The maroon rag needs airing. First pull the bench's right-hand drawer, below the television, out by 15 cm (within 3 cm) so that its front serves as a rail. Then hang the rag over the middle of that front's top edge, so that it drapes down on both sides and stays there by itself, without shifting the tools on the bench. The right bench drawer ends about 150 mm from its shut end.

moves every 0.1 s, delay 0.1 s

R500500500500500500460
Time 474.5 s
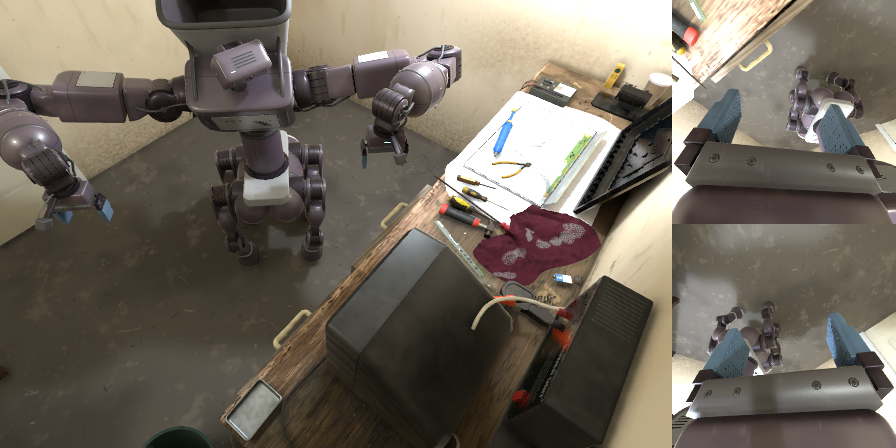C553 R340698405500600500400500491094e284655471 L535686446500600500400500490094e582655516

R506503498500501499460
R515507496499503497460
R528512492498504494500
R540517489497506491500
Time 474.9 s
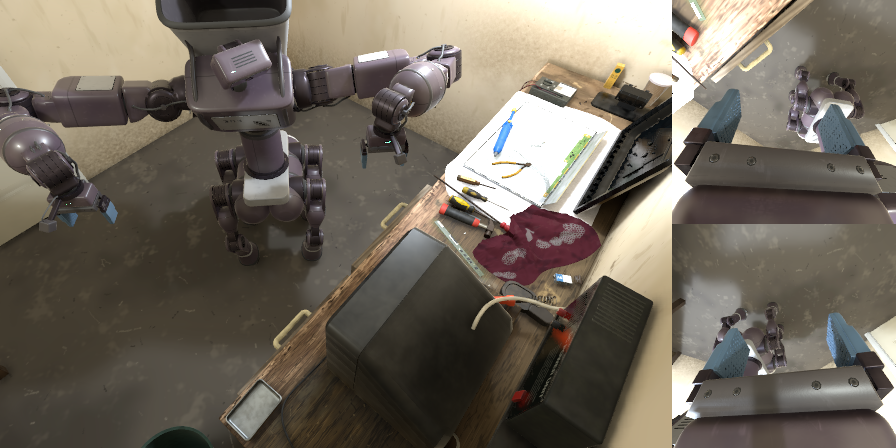C553 R344700404503600499400503494090e284660469 L535686446500600500400500490094e582655516

R549520486497508490460
R552522486496508489471
R552521486496508489500
R551521486496508489500
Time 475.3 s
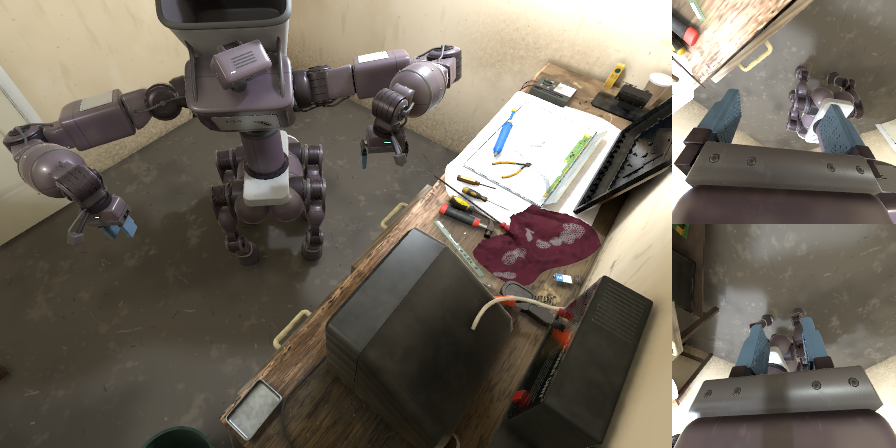C553 R364709399517598494402517504040e289680455 L535686446500600500400500490094e582655516

R552521485496508489500
R551522485496508489500
R551521486496509489500
R550521486497509489500
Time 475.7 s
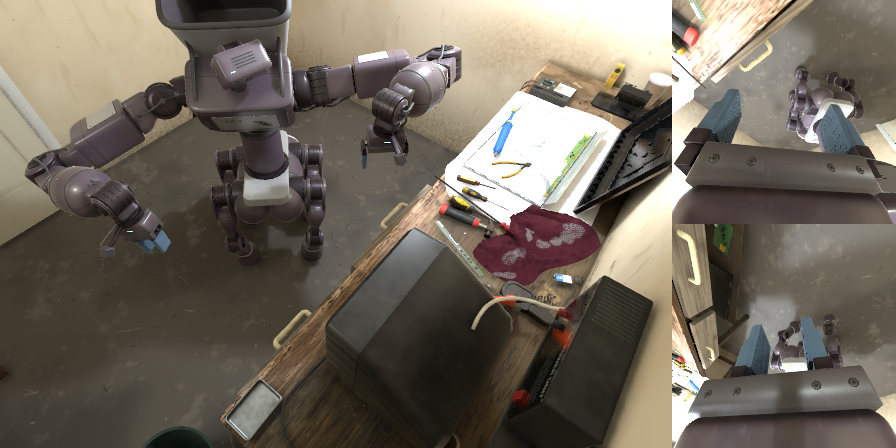C553 R385717393530594486406532514040e299696444 L535686446500600500400500490094e582655516

R551521485497508489500
R550522485496508489500
R550521485496508489500
R549521485496508489500
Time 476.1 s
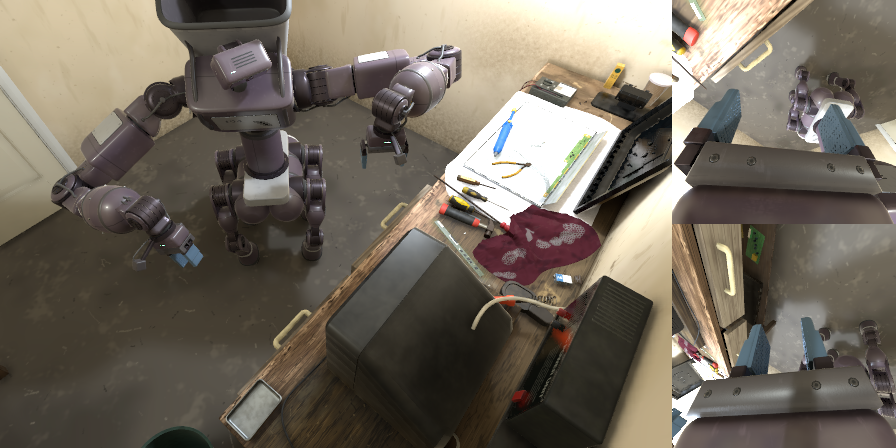C553 R406726387542588478415547523040e312709436 L535686446500600500400500490094e582655516

R549521485496509489500
R549522485496509489500
R549521485496509489500e539532497
R549521485496508489500e541532500
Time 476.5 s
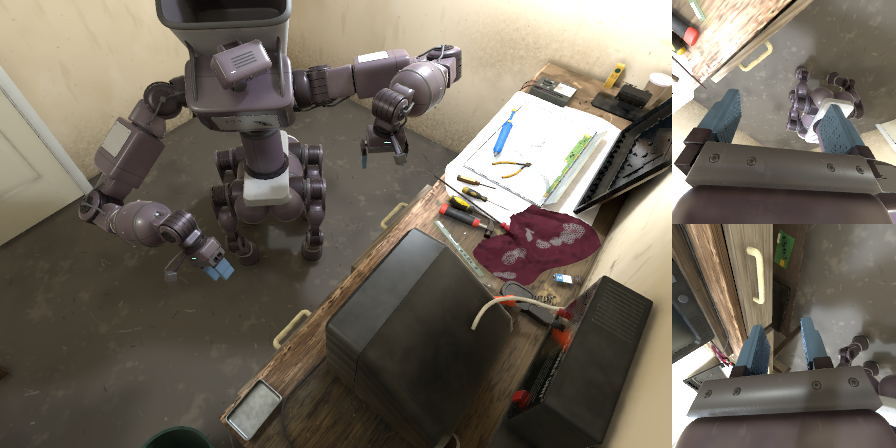C553 R427734381552579468426560530040e327721431 L535686446500600500400500490094e582655516

R548524485496508489500
R546526483496508489500
R541531483497509489500
R536536482497509490500
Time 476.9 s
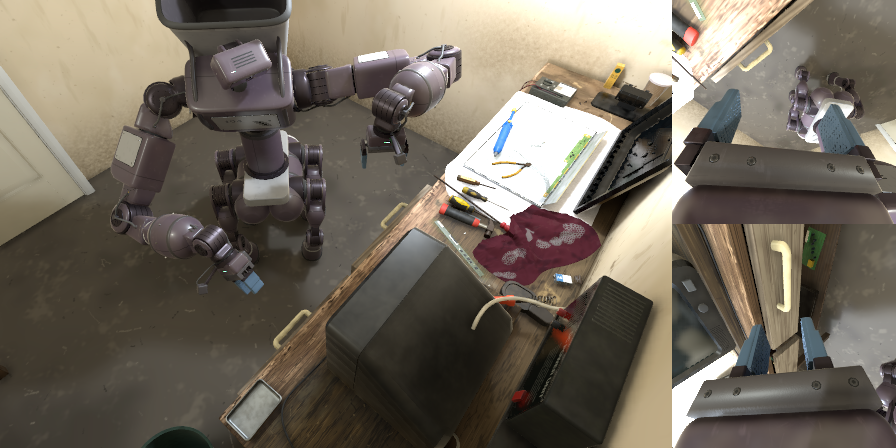C553 R448743375559569458440572534040e344733432 L535686446500600500400500490094e582655516

R528540483497507491500
R520538484497506493500
R511533487498505495500
R507526491498504496500
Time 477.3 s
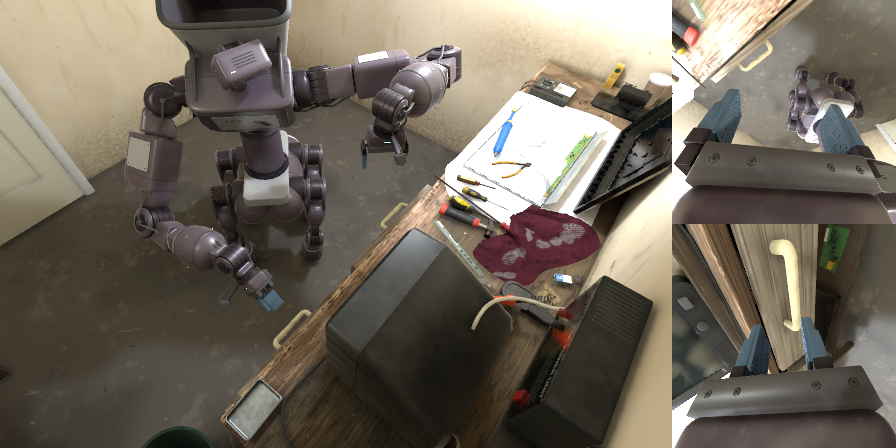C553 R460758369562560450452580537040e357742436 L535686446500600500400500490094e582655516

R503517494
R500509497499501499500
hold
hold
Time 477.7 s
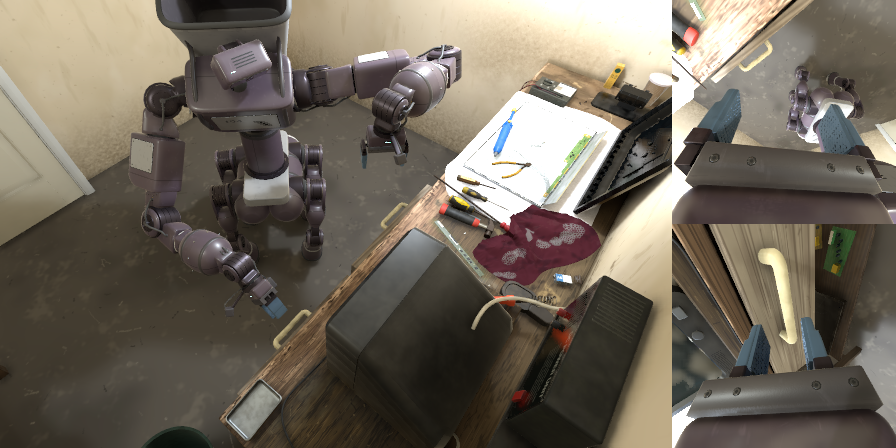C553 R461764367563557447456582537040e361745438 L535686446500600500400500490094e582655516

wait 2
R504504497
R508508494
R514514490
R517517487501500500500
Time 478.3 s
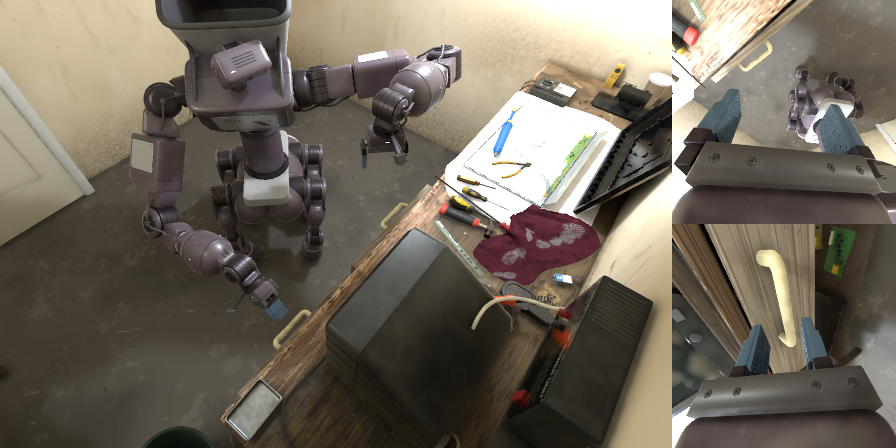C553 R463766366563557447456582536040e362745438 L535686446500600500400500490094e582655516

R517516486
R515513488
R511510491
R507507494
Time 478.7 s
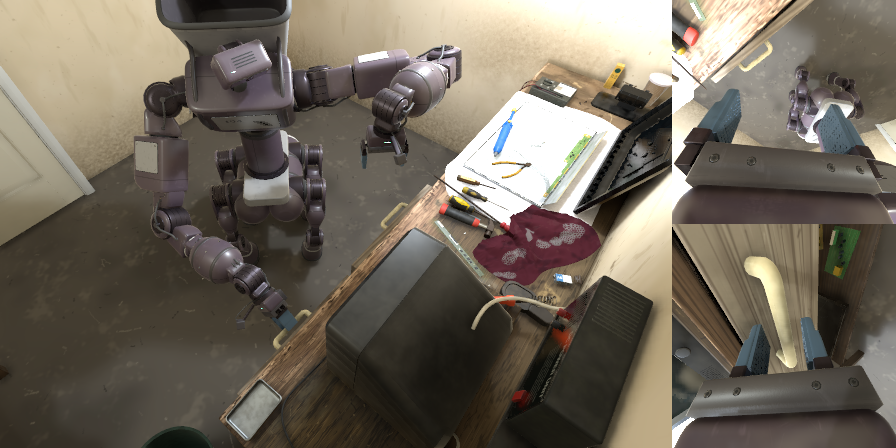C553 R469772360563558448456582537040e371743436 L535686446500600500400500490094e582655516

R504503497
hold
R500500500
R499501500500500500460
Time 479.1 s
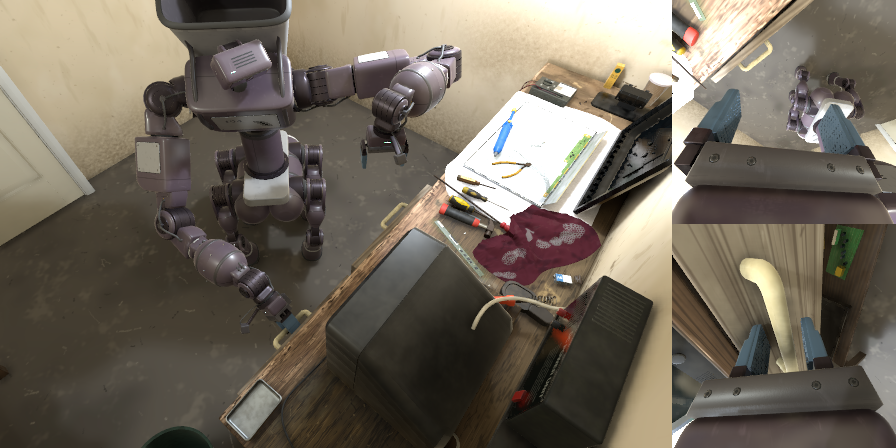C553 R471774359563558448456582537040e374743435 L535686446500600500400500490094e582655516

hold
hold
hold
hold
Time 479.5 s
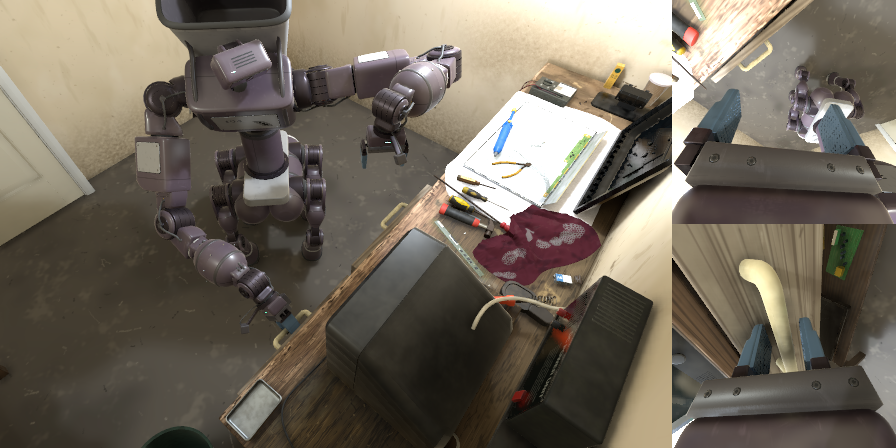C553 R471774359563558448456582537029e373743435 L535686446500600500400500490094e582655516

hold
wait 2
R500499500
R494499505
R487499511
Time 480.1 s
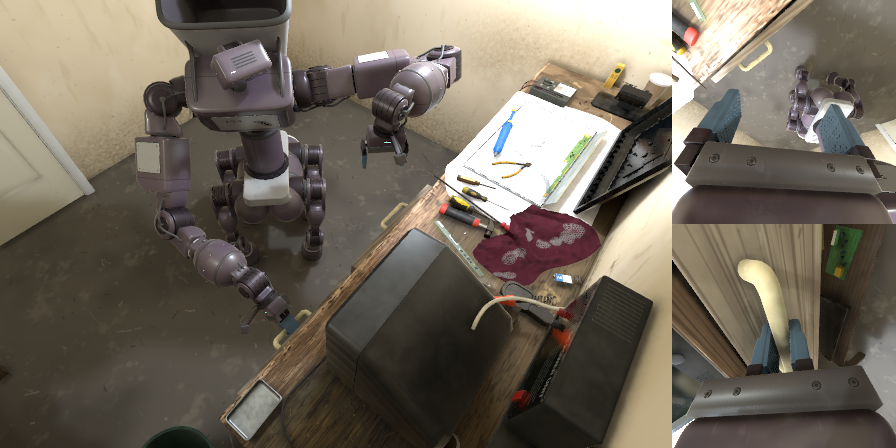C553 R471774359563558448456582537016e373743435 L535686446500600500400500490094e582655516

R476499520
R468499526e466517522
R465499529e463517524
R465499529e462513523
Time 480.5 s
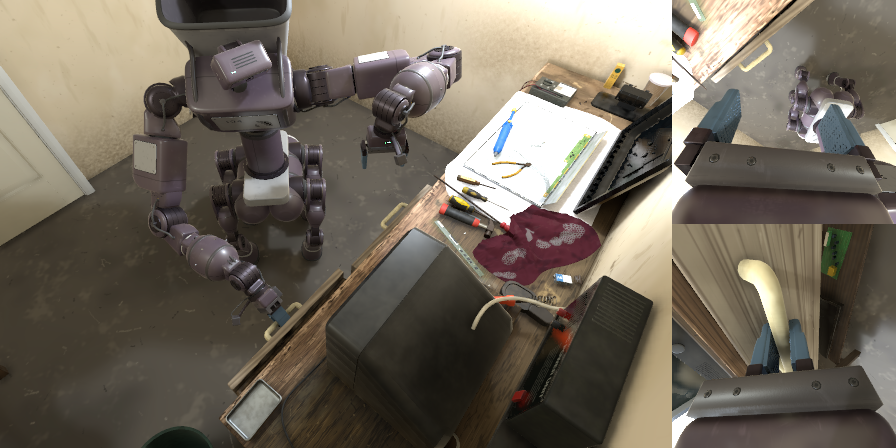C553 R462774366563558448456582537016e365747440 L535686446500600500400500490094e582655516

R465499529e461509522
R466499529
R469500526
R473500523
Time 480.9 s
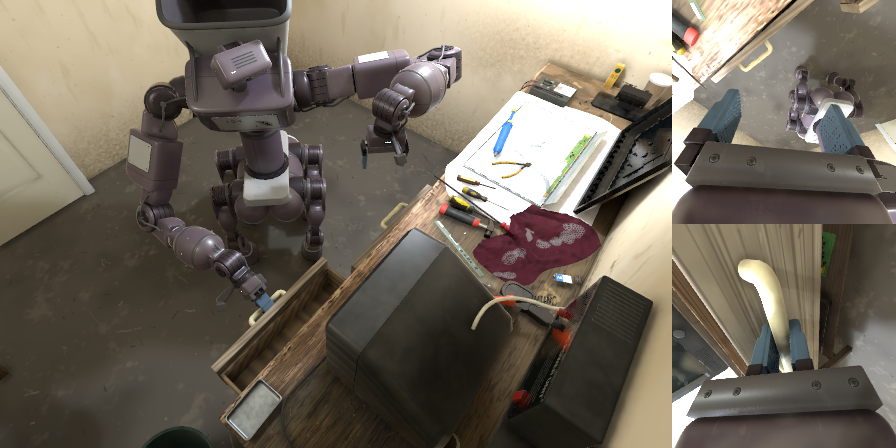C553 R450774377563558447456582537016e351751449 L535686446500600500400500490094e582655516

R479500518
R484500514
R490500509
hold
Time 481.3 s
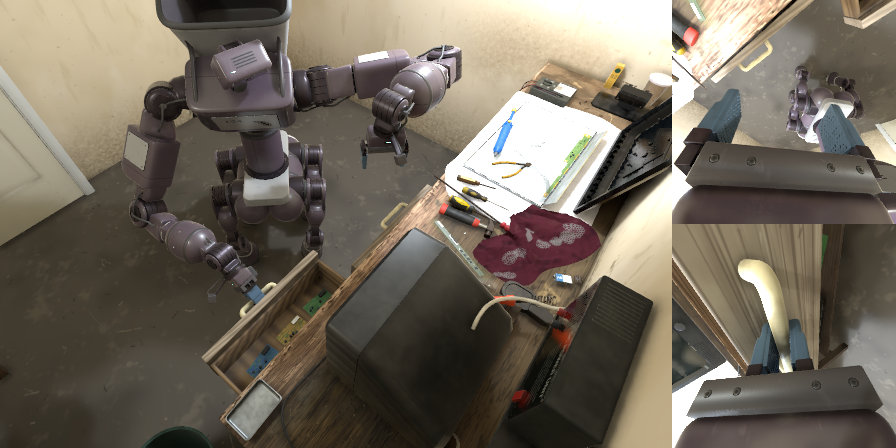C553 R443774382563557447456582537016e343752454 L535686446500600500400500490094e582655516

hold
hold
R500500500500500500500
hold
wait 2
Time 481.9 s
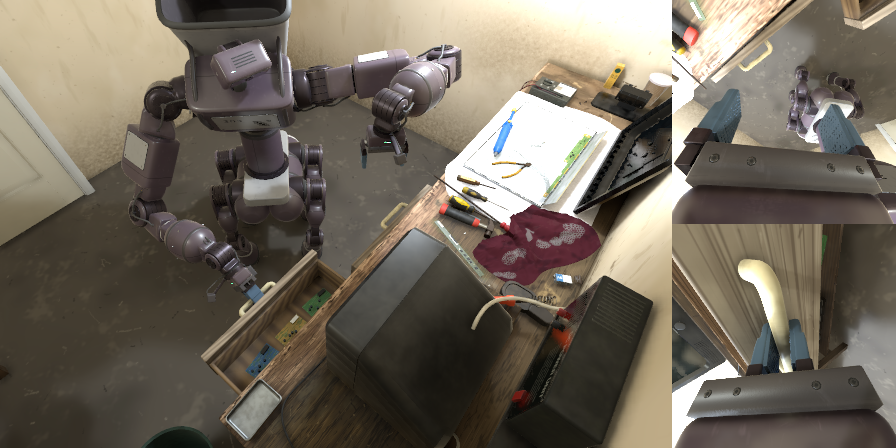C553 R443774383563557447456582537016e342752455 L535686446500600500400500490094e582655516

R498500501500500500524 L508504496497500502461
R497500502 L517510491494500505500
L529516486491500509500
L535519482488501512500
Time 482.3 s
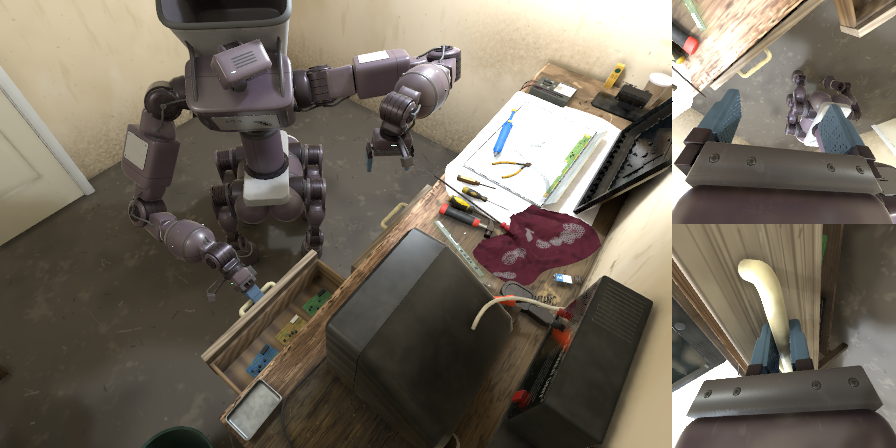C553 R442774383563557447456582537021e342753455 L539689443495600495401494490092e583657518

L540522480486501513500
R500499501 L542523479485500513500
R494495505 L541522480486500512500
R486488510 L540521480486501512500
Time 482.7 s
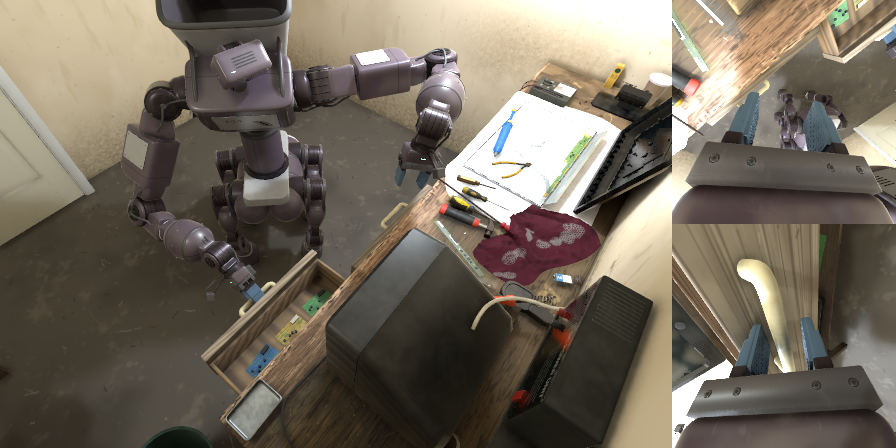C553 R442774383563557447456582537040e341753455 L556698435477594476403475494055e584664529

R475482515500501500500 L540521480486501512500e500512507
R466478515 L541521480486500513500
R457480509500502500500 L541520480486500513500
R453482500500503500500 L542520479486500512500
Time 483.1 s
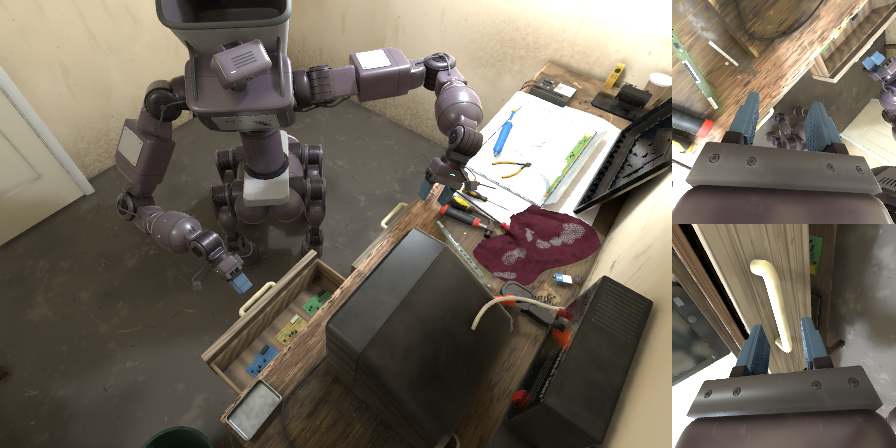C553 R430766389562557447456582537040e331751459 L572707427460582459410457502055e584670532

R452485495500504500500 L543522480488500510500
R452486493500504500500 L543523480490500507500
R451487492500504500500 L543525481495501503500
R452487492500503500500 L542526483500501499500
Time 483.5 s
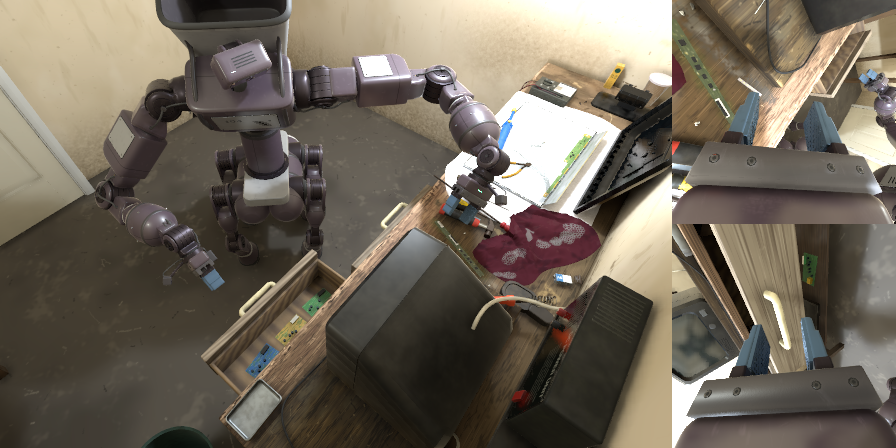C553 R410760387559558443458582540040e316742464 L590716419450569448416446510055e584677526

R458488493500503499500 L536523486504501495500
R464490494500503500500 L531520490506500492500
R466491495500503500500 L528518491507500491500
R463490494500503500500 L527518492509500490500
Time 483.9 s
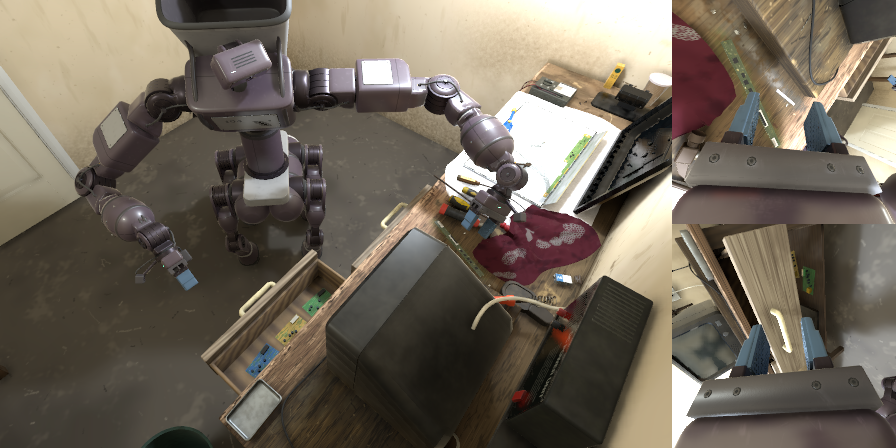C553 R393755384557558441460582542040e303732468 L604727414454575453413452508055e585677512

R459489494500503500500 L526518494511500488500
R459489493500503500500 L524518495513500487500
R463490494500503500500 L523518496513500486500
R471492495 L522519495513501486500
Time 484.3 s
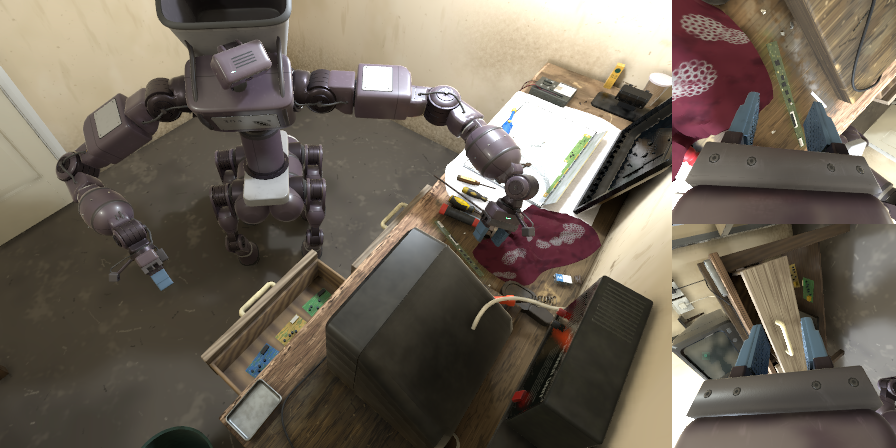C553 R377750382554557439462582543040e293721472 L613735411466588466406465503055e584679501

R479494497500502500500 L521518496513500486500
R488497498 L521517495514500486500
L521517496514500487500
L519516496512501488500
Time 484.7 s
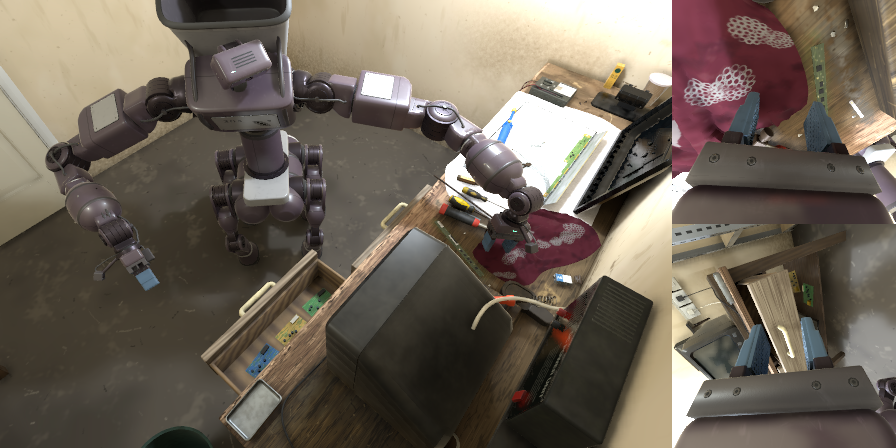C553 R369748381553557437463582544040e288713474 L622742409484598484401484499055e581684489

L517514497510501489500
R500499500 L513510498508500491500
L509507498506500494500
R500500500 L505505499503500496500
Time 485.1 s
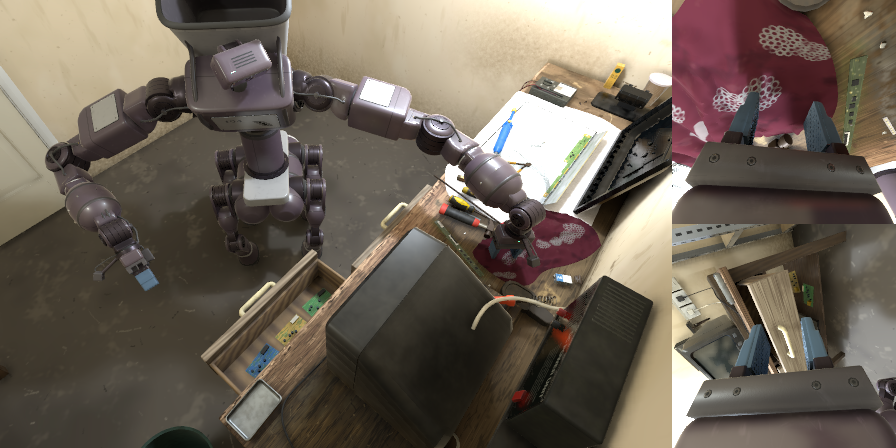C553 R369748381553557437463582544040e288713474 L628747408498600498400498499055e577688478

L502501499501500498500
L500500500
hold
hold
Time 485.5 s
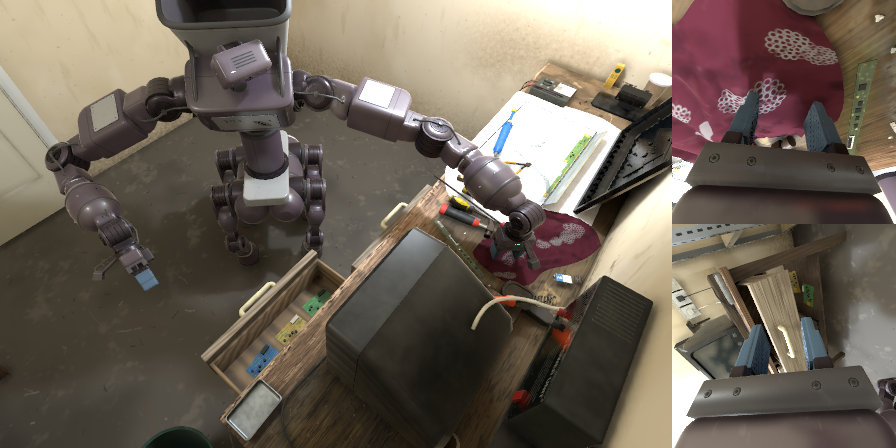C553 R369748381553557437463582544040e288713474 L629748407500600500400500499055e576689475

hold
L500500500
L500503500
L500505500
L500506500
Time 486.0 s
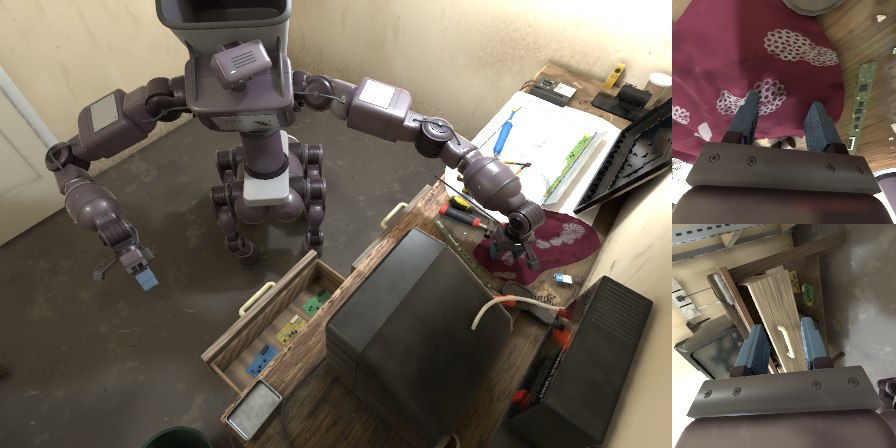C553 R369748381553557437463582544040e288713474 L629749407500600500400500499055e576689475

L500505500
L500505500
L500505500
L500506500
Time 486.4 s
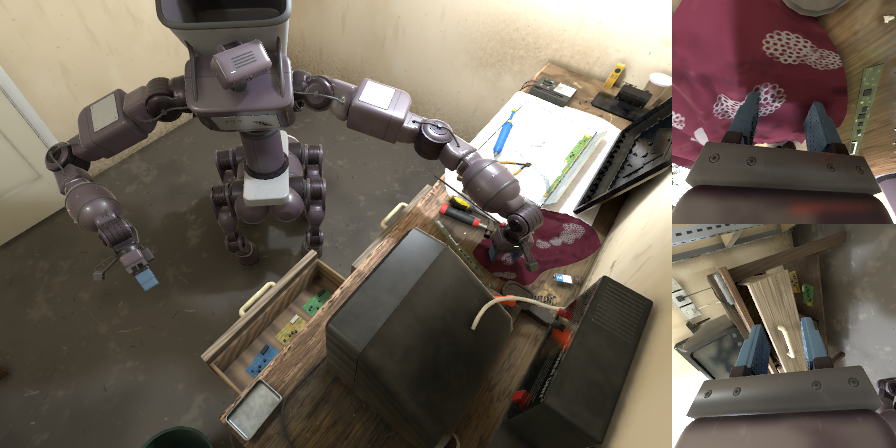C553 R369748381553557437463582544040e288713474 L629751407500600500400500499055e575691475

L500506500
L500505500
L500505500
L500505500
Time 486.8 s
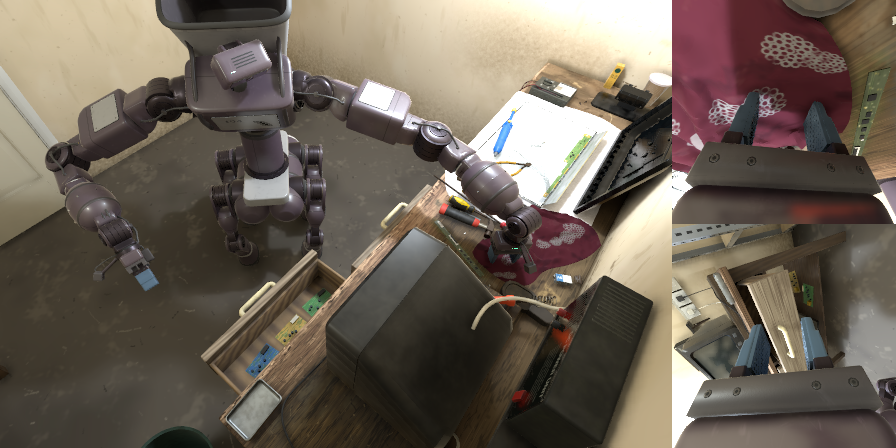C553 R369748381553557437463582544040e288713474 L629753407500600500400500499055e575692474

L500500500
hold
hold
hold
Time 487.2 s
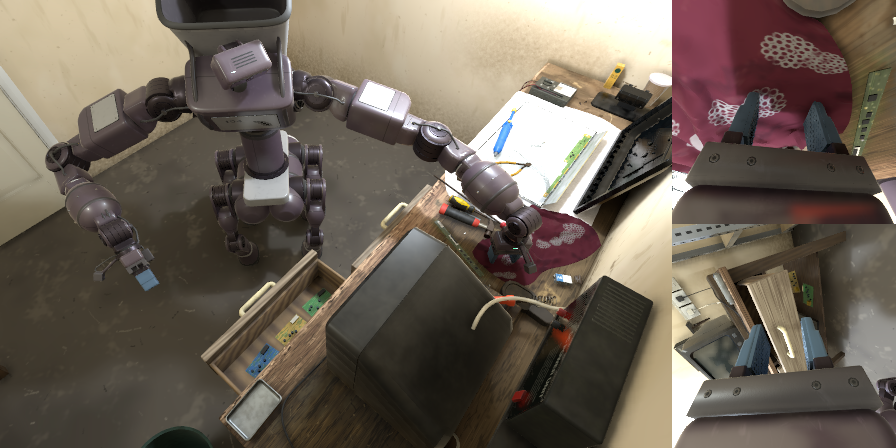C553 R369748381553558437463582544040e288713474 L629753407500600500400500499055e575692474

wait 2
L500501500
L500502500500500500490
L500502500500500500490
L500502500500500500490
hold
L501501500500500500490
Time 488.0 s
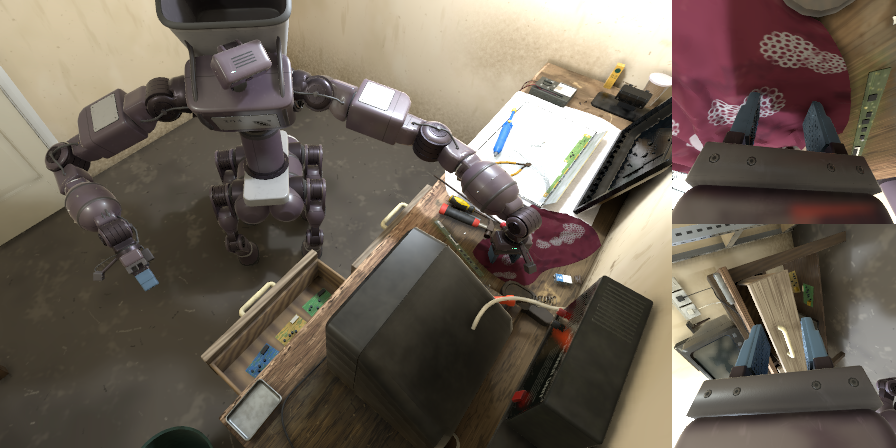C553 R369748381553557437463582544040e288713474 L629753407500600500400500499046e575692474

L501501500500500500490
L501501499500500500490
L500501500500500499490
L500501500500500499490
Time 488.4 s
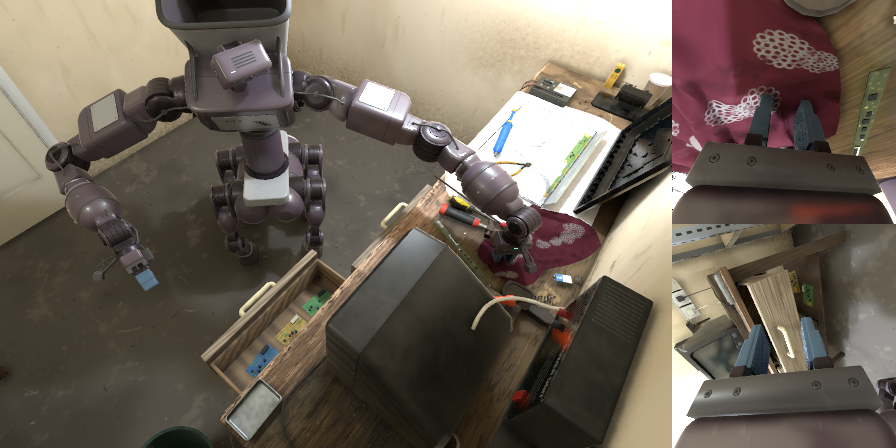C553 R369748381553557437463582544040e288713474 L629753407500600500400500499026e575692473

L500501500500500500490
L500501499500500500492
L500501500500500500492
hold
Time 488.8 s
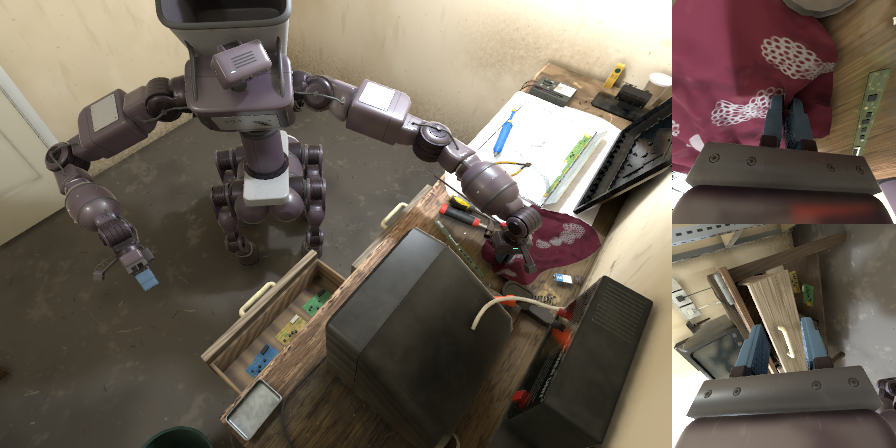C553 R369748381553557437463582544040e288713474 L629753407500600500400500499007e575692474

L501501500500500500495
hold
hold
hold
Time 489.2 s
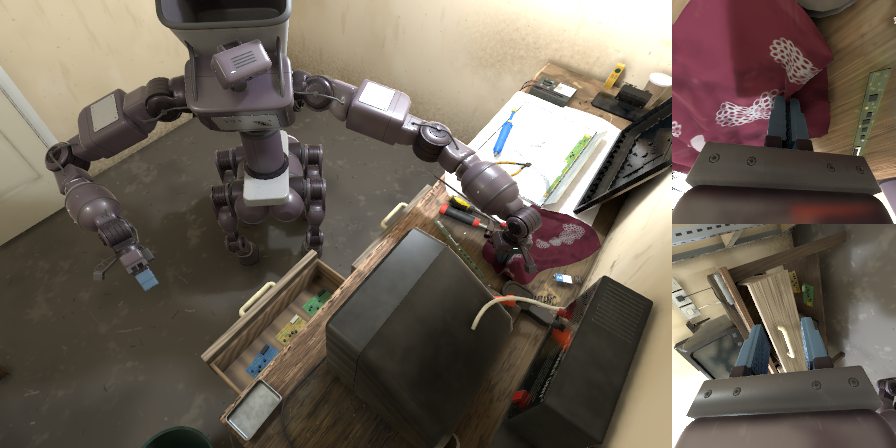C553 R369748381553557437463582544040e288713474 L629753407500600500400500499003e575692473

hold
L507493503501500497500
L515482507502501494500
L525468511502501490500
L532459514502501487500
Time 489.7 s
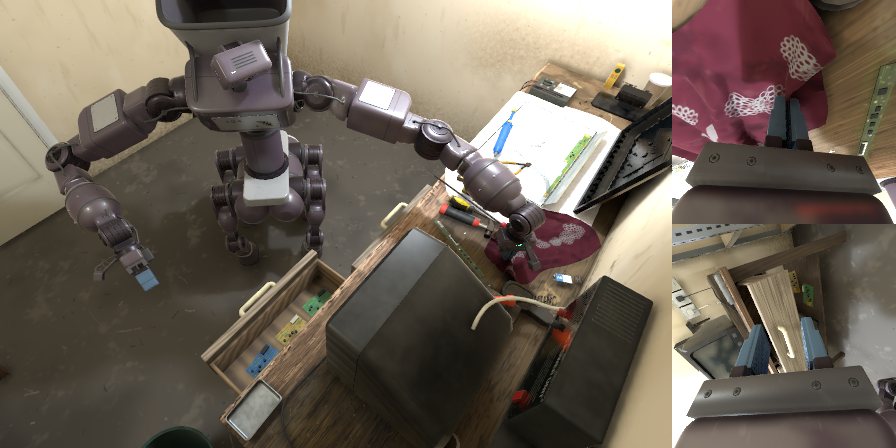C553 R369748381553557437463582544040e288713474 L633749409505600501400505500003e575690474

L536455516503501485500
L536456516504502485500
L535455515503502485500
L535455516503501485500
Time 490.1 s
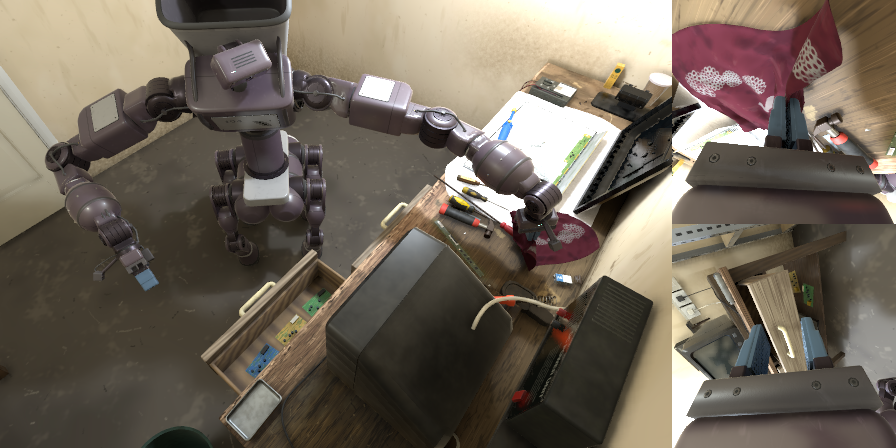C553 R369748381553557437463582544040e288713474 L648731415526596505403526503003e578681477

L535454516503501485500
L534454515503501485500
L531452513503502485500
L527449512502502485500
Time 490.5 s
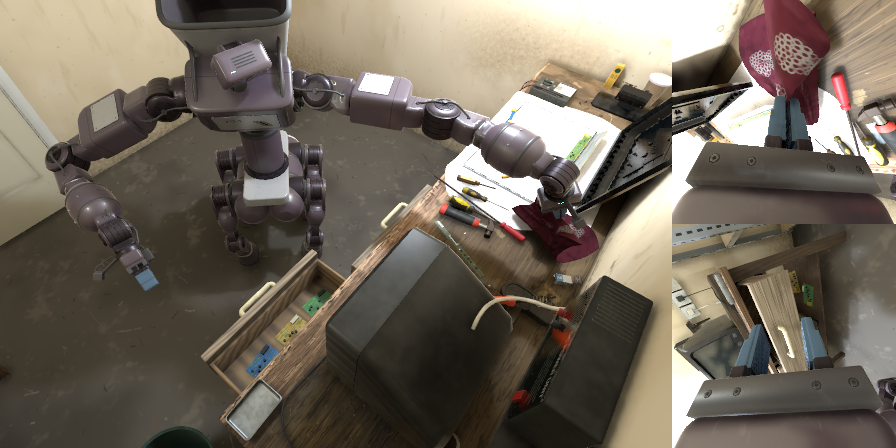C553 R369748381553557437463582544040e288713474 L662712421545589508411545506003e578674477

L522447509502503485500
L517445506501504486500
L510444501501504487500
L505443499500504488500
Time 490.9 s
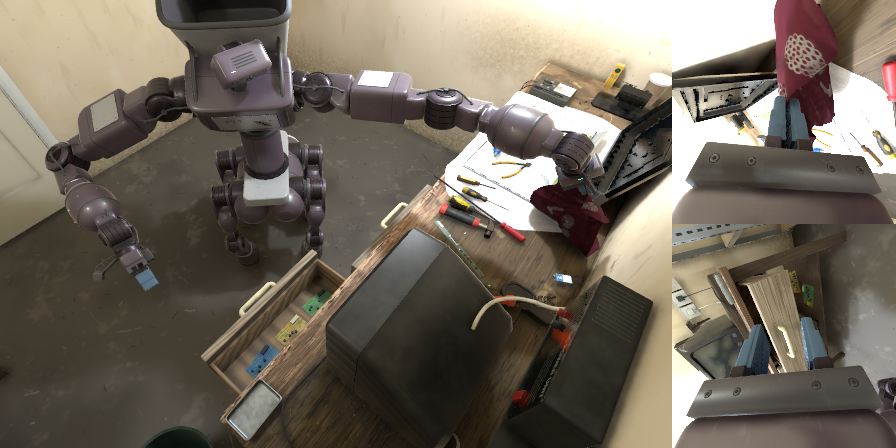C553 R369748381553557437463582544040e288713474 L670689424563578507422562511003e578666479

L497444497499505490500
L490446497499506492500e502478520
L477452497499507496500
L464460497499508500500
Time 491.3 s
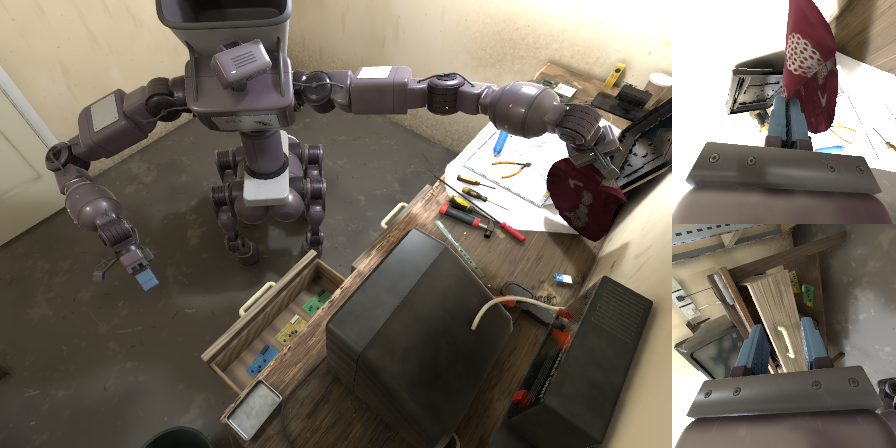C553 R369748381553557437463582544040e288713474 L668666423573569501432572516003e579658484

L453474498499508506500
L447486499500508510500
L443495500500508514500
L441501500500507516500
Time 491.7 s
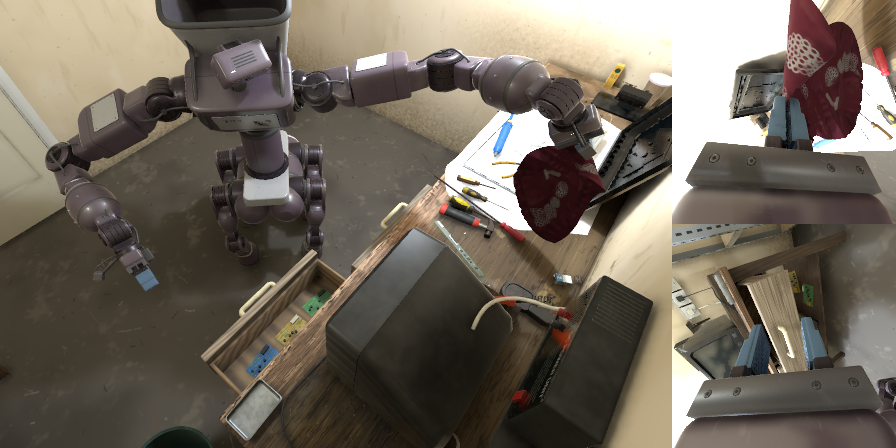C553 R369748381553557437463582544040e288713474 L649656422567574492429566523003e579648498

L440504500500507516500
L440505500500507516500
L439504501500507517500e497491517
L439504501500507517500
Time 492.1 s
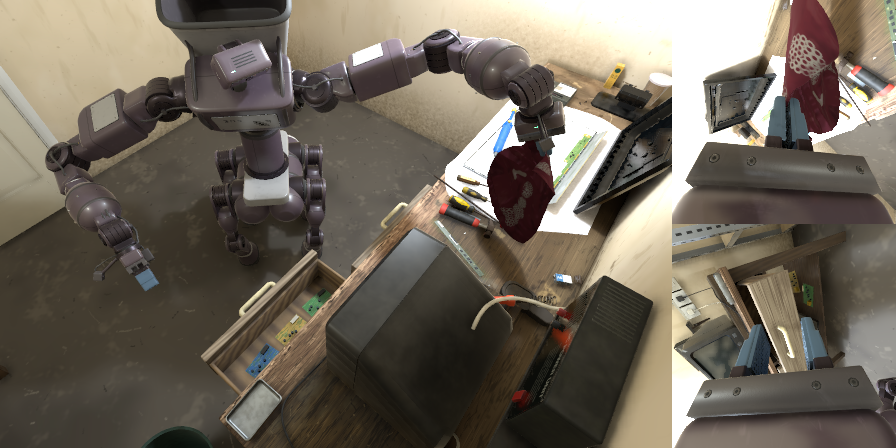C553 R369748381553557437463582544040e288713474 L624657423549586487419550530003e577640509

L439505500500507517500
L439504501501506517500
L439503501500507517500
L440503501500507516500
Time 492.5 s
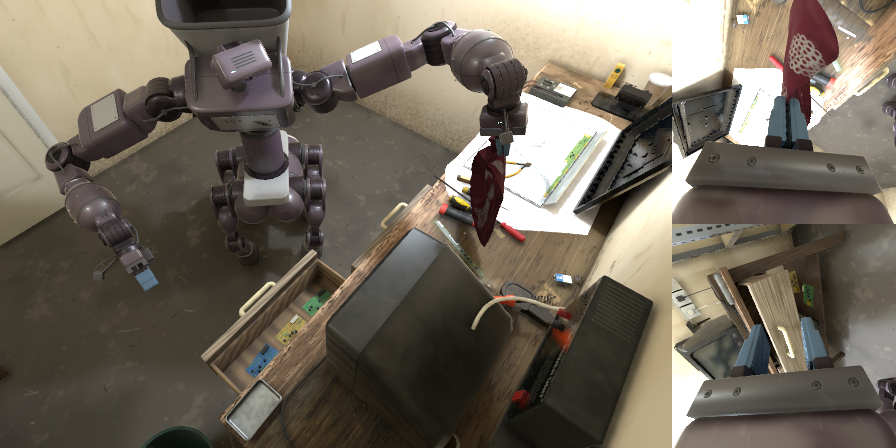C553 R369748381553557437463582544040e288713474 L599658424527595484413531538003e576638514

L440503500500507516500
L439502498500507516500
L439503495500506515500
L439503493500506514500
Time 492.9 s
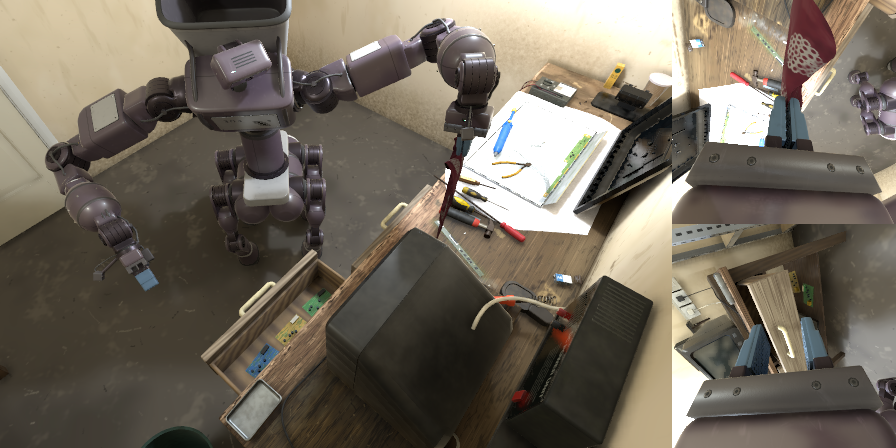C553 R369748381553557437463582544040e288713474 L575659424505598482413513547003e576637517

L440504490499505513500
L441504487499505511500
L442505483499504510500
L443506480499504509500
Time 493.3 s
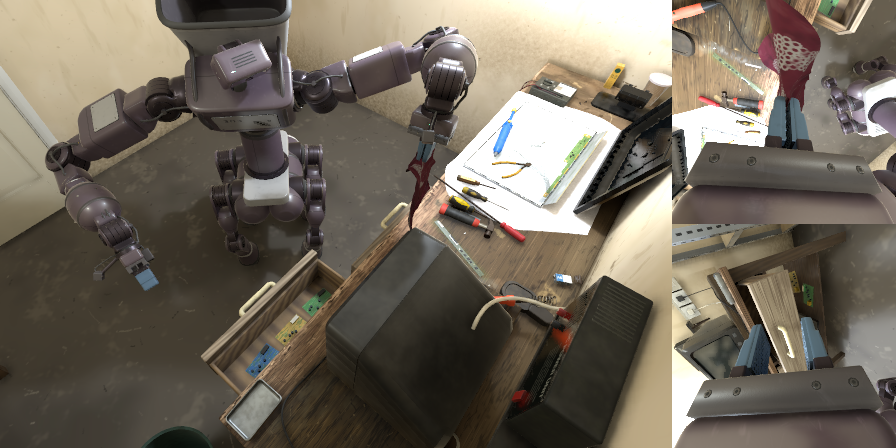C553 R369748381553557437463582544040e288713474 L550660420489598482415500553003e577640511

L445506478498503507500
L446506476498502506500e500523452
L448506473498502504500e496523447
L450507471497502503500e491520446
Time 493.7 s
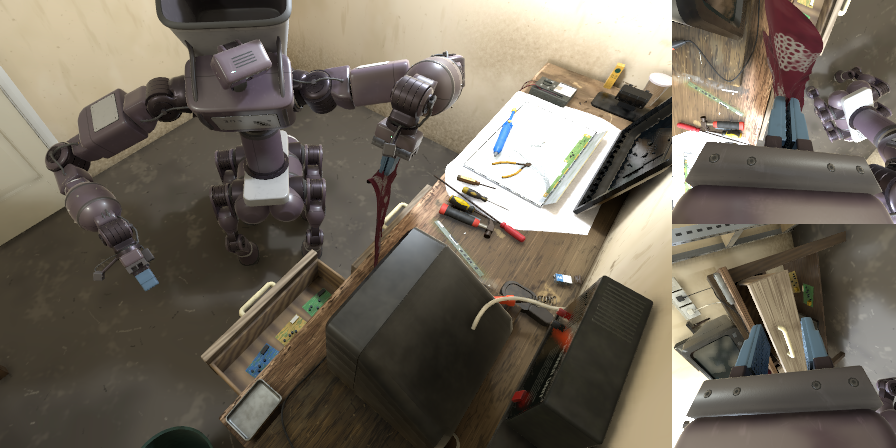C553 R369748381553558437463582544040e288713474 L528662411479596480417494555003e579649494

L452509469497501502500
L453508467497500501500
L454507466497500500500
L455508466497499499500
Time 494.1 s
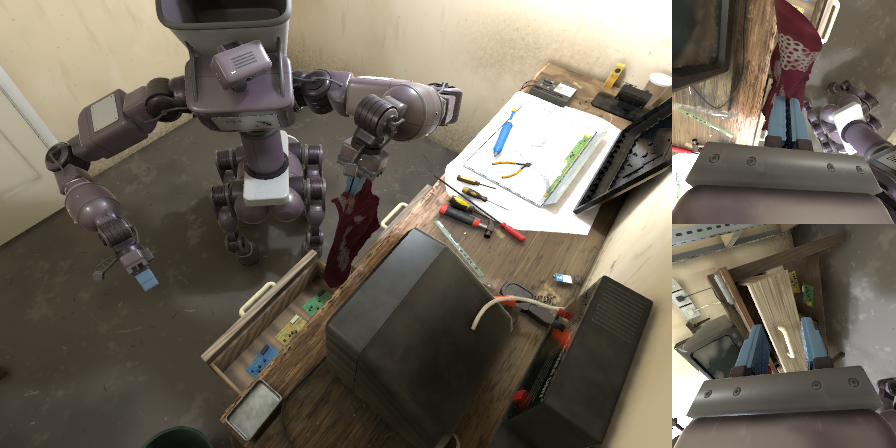C553 R369748381553558437463582544040e288713474 L508665399477595477418494557003e574657471

L455509466496499500500
L456509467496500500500e470507458
L461507470497500500500e472504465
L467505475497500500500e474502471
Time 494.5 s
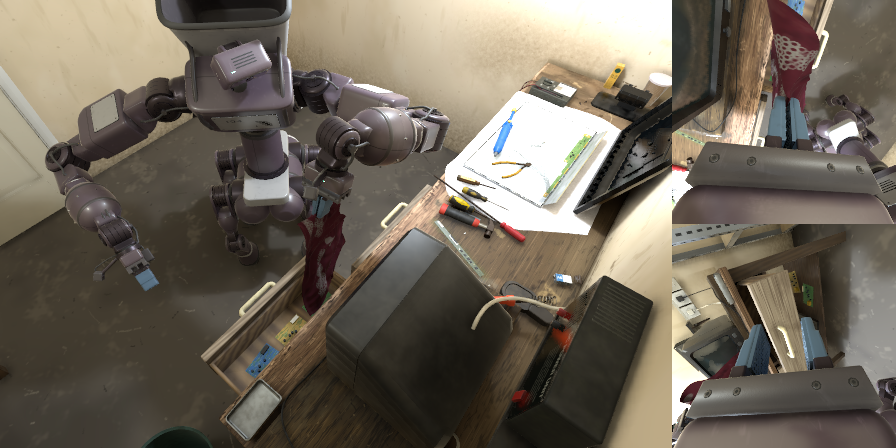C553 R369748381553558437463582544040e288713474 L490669385478594472417497556003e562662451

L475504481498500500500
L482503486
L491502492499500500500
hold
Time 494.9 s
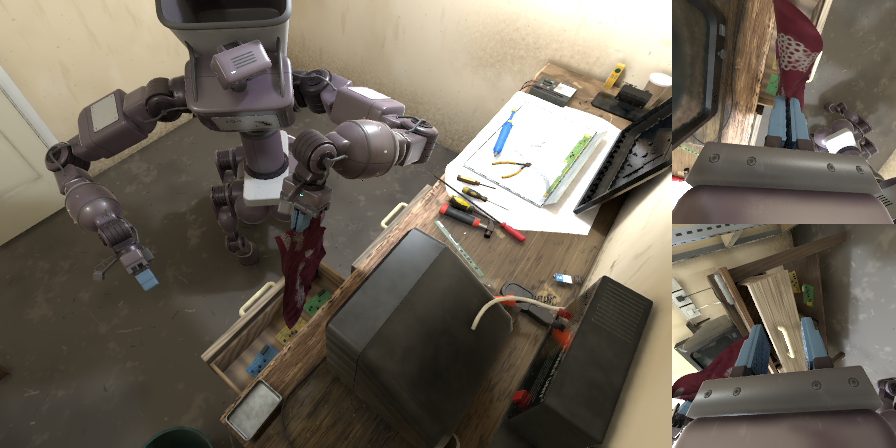C553 R369748381553557437463582544040e288713474 L480670378478593470417499556003e553663441

hold
hold
hold
L500500500
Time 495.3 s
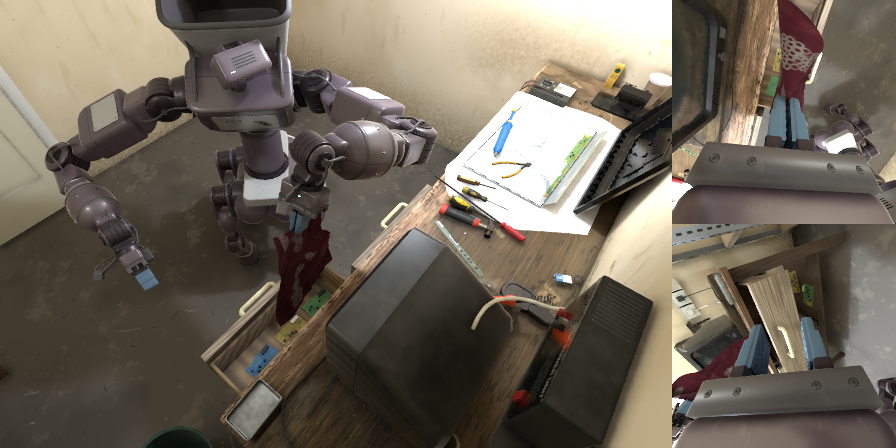C553 R369748381553557437463582544040e288713474 L480671377478593470417499556003e552663440

hold
hold
hold
hold
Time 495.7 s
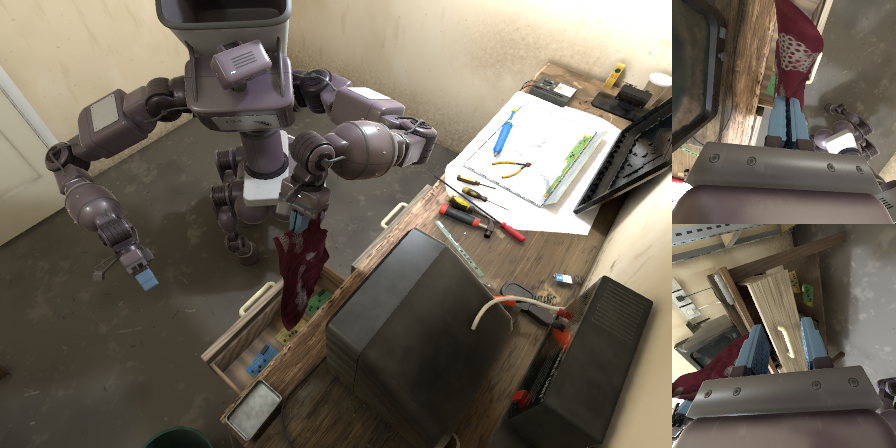C553 R369748381553558437463582544040e288713474 L480671377478593470417499556003e552663440

hold
hold
hold
hold
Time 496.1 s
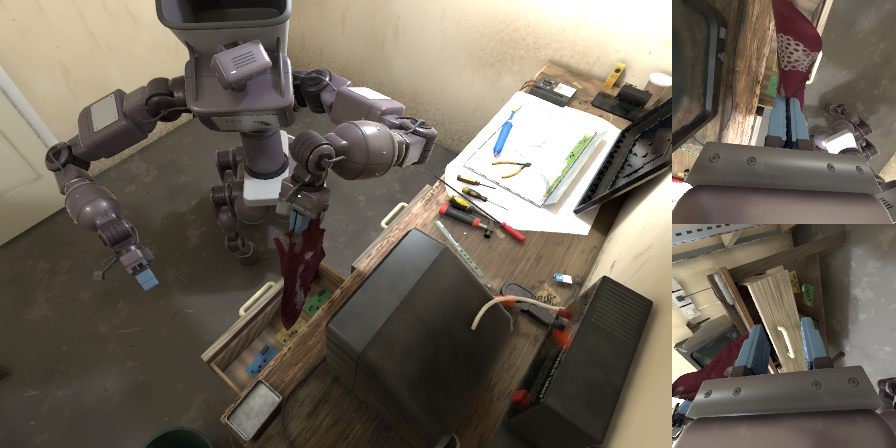C553 R369748381553557437463582544040e288713474 L480671377478593470417499556003e552663440

hold
hold
hold
hold
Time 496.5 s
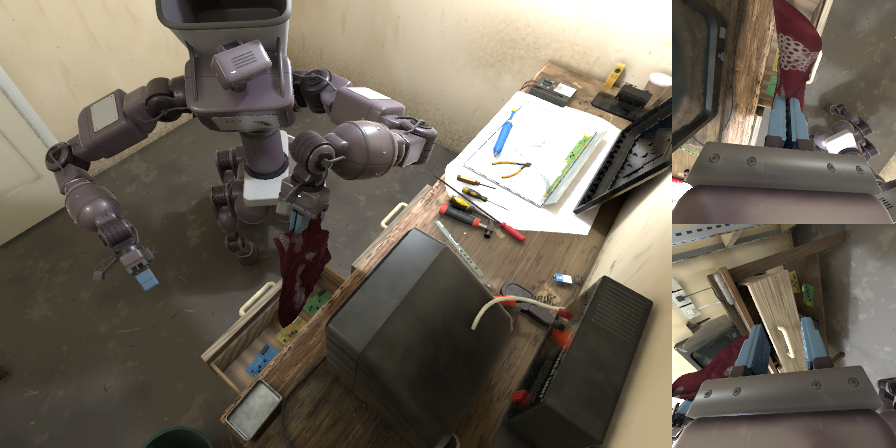C553 R369748381553557437463582544040e288713474 L480671377478593470417499556003e552663440

hold
hold
hold
hold
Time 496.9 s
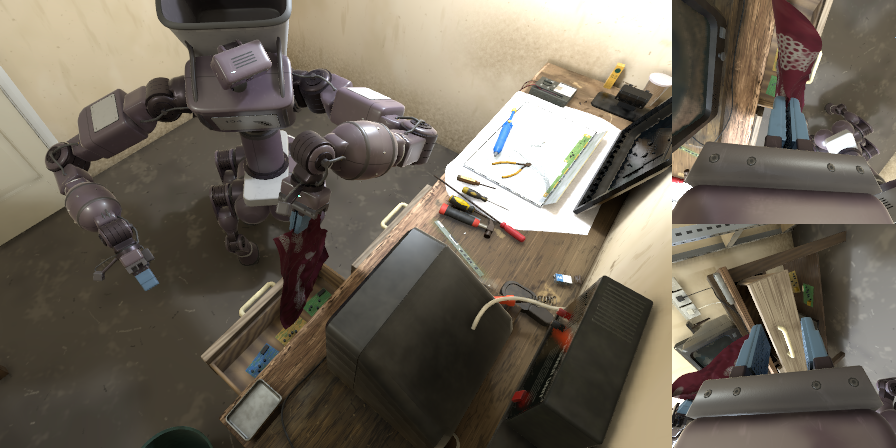C553 R369748381553557437463582544040e288713474 L480671377478593470417499556003e552663440

hold
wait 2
L495508496
L490518490
L484531483
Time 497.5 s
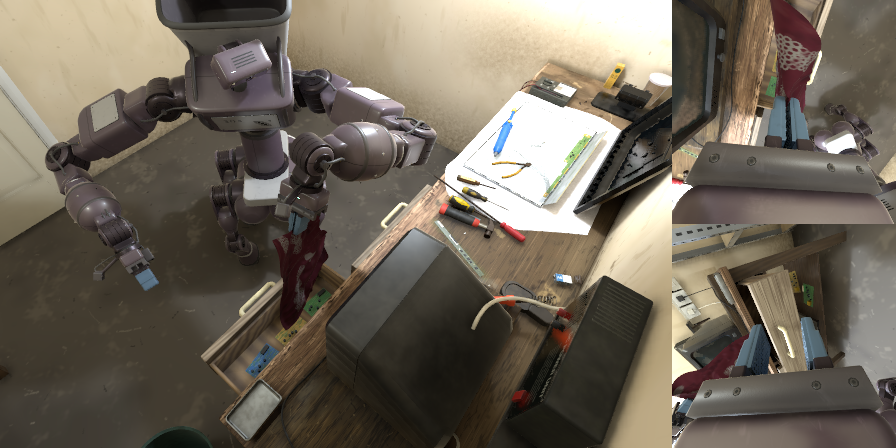C553 R369748381553557437463582544040e288713474 L478672376478593470417499556003e552664440

L481538479500501499500
L478542479
L476543483499501499500
L474544491e485519490
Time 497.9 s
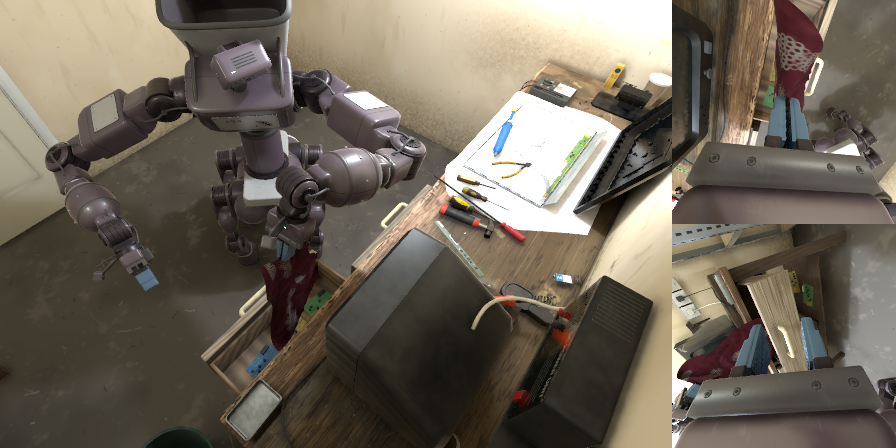C553 R369748381553558437463582544040e288713474 L470688368479593470418500557003e546671434

L472544499499501499500e487518492
L470542509e488519494
L469541516499501499500e489520495
L470539520500502499500
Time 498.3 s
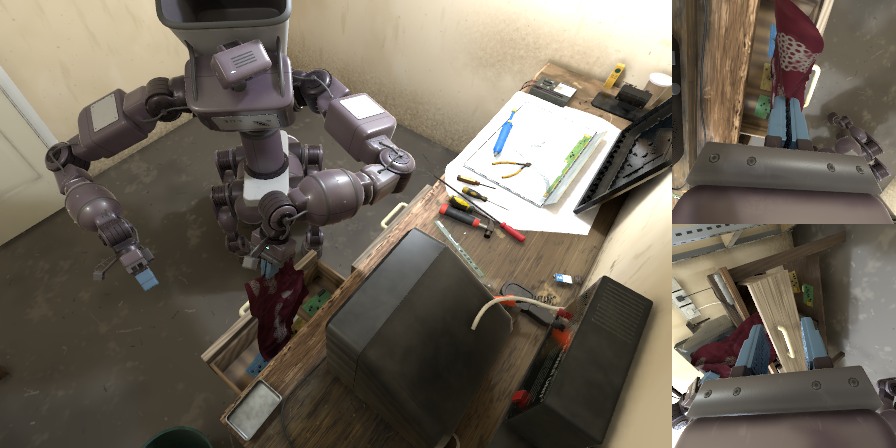C553 R369748381553558437463582544040e288713474 L458706369480593469418501558003e540679431

L470538521500502499500
L470537522
L469536523499501499500
L468534525
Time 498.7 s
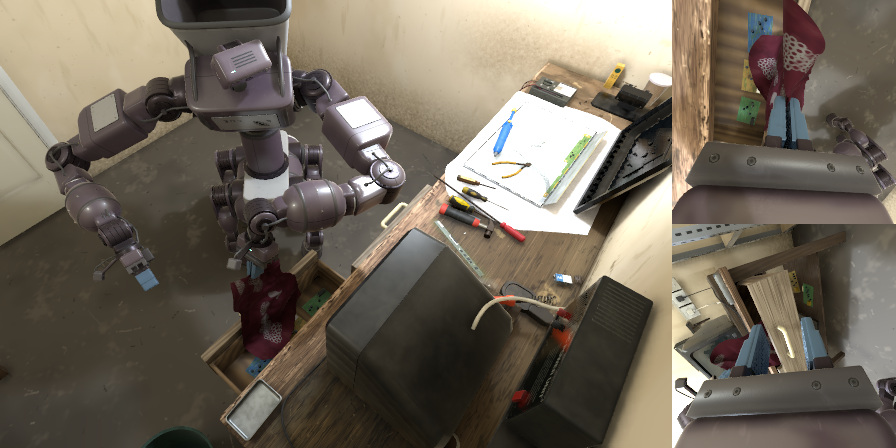C553 R369748381553558437463582544040e288713474 L446722378480593469419503559003e535688429

L467533526500501498500
L467531527500501498500
L467530527500501498500e475516493
L469533526500501497500
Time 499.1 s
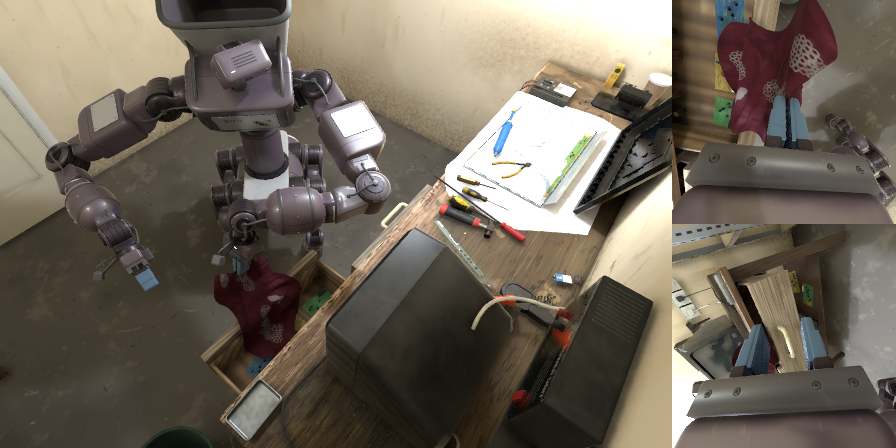C553 R369748381553558437463582544040e288713474 L432735389482593469420505560003e526696426

L472538523500501497500
L478543519500502497500
L484547514501503496500
L490550509501503495500e483521504
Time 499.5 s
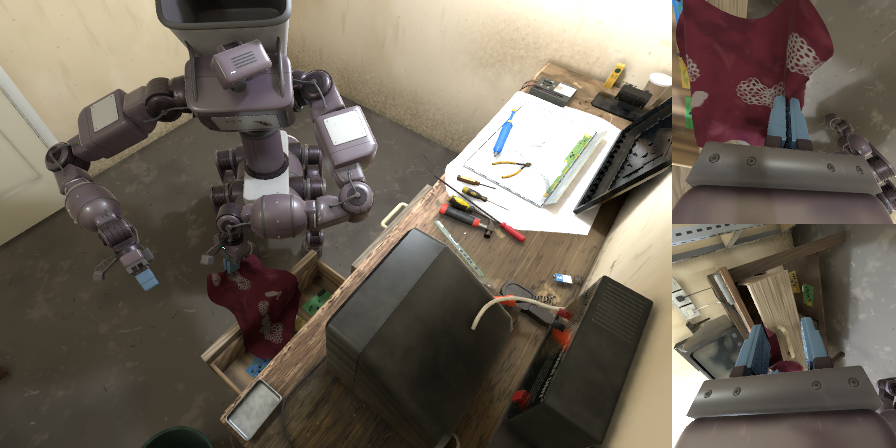C553 R369748381553558437463582544040e288713474 L422751398486594469421508561003e516705425

L495551505501502495500e486519505
L502546500501501495500
L506539497501500495500
L507528496501500496500
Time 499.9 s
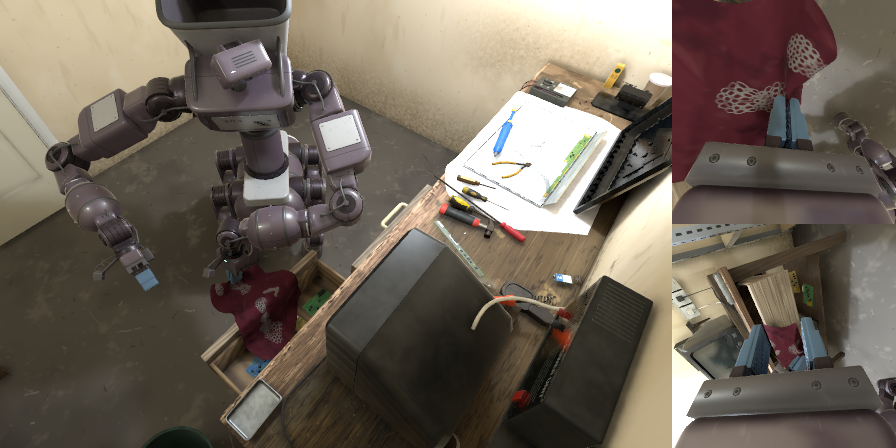C553 R369748381553558437463582544040e288713474 L420771400492595471424513563003e510714427

L506520497501500497500
L503510498
hold
hold
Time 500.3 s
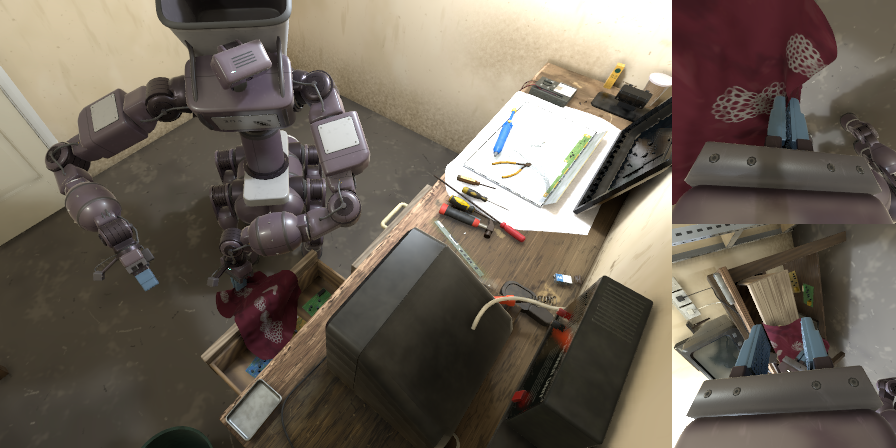C553 R369748381553558437463582544040e288713474 L422778399496596472424515563003e508717429

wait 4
L500500500500500500540
L500500500500500500540
L500500500500500500540
L500500500500500500537
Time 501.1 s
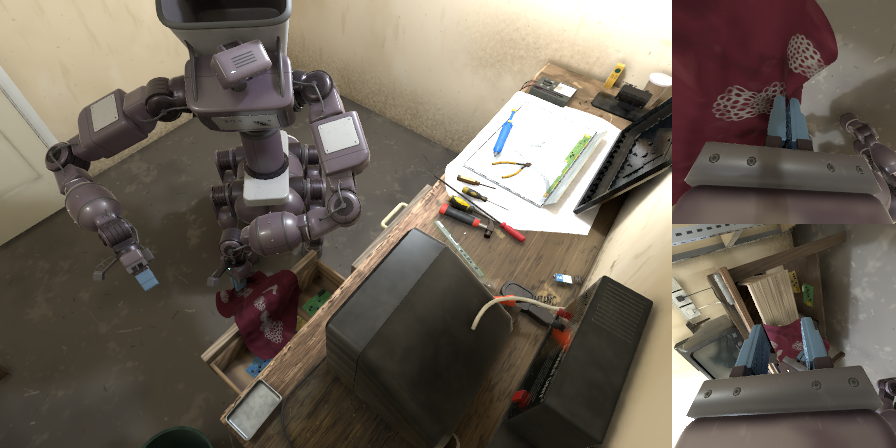C553 R369748381553557437463582544040e288713474 L422778399496596472424515563008e508717429

hold
hold
L500499500
L496492503
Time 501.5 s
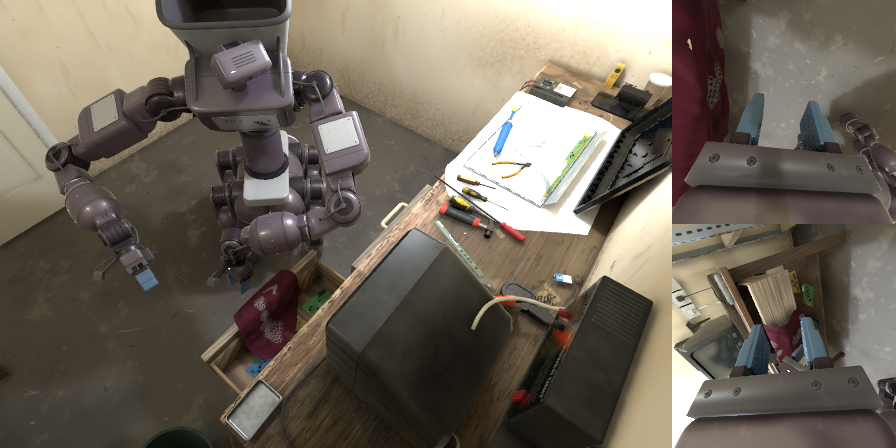C553 R369748381553557437463582544040e288713474 L422778399496596472424515563045e508717429

L491483507
L486470513e493488492
L484461519e492484490
L487457524e493484491
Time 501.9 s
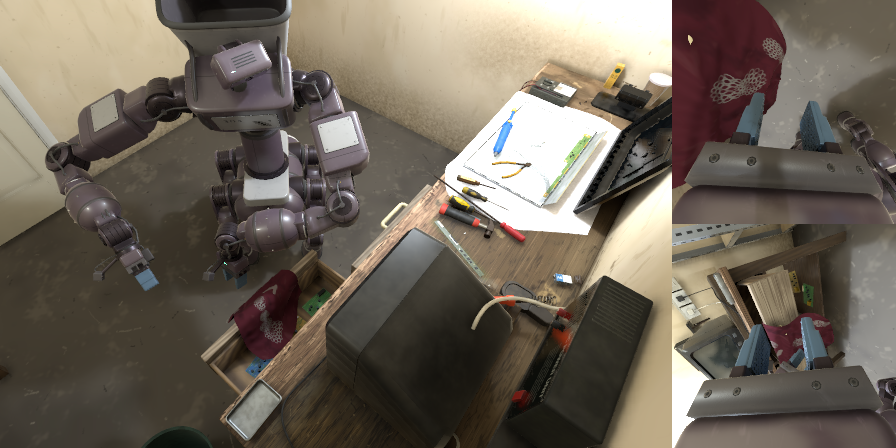C553 R369748381553557437463582544040e288713474 L419772402496596472424515563045e507715427

L491458528e496486493
L496463527
L498469523
L499477518500500500500
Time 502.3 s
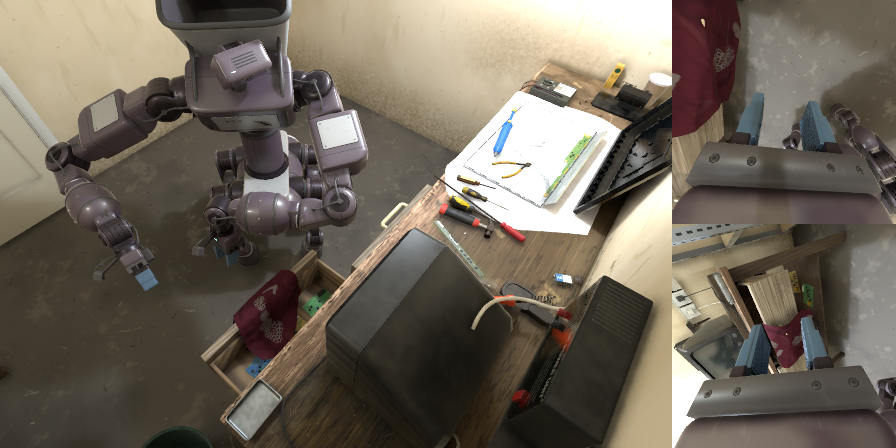C553 R369748381553557437463582544040e288713474 L415754412495596472424515563045e505709424

L499483513
L499490508
hold
hold
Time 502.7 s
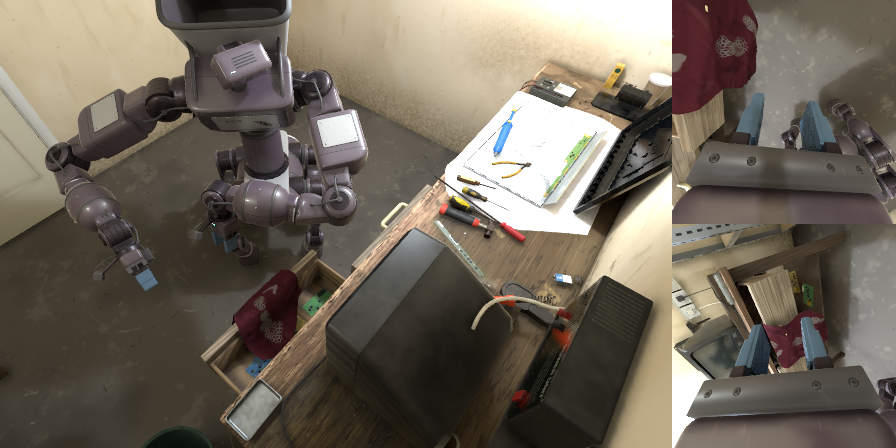C553 R369748381553557437463582544040e288713474 L415747418495596472424515563045e504707423

hold
hold
hold
hold
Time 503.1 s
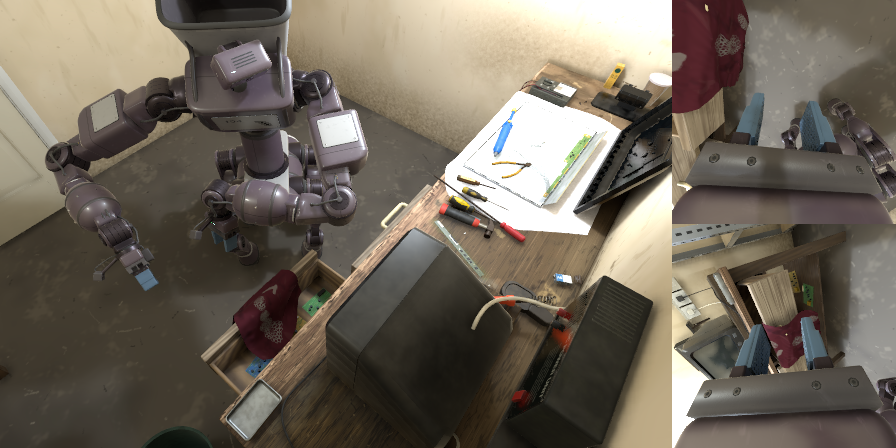C553 R369748381553557437463582544040e288713474 L415746418495596472424515563045e504707423

hold
hold
hold
hold
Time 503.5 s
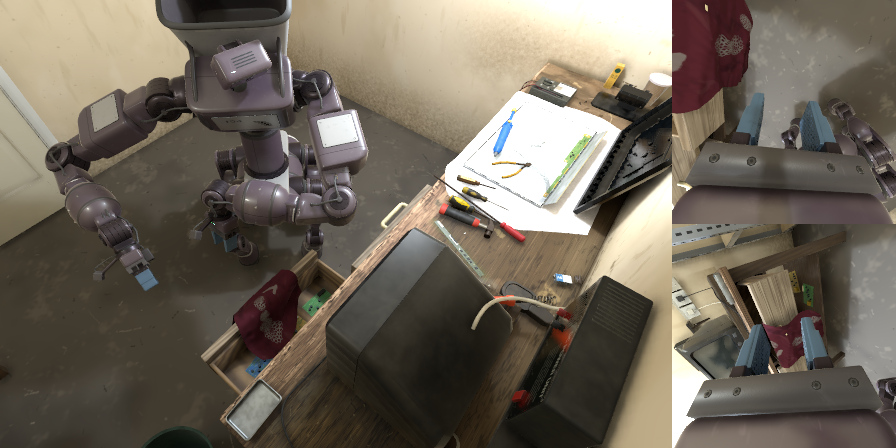C553 R369748381553557437463582544040e288713474 L415747418495596472424515563045e504707423

hold
hold
hold
hold
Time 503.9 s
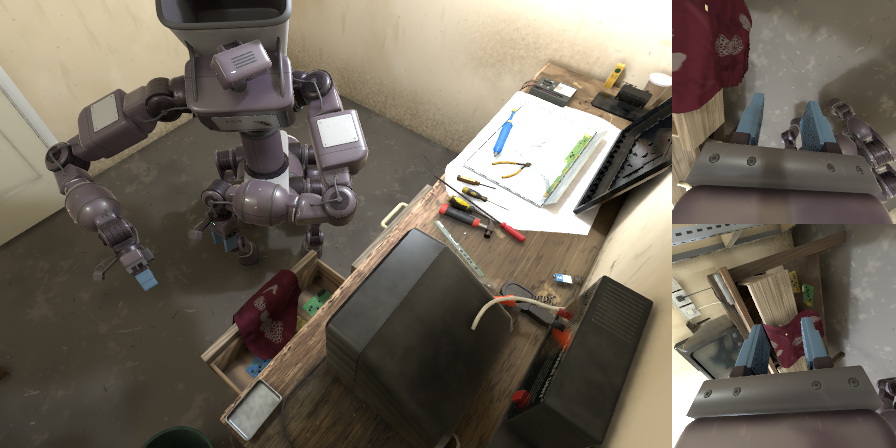C553 R369748381553557437463582544040e288713474 L415747418495596472424515563045e504707423

hold
hold
hold
hold
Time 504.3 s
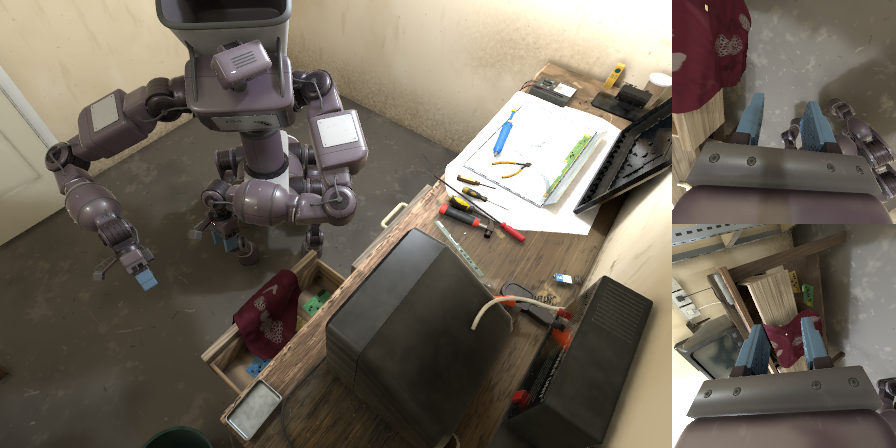C553 R369748381553557437463582544040e288713474 L415747418495596472424515563045e504707423

done
